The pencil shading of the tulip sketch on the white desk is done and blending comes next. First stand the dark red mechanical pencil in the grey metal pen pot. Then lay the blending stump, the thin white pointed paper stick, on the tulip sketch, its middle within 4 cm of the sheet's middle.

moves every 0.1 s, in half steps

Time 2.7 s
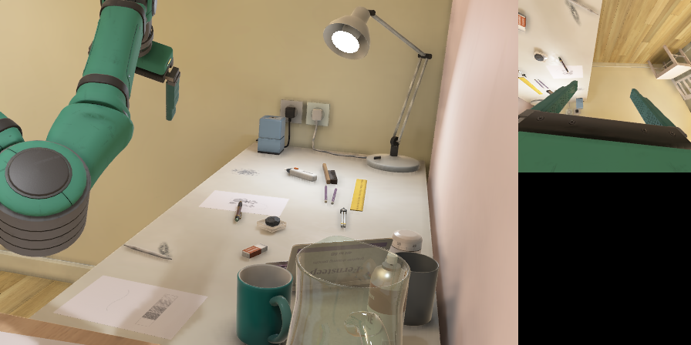C516 R443549532490570571404473513128e440555403

hold
R509508508
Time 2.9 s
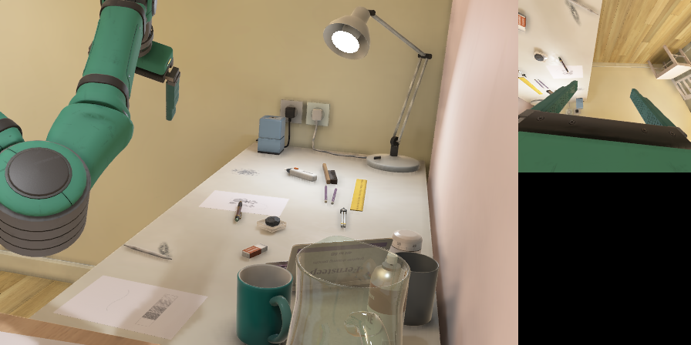C516 R443549533490570571404473513128e440555403

R523522520501498496500
R535538534502498494500
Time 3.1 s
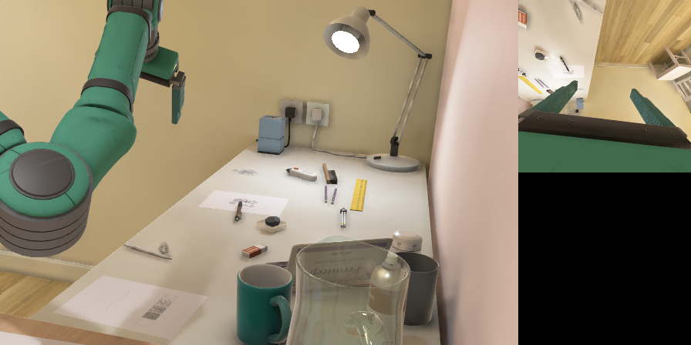C516 R446552536491570571404475512128e441555404

R547548544503498492500
R556556553501498491500
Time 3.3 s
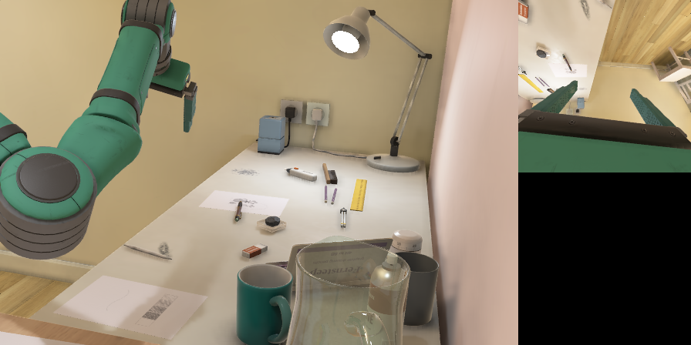C516 R452558541492569572403478511128e440557407

R560562558501498491460
R563564557502498489460
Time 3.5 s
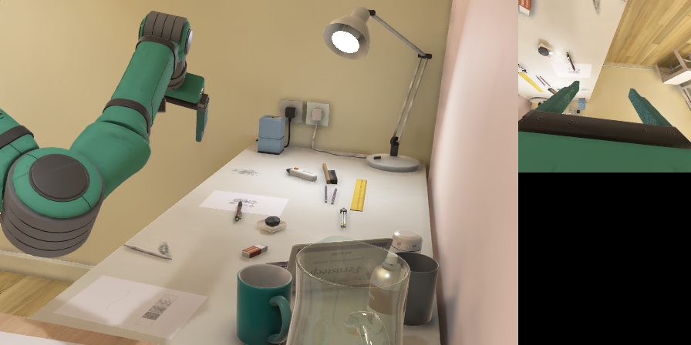C516 R458565548493569572402481509104e441559411

R563564557502498489460
R564564558502498489460
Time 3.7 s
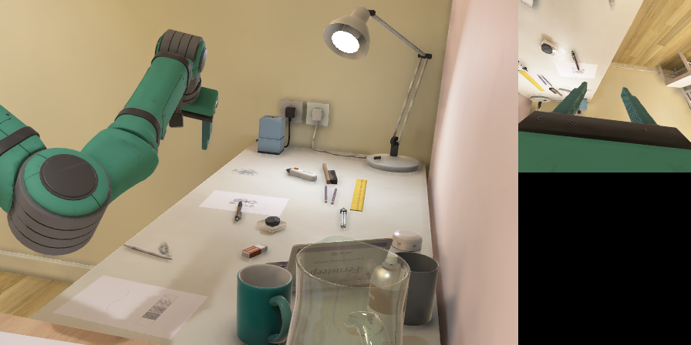C516 R465572554495569572402484508067e442560416

R563564560502498489460e504512548
R562564559502498489488e504512551
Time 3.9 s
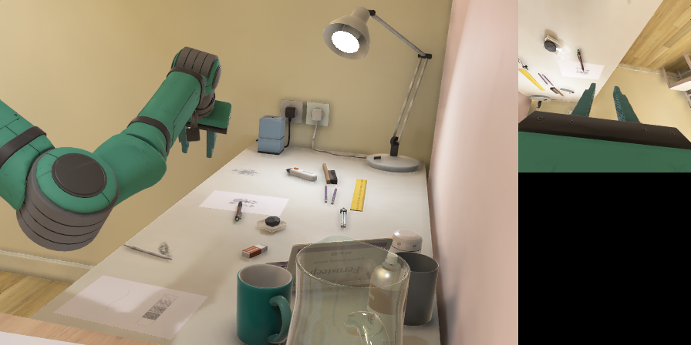C516 R472579561496568573401488506040e443561421

R562564559501498488500e507506551
R562564559501498488500
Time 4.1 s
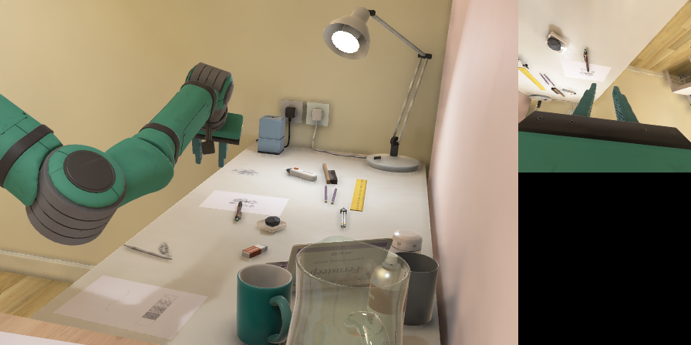C516 R479586567498569573400492505040e443561427

R560566558502498489500
R556568557502498489500
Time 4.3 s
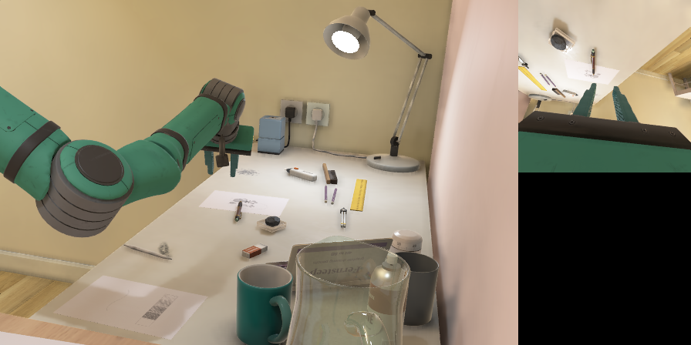C516 R485594573499568573400495504040e444561433

R550572558502500489500
R541570554503500492500
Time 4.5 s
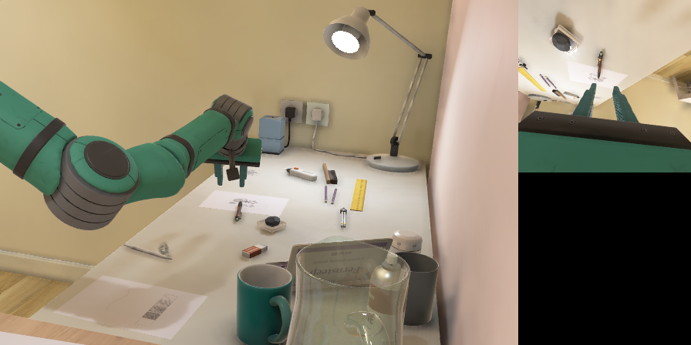C516 R490602580501568574400498503040e445561440

R529564546
R520552535501502496500
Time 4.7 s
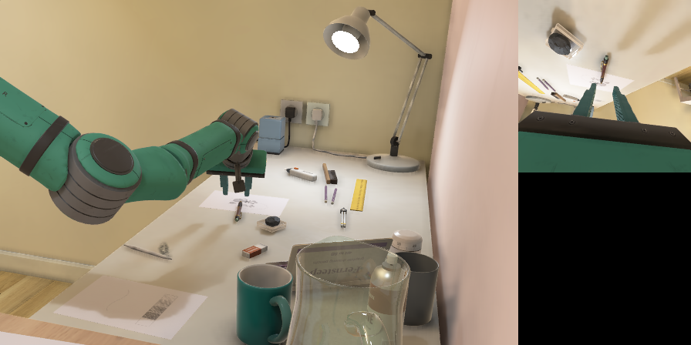C516 R493609585501567574400499503040e445561446

R509540526
R504526515
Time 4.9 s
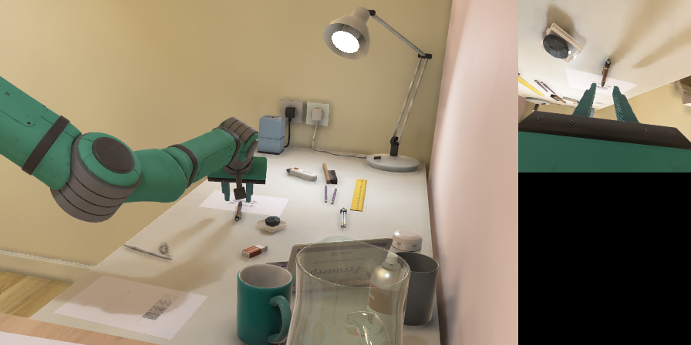C516 R494613587502567574400500503040e444562450

R501510506500500500500
hold
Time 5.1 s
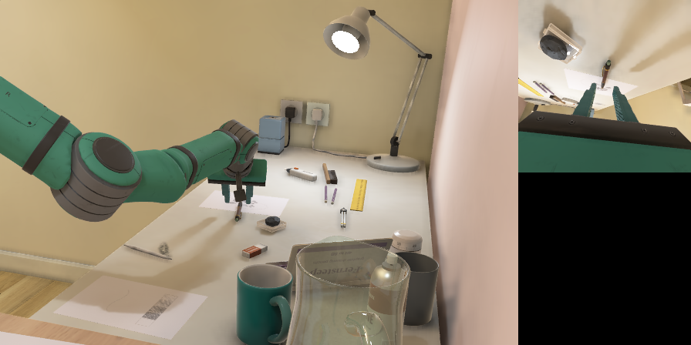C516 R494614587502567574400500503040e444562451

hold
R502502501
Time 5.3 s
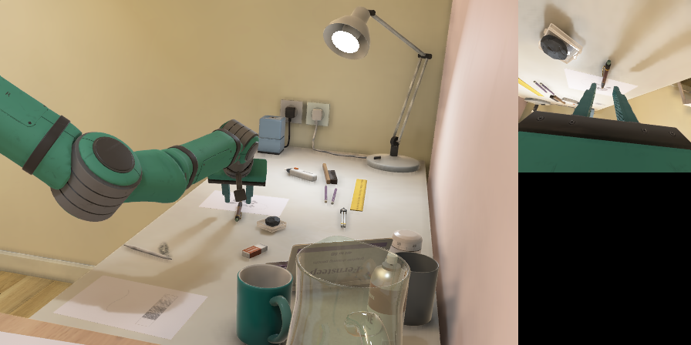C516 R494614587502567574400500503040e444562451

R503512507
R503522514
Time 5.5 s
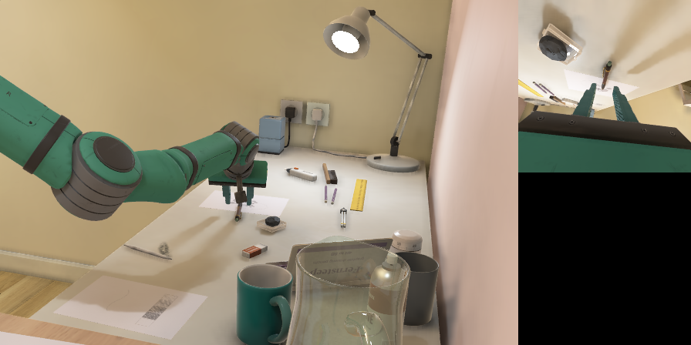C516 R494616588502567574400500503040e444562452

R503524514
R502520511
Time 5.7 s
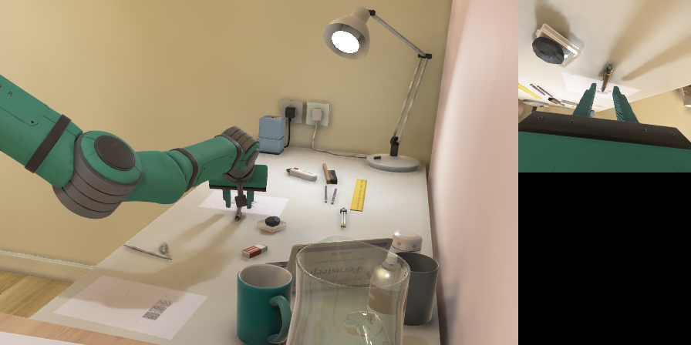C516 R494618590502567574400500503040e443562454

R502514508
R500510507
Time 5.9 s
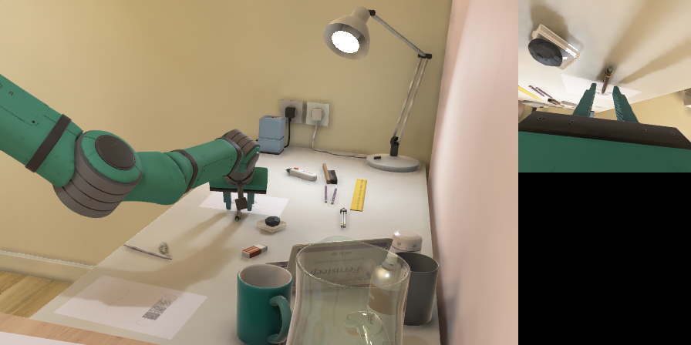C516 R494620591502567574400500503040e443562456

R501506503
hold
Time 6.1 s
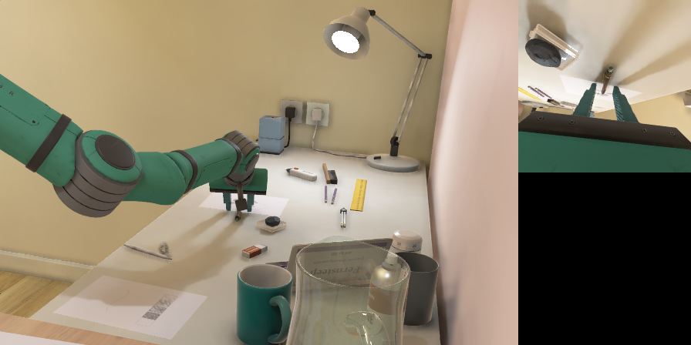C516 R495620591502567574400500503040e443563456

R500500500
R500500500500502500460
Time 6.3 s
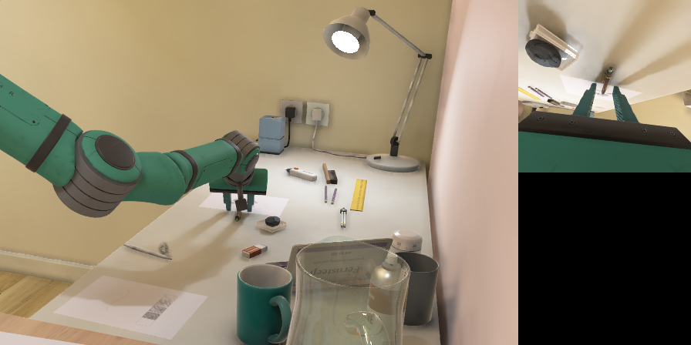C516 R495620591502567574400500503039e443563456

hold
hold
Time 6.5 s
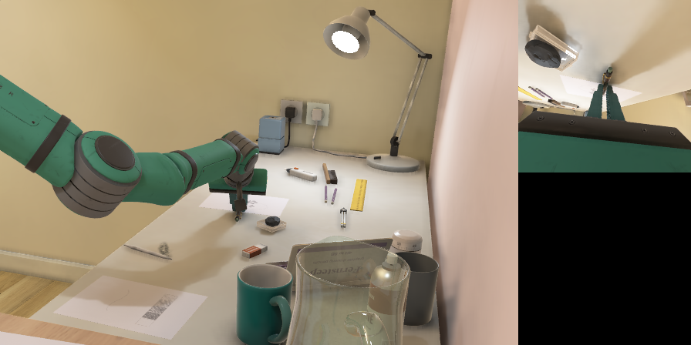C516 R495620591503567574400500504009e443563456

R500498500
hold
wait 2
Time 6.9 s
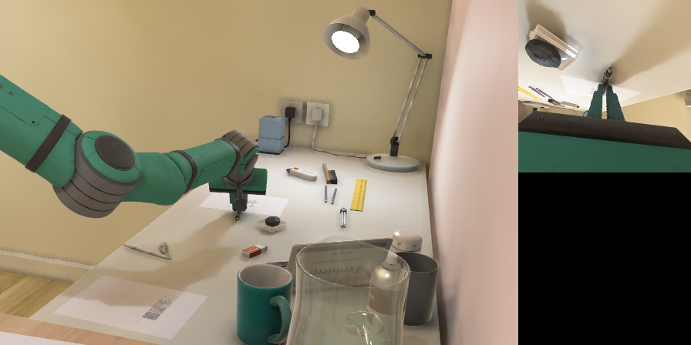C516 R495620591503567574400500504009e443563456

R502482497500498500500
R506462492499498497500
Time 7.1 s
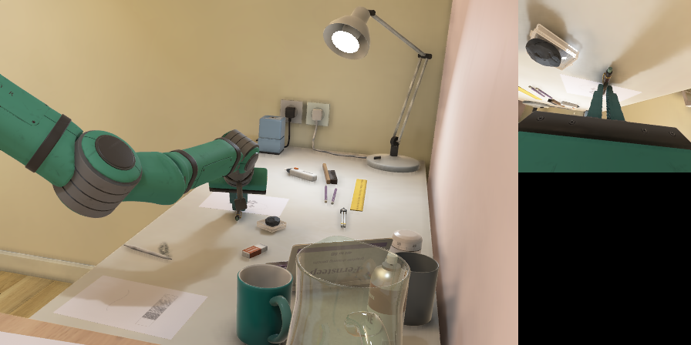C516 R495619591503567574400500503009e443562456

R514448476495496494500
R524440458488494489500
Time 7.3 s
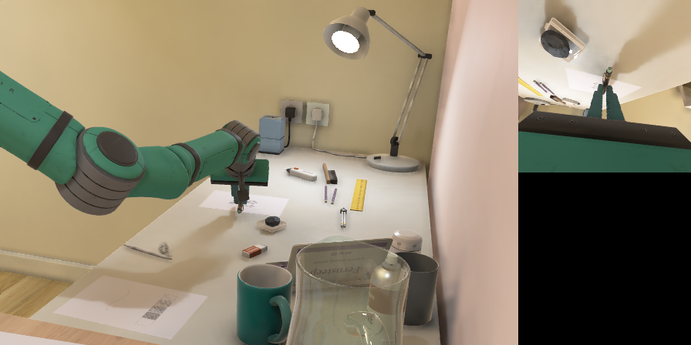C516 R496613589503568573400503502009e445560453

R539438439484492484500e529460464
R546444425481490482500
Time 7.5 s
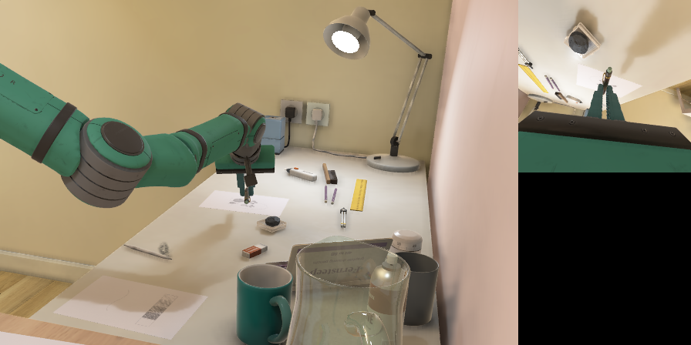C516 R500606582506572569400509499009e448555449

R552450417477490480500
R553454415476488479500
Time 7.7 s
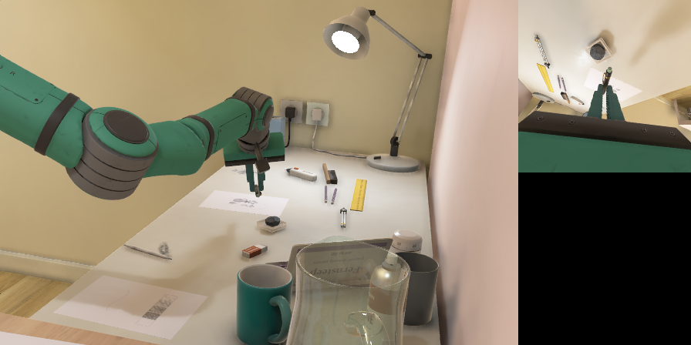C516 R506601573509577563402516494009e452550444

R554458413476488479500
R555462409476488479500
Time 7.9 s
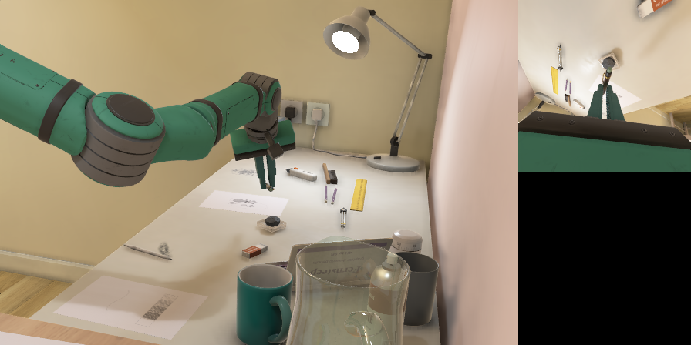C516 R512596563513582556404524488009e455544439

R553462411476488479500
R556464410475488480500
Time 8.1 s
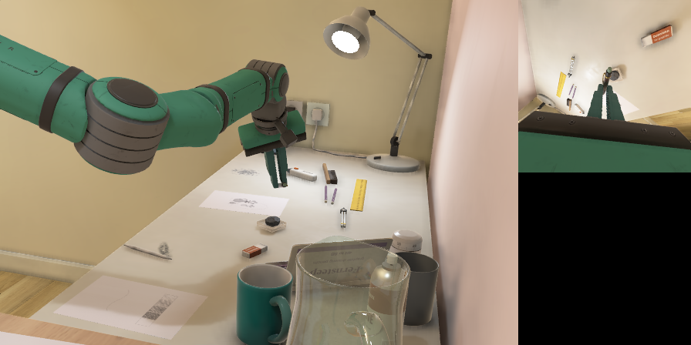C516 R518592553518585550407531481009e457538434

R556464410473490479500e514450468
R556464407472490481500e513452470
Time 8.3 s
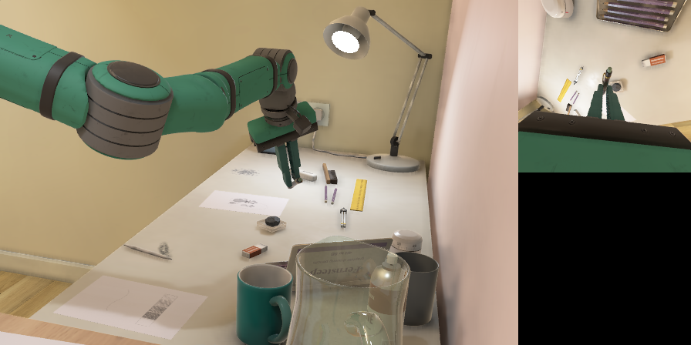C516 R524588543523588542410536474009e459532430

R556466407469488481500
R557466408469488481500
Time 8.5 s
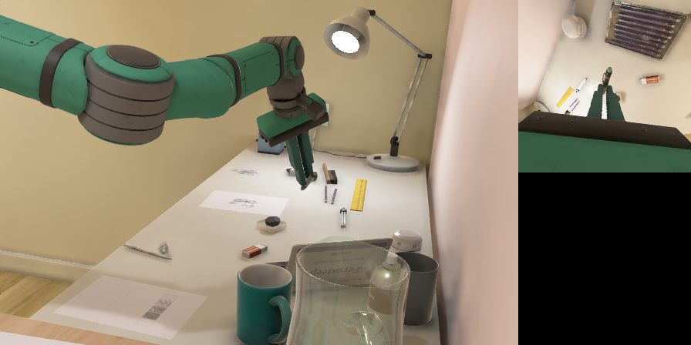C516 R530584533528590533415539465009e460527427

R557464408470488484500
R555464409468488486500
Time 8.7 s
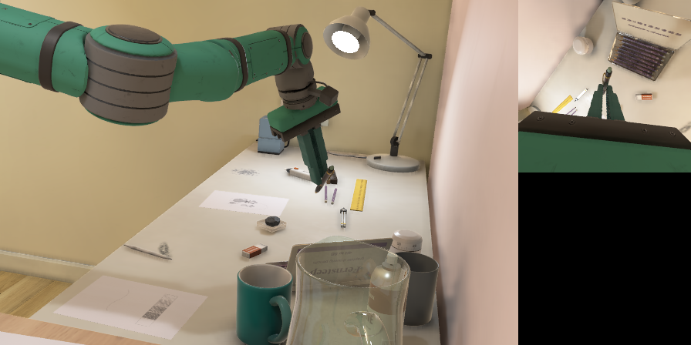C516 R537580523532592524419540457009e461520425

R555466409467490488500
R555468409466490489500
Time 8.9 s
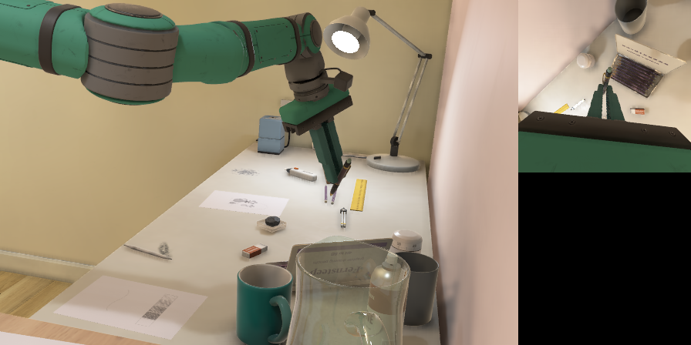C516 R543576513536592514423538449009e462514423

R555468409465488491500e504456501
R553470411464488493500
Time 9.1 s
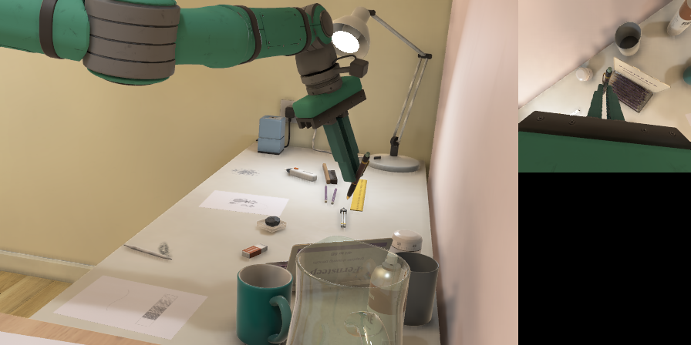C516 R549573502539592504427533441009e463509423

R551478414465490495500
R549484417468490498500
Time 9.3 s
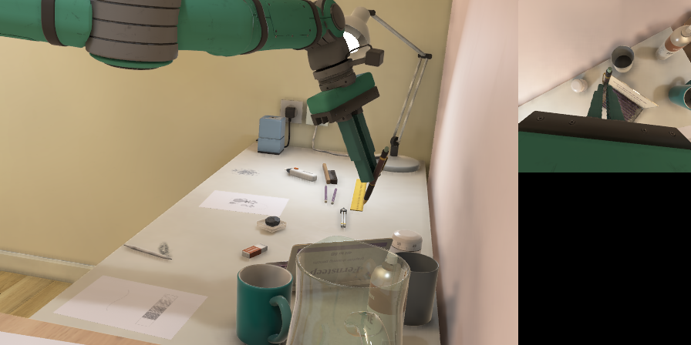C516 R555570493541591493430526433009e463505424

R546494425470490499500
R542504434472490498500
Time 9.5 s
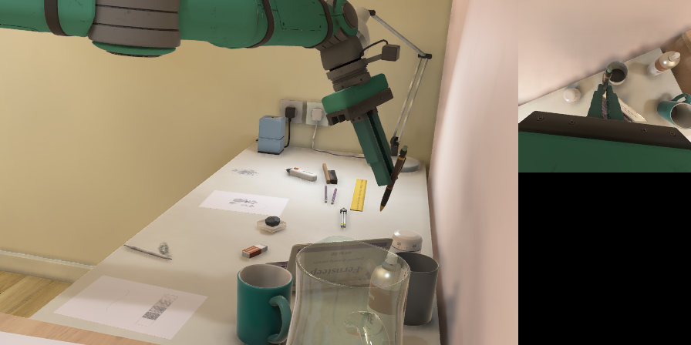C516 R560569484541590484433518428009e464502426

R537514445476492500500
R533520452478492500500
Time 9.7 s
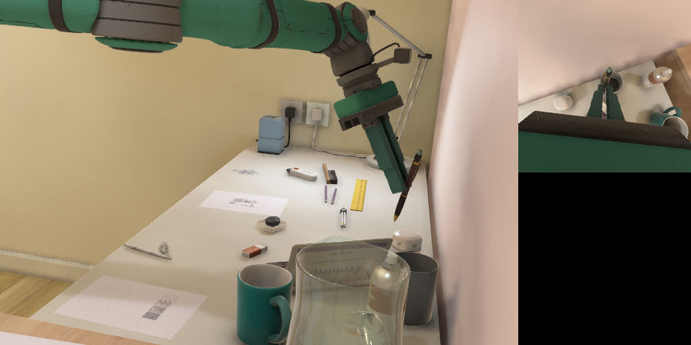C516 R564571478542588477435511424009e464502428

R526520462483494500500
R521520469486494500500
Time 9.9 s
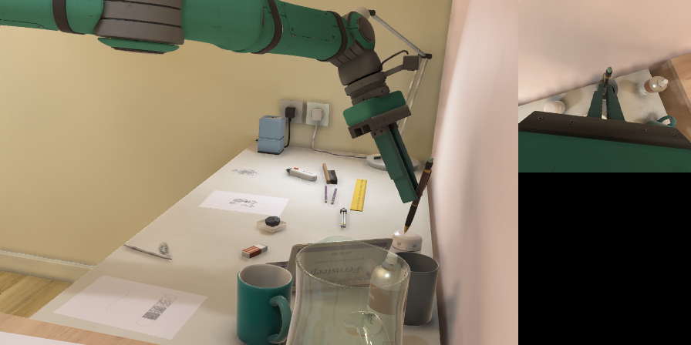C516 R567573473542586473437506422009e464502430

R517516475487496501500
R513512480492498502500
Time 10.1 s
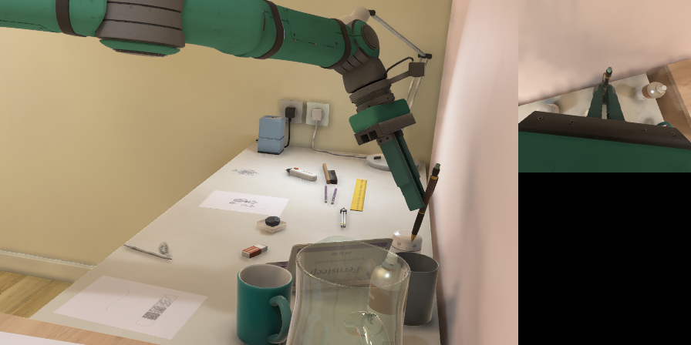C516 R570575470542585469439502421009e464503432

R506506492496498499500
R501502498
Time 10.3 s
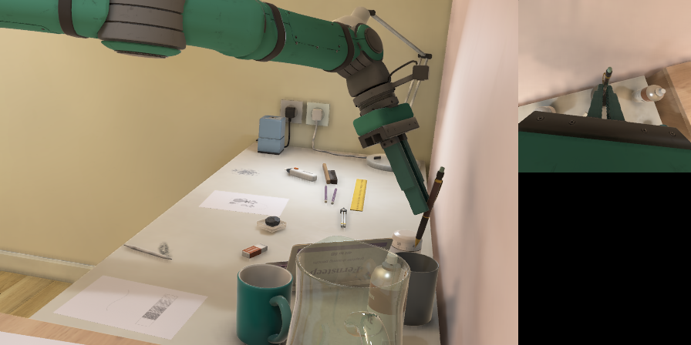C516 R570576469543585468439500420009e464503433

R500500500
hold
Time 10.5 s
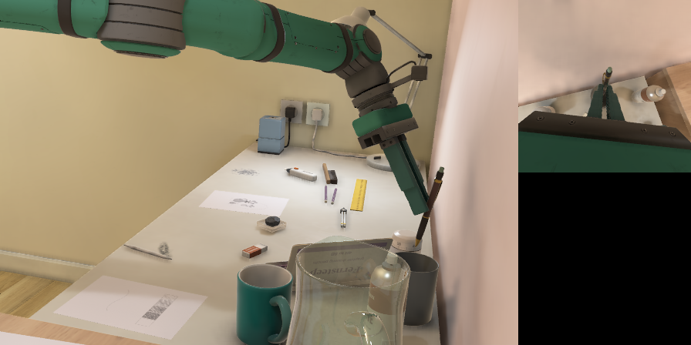C516 R570576469543584468440500420009e464503433

R500504500
R501522498
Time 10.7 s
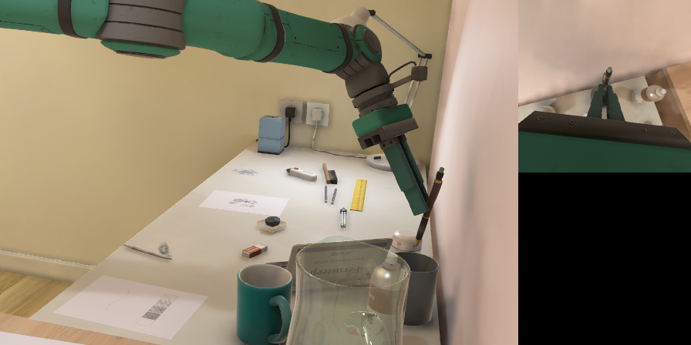C516 R570576469543584468439500420009e464504433

R503546495
R505568496
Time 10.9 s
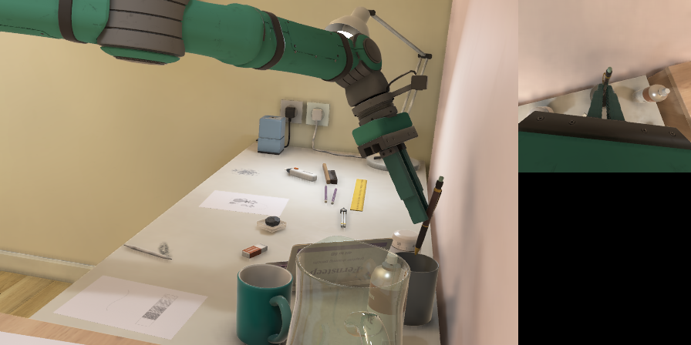C516 R571581469543584468439500420009e464506434

R505580496
R502578497500500500500
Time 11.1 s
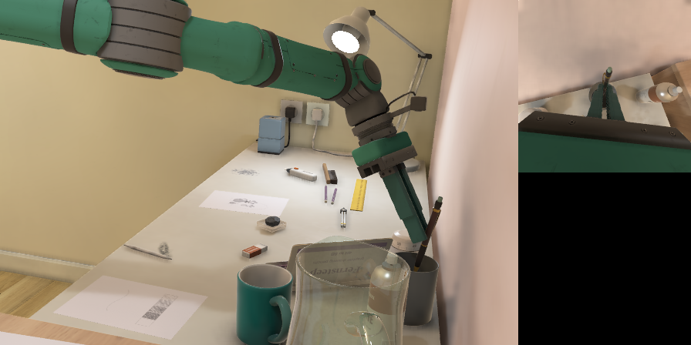C516 R571590468543584468439500420009e464511436

R501568498
R501552498
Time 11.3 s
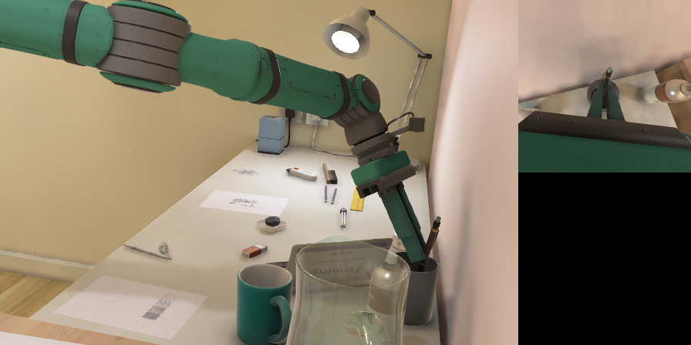C516 R571598468542585468439500421009e463515438

R501538498
R500526500
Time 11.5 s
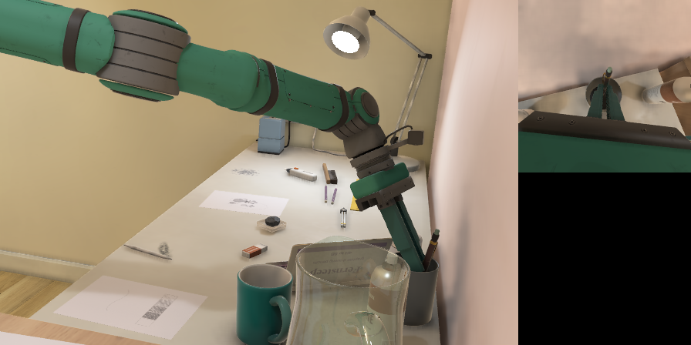C516 R572602468542584468439500421009e463518439

R500518500
R500508500
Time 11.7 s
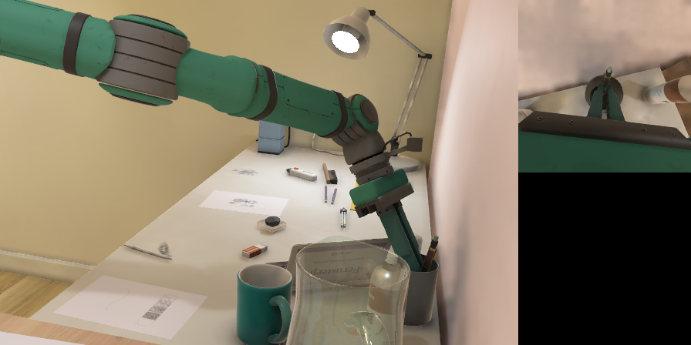C516 R572605468543584468439500420009e463519440

hold
hold
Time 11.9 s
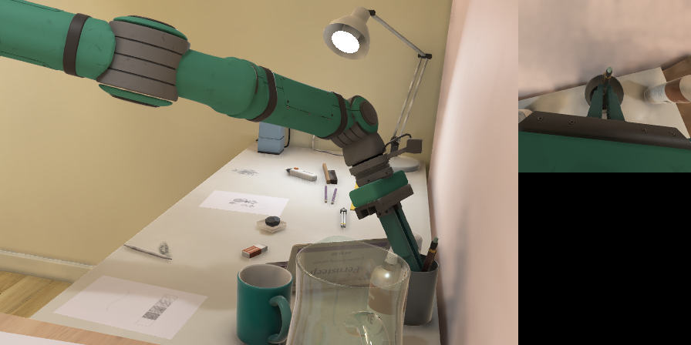C516 R572605468543584468439500420009e463519440

R500500500500500500510
R500500500500500500508
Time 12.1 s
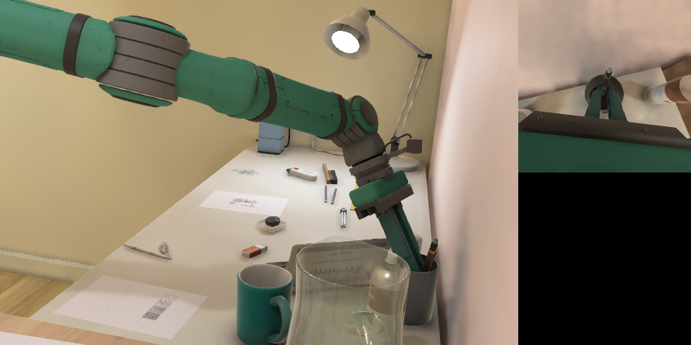C516 R572605468543584468439500420019e463519440

hold
hold
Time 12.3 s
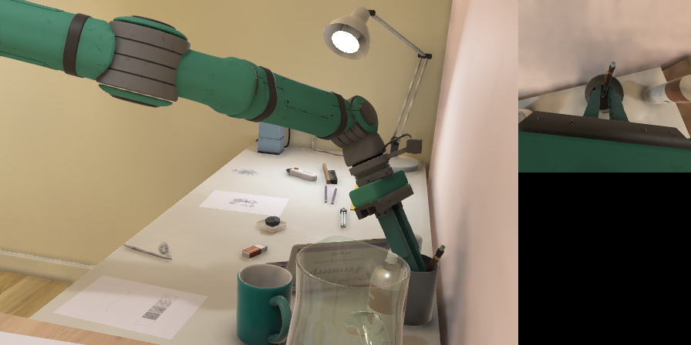C516 R572605468543584468439500420017e463519440

hold
hold
R495480504e501496488
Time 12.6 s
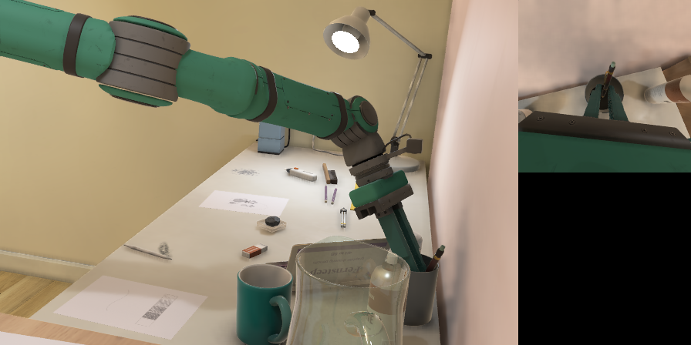C516 R571605468543584468439500420017e463519440

R489458509
R482440512
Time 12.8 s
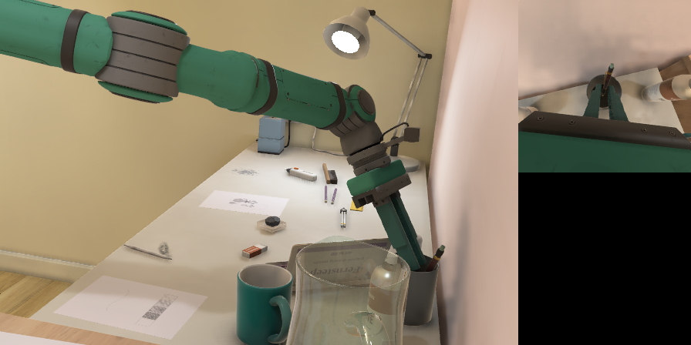C516 R570599469543584468439500420017e463518438

R473432518
R454438525498500499500
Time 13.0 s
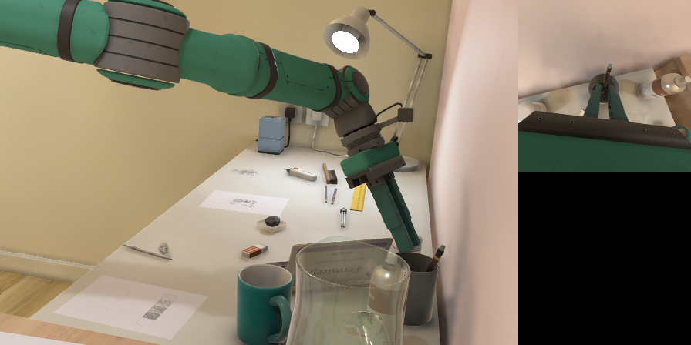C516 R566591472543584468440500420017e464513434

R435452531498498496517
R422466537496498495500
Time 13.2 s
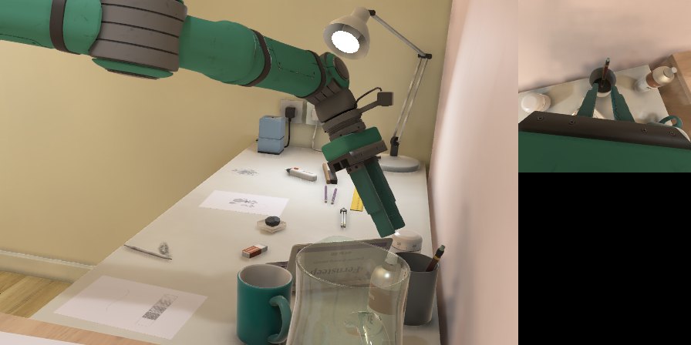C516 R558586475545583467440501420034e463509428

R411480541495498497500
R406490543495498497500e497496479
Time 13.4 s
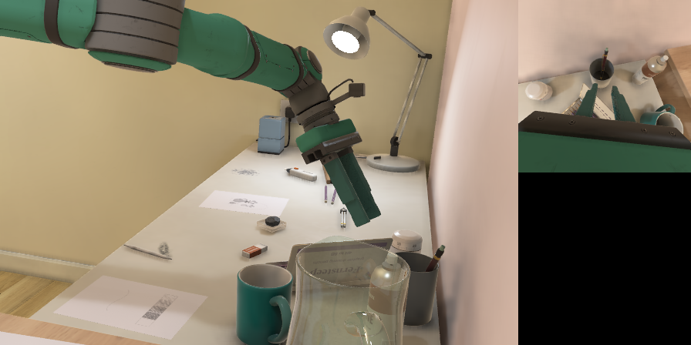C516 R548584480547581466441500419034e463507425

R404500541496498495500
R404506541498498496500
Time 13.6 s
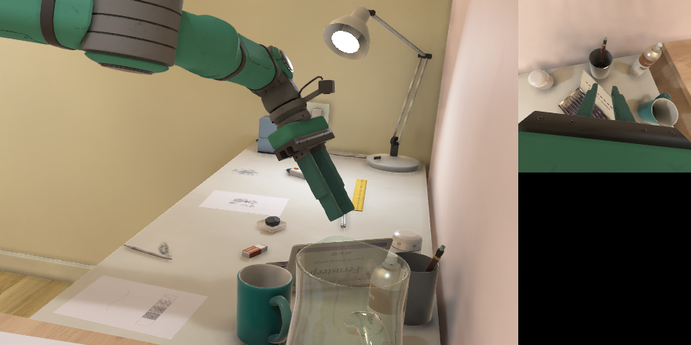C516 R538584485550580466442501418034e463507423

R404510541497498498500
R404514541497498498500
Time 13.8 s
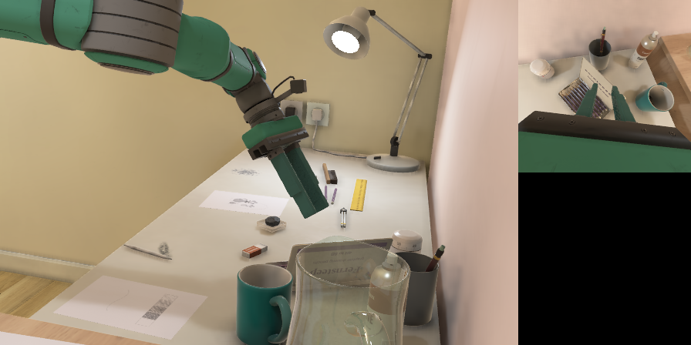C516 R527585489551579465443501418034e463507423

R403518543497496498500e502520518
R404520541e501524523
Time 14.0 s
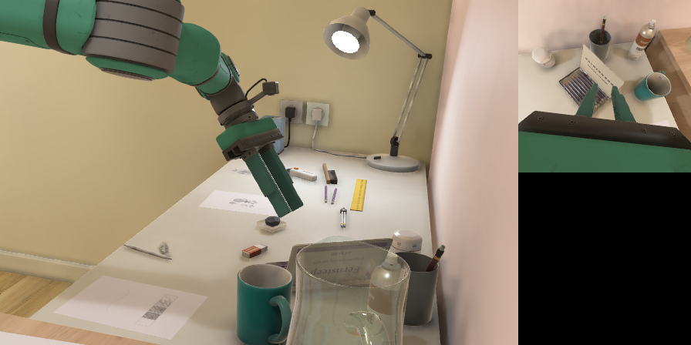C516 R516587493553578466444501417034e463509425

R406520543498498499500e505502535
R406520543498498499500e510466553
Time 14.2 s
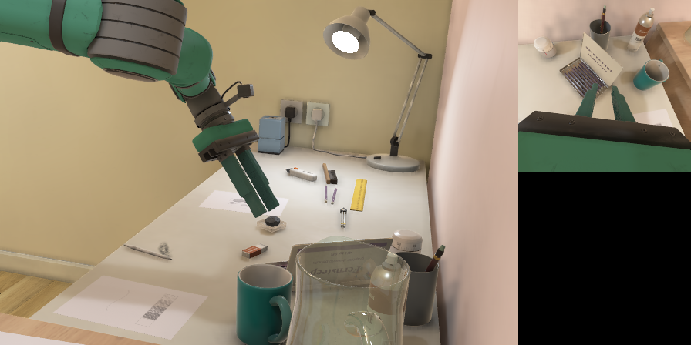C516 R506590498554577466445501416034e463510428

R405520540498498499500e509456562
R405520540497496501500e506462569
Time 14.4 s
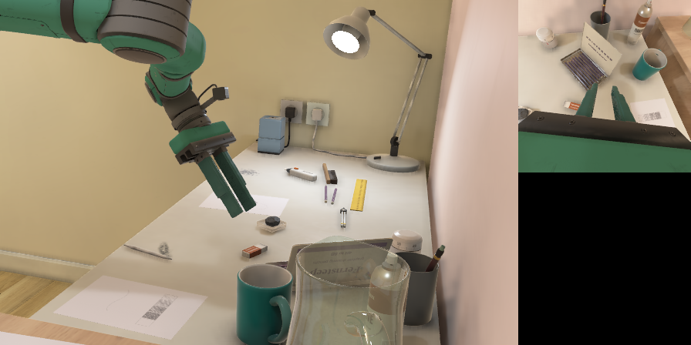C516 R495592502555576466446501416034e464505435

R405520540497496501500e503480570
R407522541498498499500e500482578
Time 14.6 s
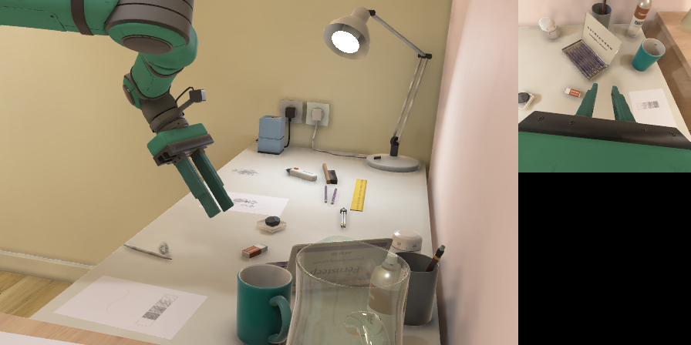C516 R485594507556575466448501415034e465502443

R405524540e495492582
R407526541498498499500e491490588
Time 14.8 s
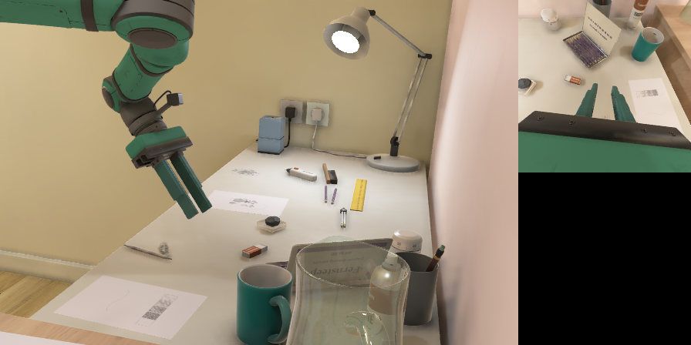C516 R474597511557575466448501415034e464501452

R408530539498496499500e488506586
R412534537e485524579
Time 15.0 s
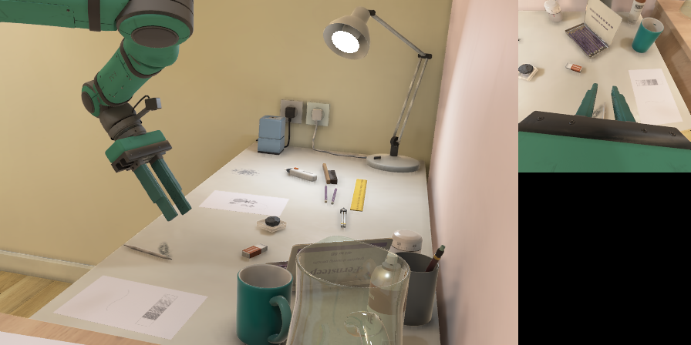C516 R464600516558574467450501414034e463501462

R418542532499498502500e480516583
R437548525e481518571
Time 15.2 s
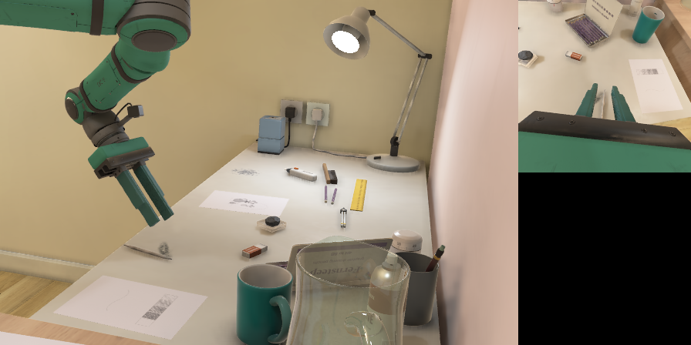C516 R456605519559574467450500413034e461503471

R461550515500498500500
R486546503
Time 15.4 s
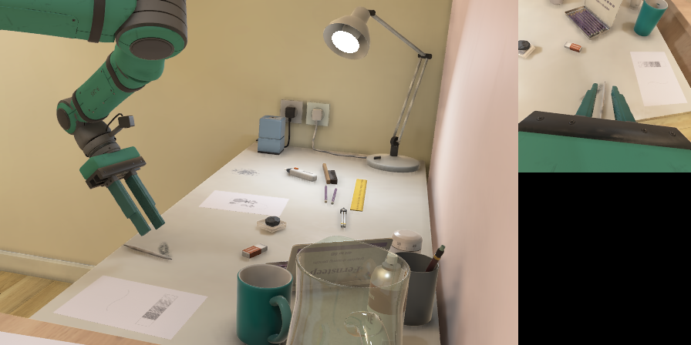C516 R452611520559574467451500413034e459506476

R499536497
R504522498
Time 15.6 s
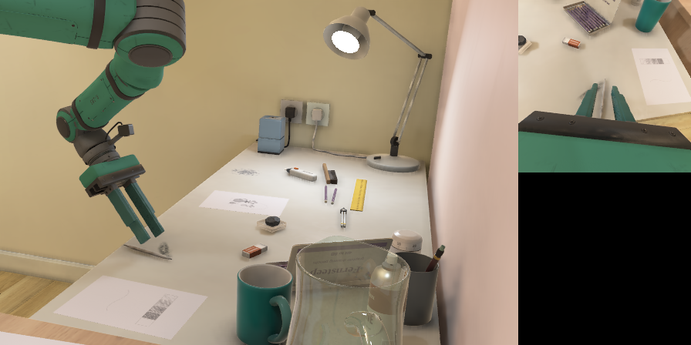C516 R453614520559574467451500413034e459509477

R503506499500500500500
hold
hold
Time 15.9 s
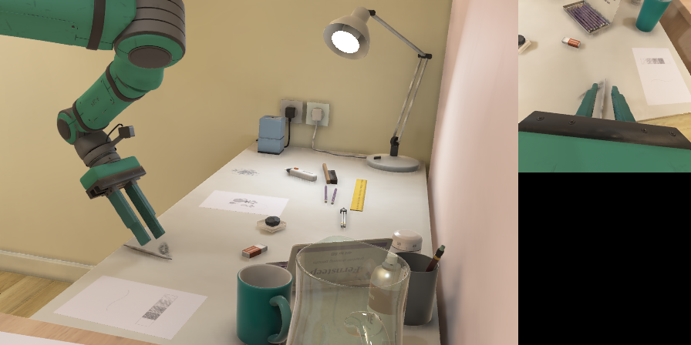C516 R453615520559574467451500413034e459510477

R505512496
R510524492
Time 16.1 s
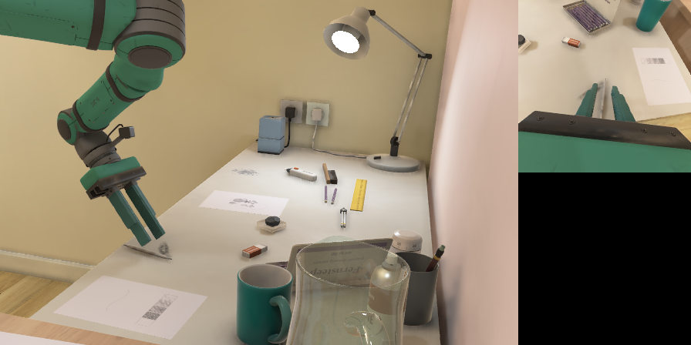C516 R453616519559574467451500413034e459510477

R510524492
R508520496
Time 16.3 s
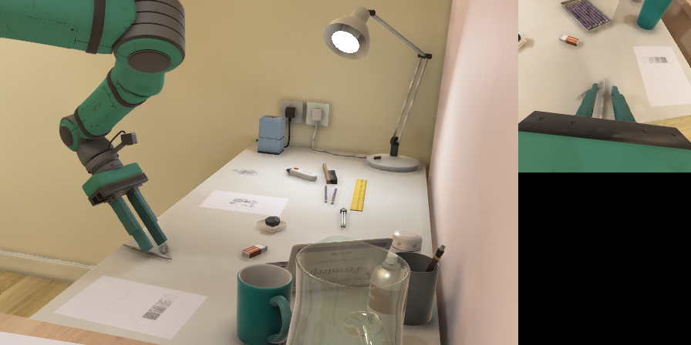C516 R455618519559574467451500413034e459512476

R508516496
R505512496
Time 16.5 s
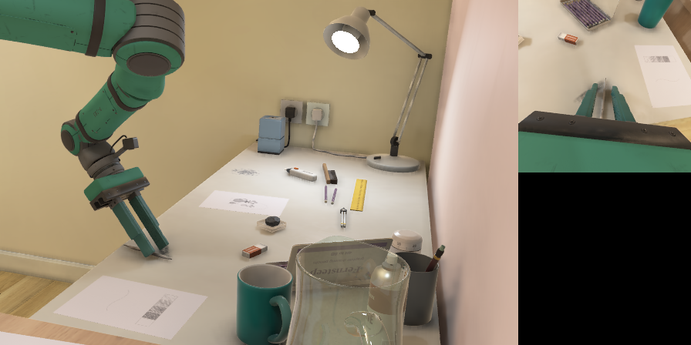C516 R455620518559574467451500413034e458513476

hold
hold
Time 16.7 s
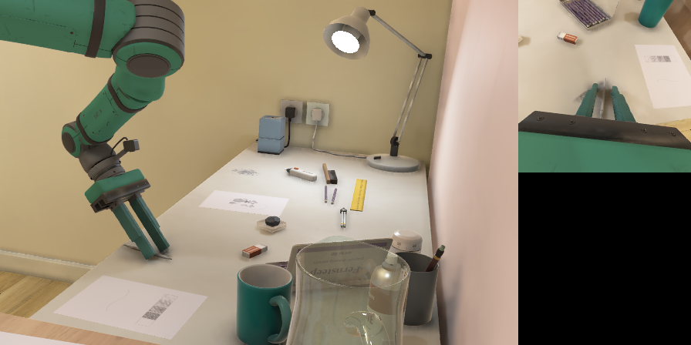C516 R456621518559574467451500413034e458513476

R500500500500500500466
hold
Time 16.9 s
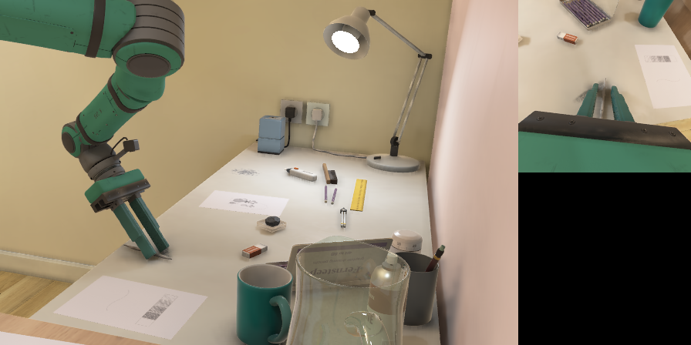C516 R456621518559574467451500413016e458513476

hold
hold
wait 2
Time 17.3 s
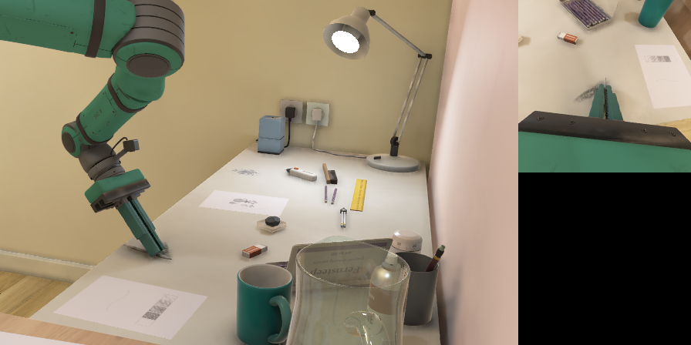C516 R456621518559574467451500413005e458513476

R503484502500498500500
R504466508500496500500
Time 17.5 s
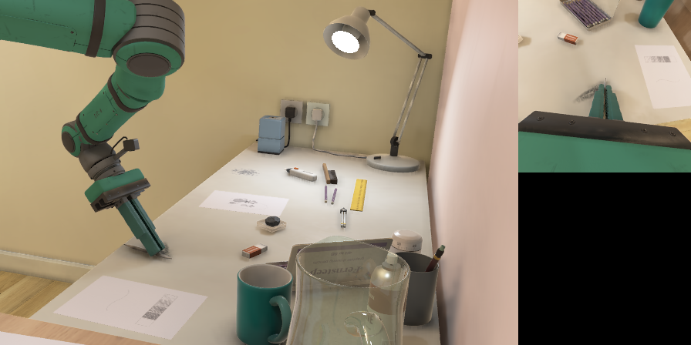C516 R456620518559574467451500413005e459512476

R513454523500492500500
R522452542500486500500
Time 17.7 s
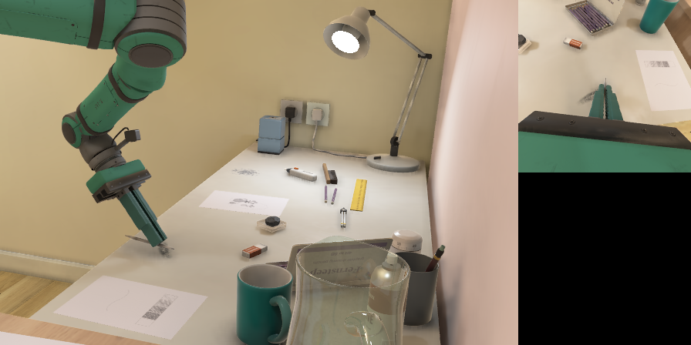C516 R457615520560574469454500411005e459508476

R536458565500476500500
R546468585500468500500
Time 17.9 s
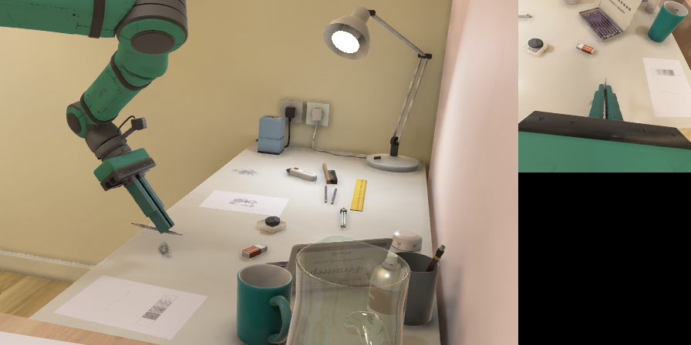C516 R461610527562574474462500408005e459503478

R551480595500466500500
R552486598500464500500
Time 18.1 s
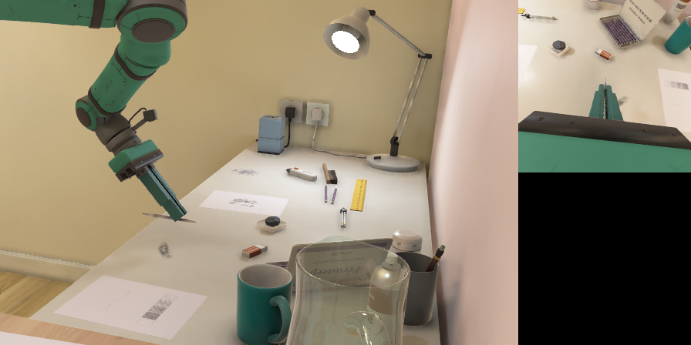C516 R466608538565574482474499404005e458500481

R550492597502464501500
R552496598503464499500
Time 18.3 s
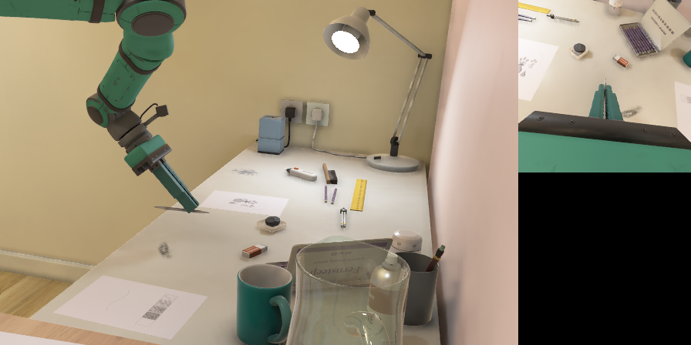C516 R472607549567574491487499401005e457498483

R552498598503464499500
R549498599502462501500
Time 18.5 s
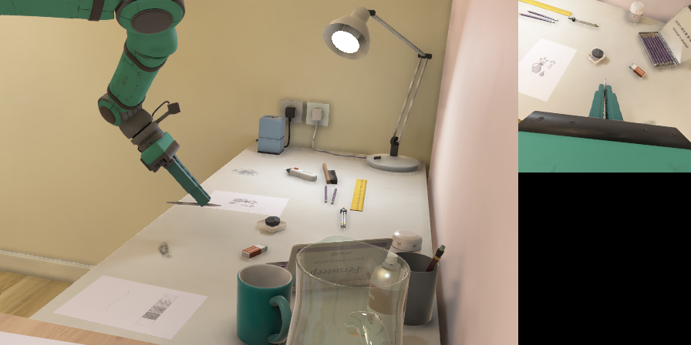C516 R478606560567574500500500400005e456497486

R549500599502462501500
R549500596503464499500
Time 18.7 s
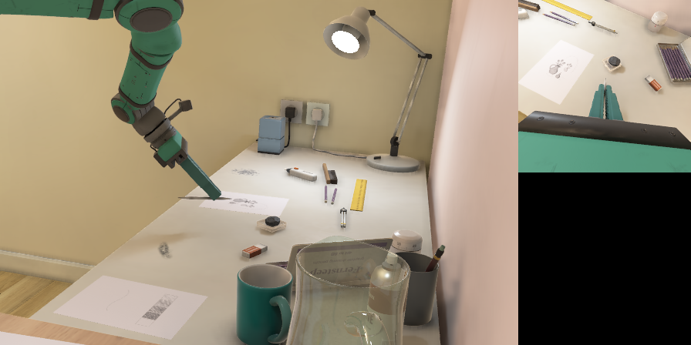C516 R483606570566574509514499401005e455497488

R547502597501464498500
R547504597500462500500
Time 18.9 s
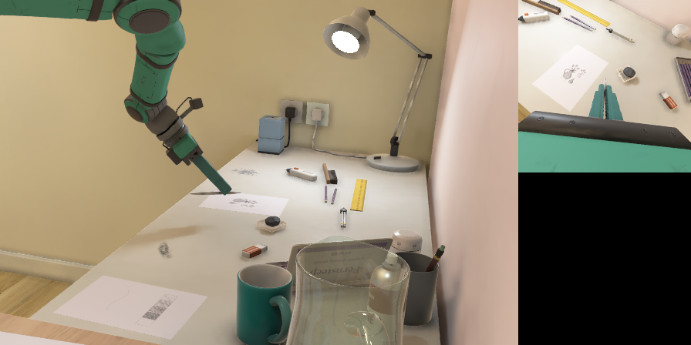C516 R489606581565574518527499404005e454498490

R547508597502462501500
R547512595503464499500
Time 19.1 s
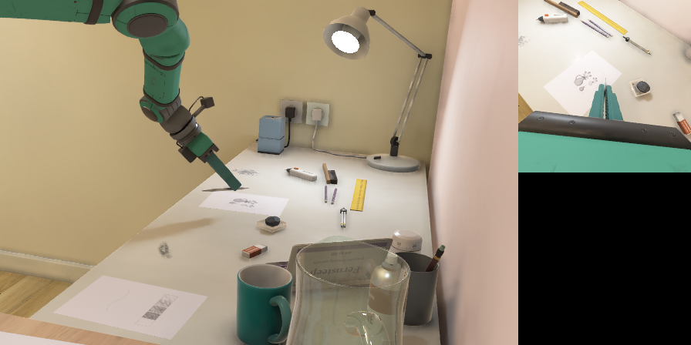C516 R494607592561574527541499409005e452500493

R543520590503466499500
R539530582502468501500e481554528
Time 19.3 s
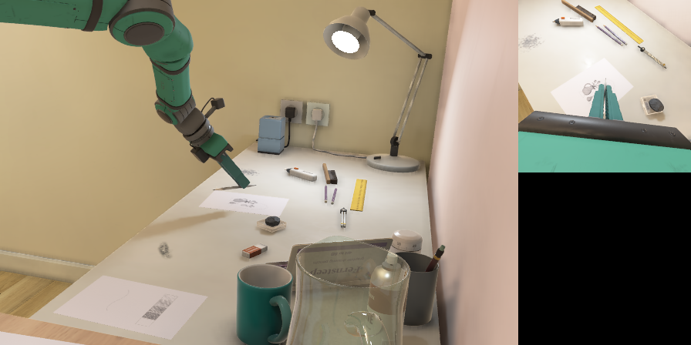C516 R499609602558574535552499415005e450504497

R531536562503476499500e482566519
R519540540503484499500e483560515
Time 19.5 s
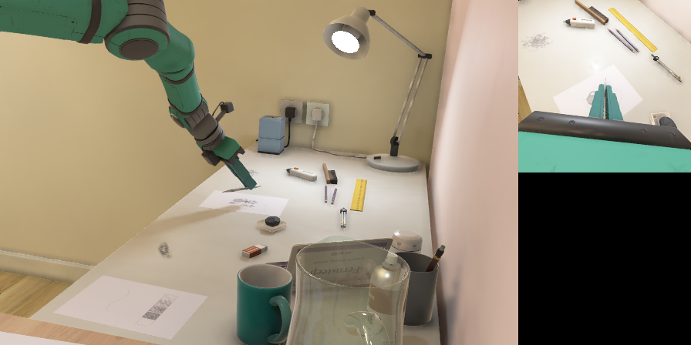C516 R502612610554574540560500420005e448511499

R510538521501490498500
R506532509
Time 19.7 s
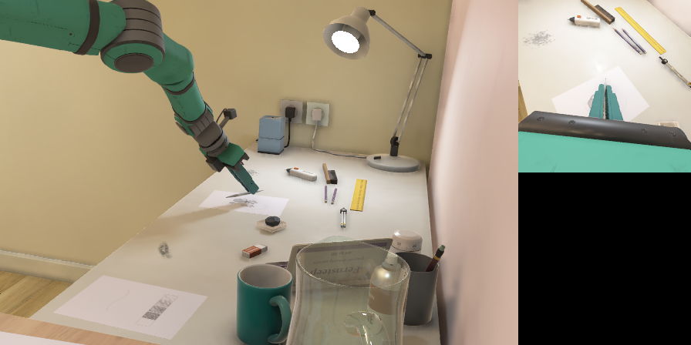C516 R503616613552574543563500423005e446515501

R503524502
R500518500
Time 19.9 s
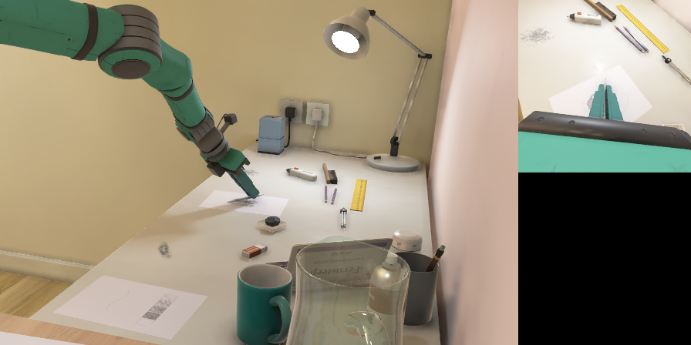C516 R504619613553574543563500423005e445518502

hold
hold
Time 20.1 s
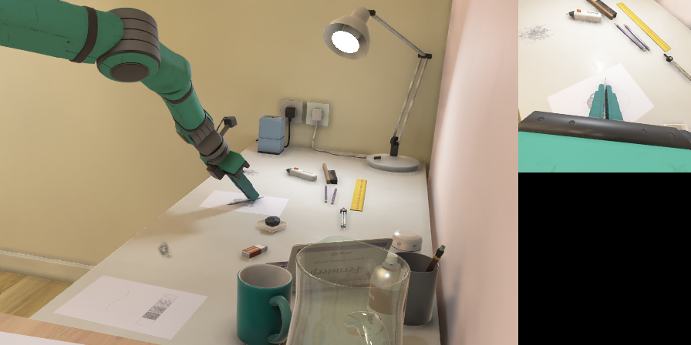C516 R504621613553573543563500423005e445519502

R500500500
hold
R500500500500500500513
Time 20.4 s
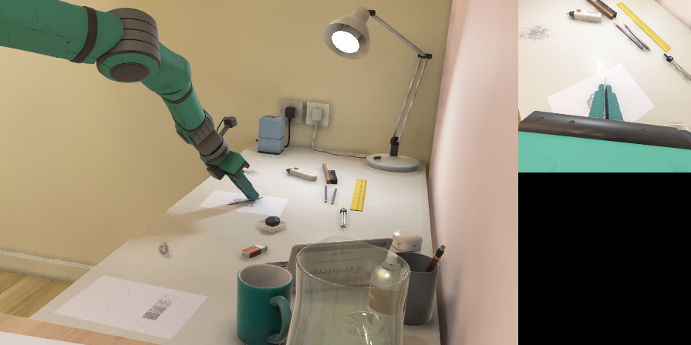C516 R504621613553574543563500423005e444519502

hold
hold
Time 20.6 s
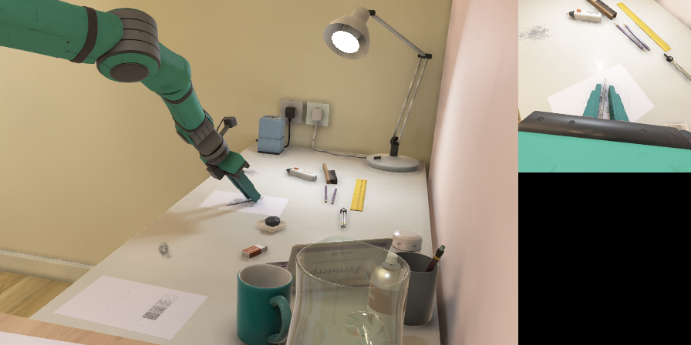C516 R504621613553574543563500423018e444519502

hold
R498496499
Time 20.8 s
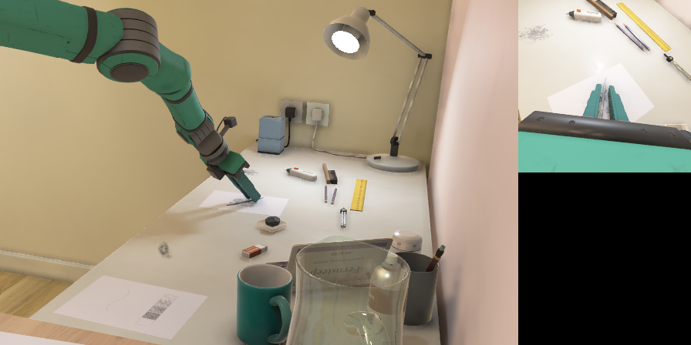C516 R504621613553574543563500423018e444519502

R493484496
R488468489
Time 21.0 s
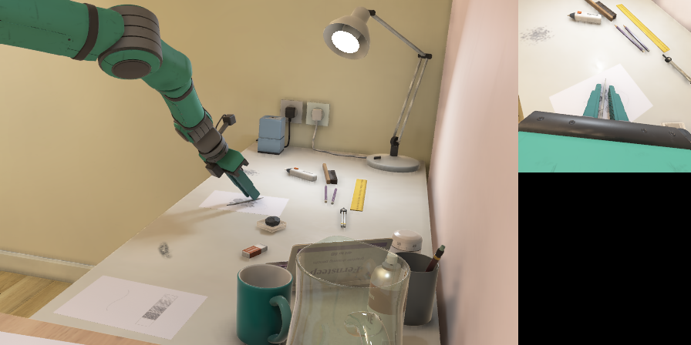C516 R503618612553573543563500423018e445517501

R481452485
R479440481499500502540
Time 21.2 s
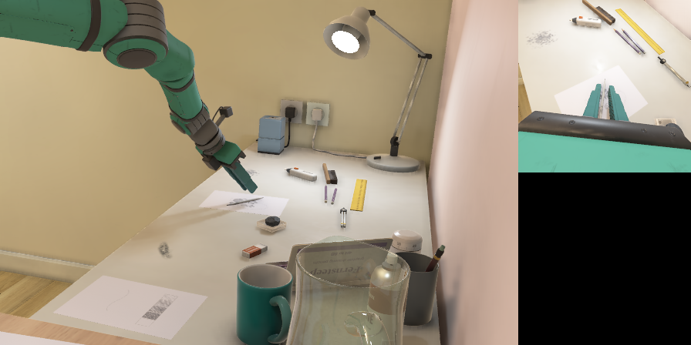C516 R501612611553573543563500423020e448512499

R477438480501500503540
R477438480500500500540
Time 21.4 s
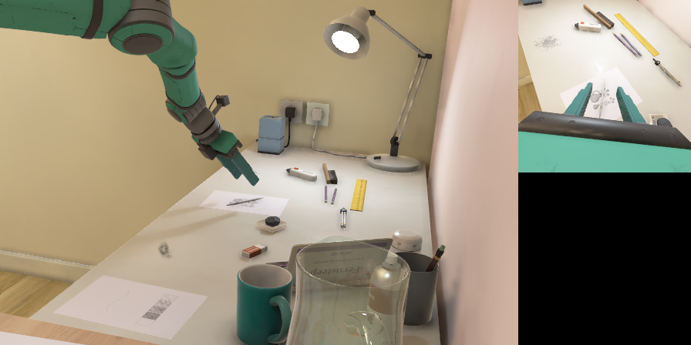C516 R498605608552574543563500423072e451506495

R480446484500500500540
R485460490499500502540
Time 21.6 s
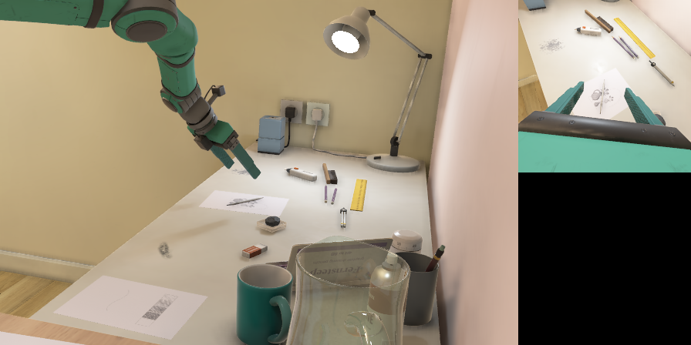C516 R496600607552573543563500423112e453501492

R493478493499500502530
hold
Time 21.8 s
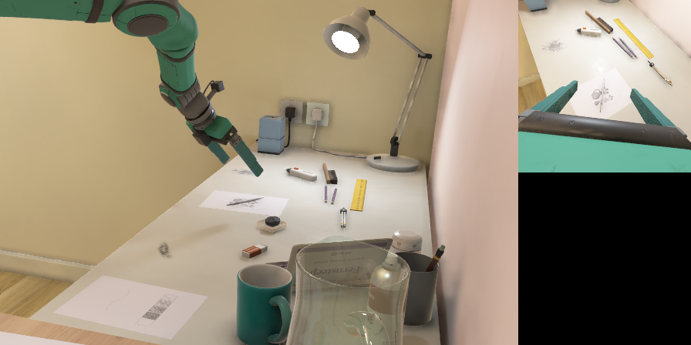C516 R495598606552574543563500423128e453498491

hold
hold
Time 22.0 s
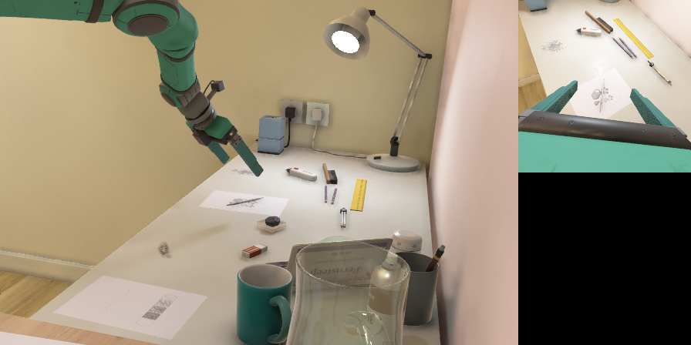C516 R495598606552574543563500423128e453498491

hold
hold
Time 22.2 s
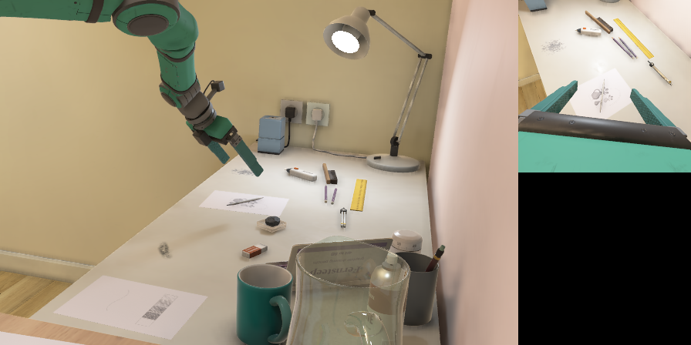C516 R495598606552574543563500423128e453498491

hold
hold
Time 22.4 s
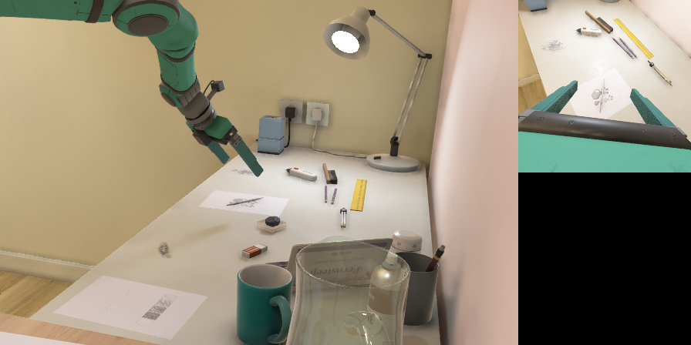C516 R495598606552574543563500423128e453498491

hold
hold
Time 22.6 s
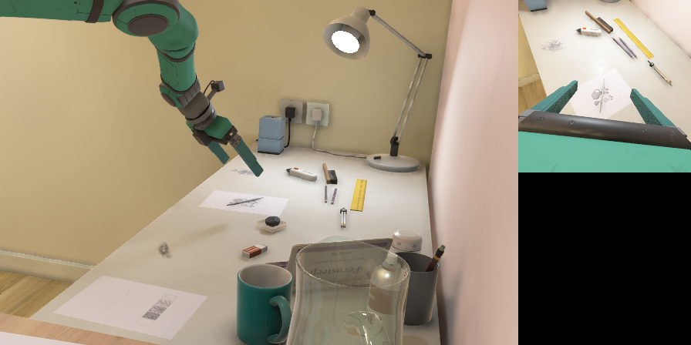C516 R495598606552574543563500423128e453498491

done
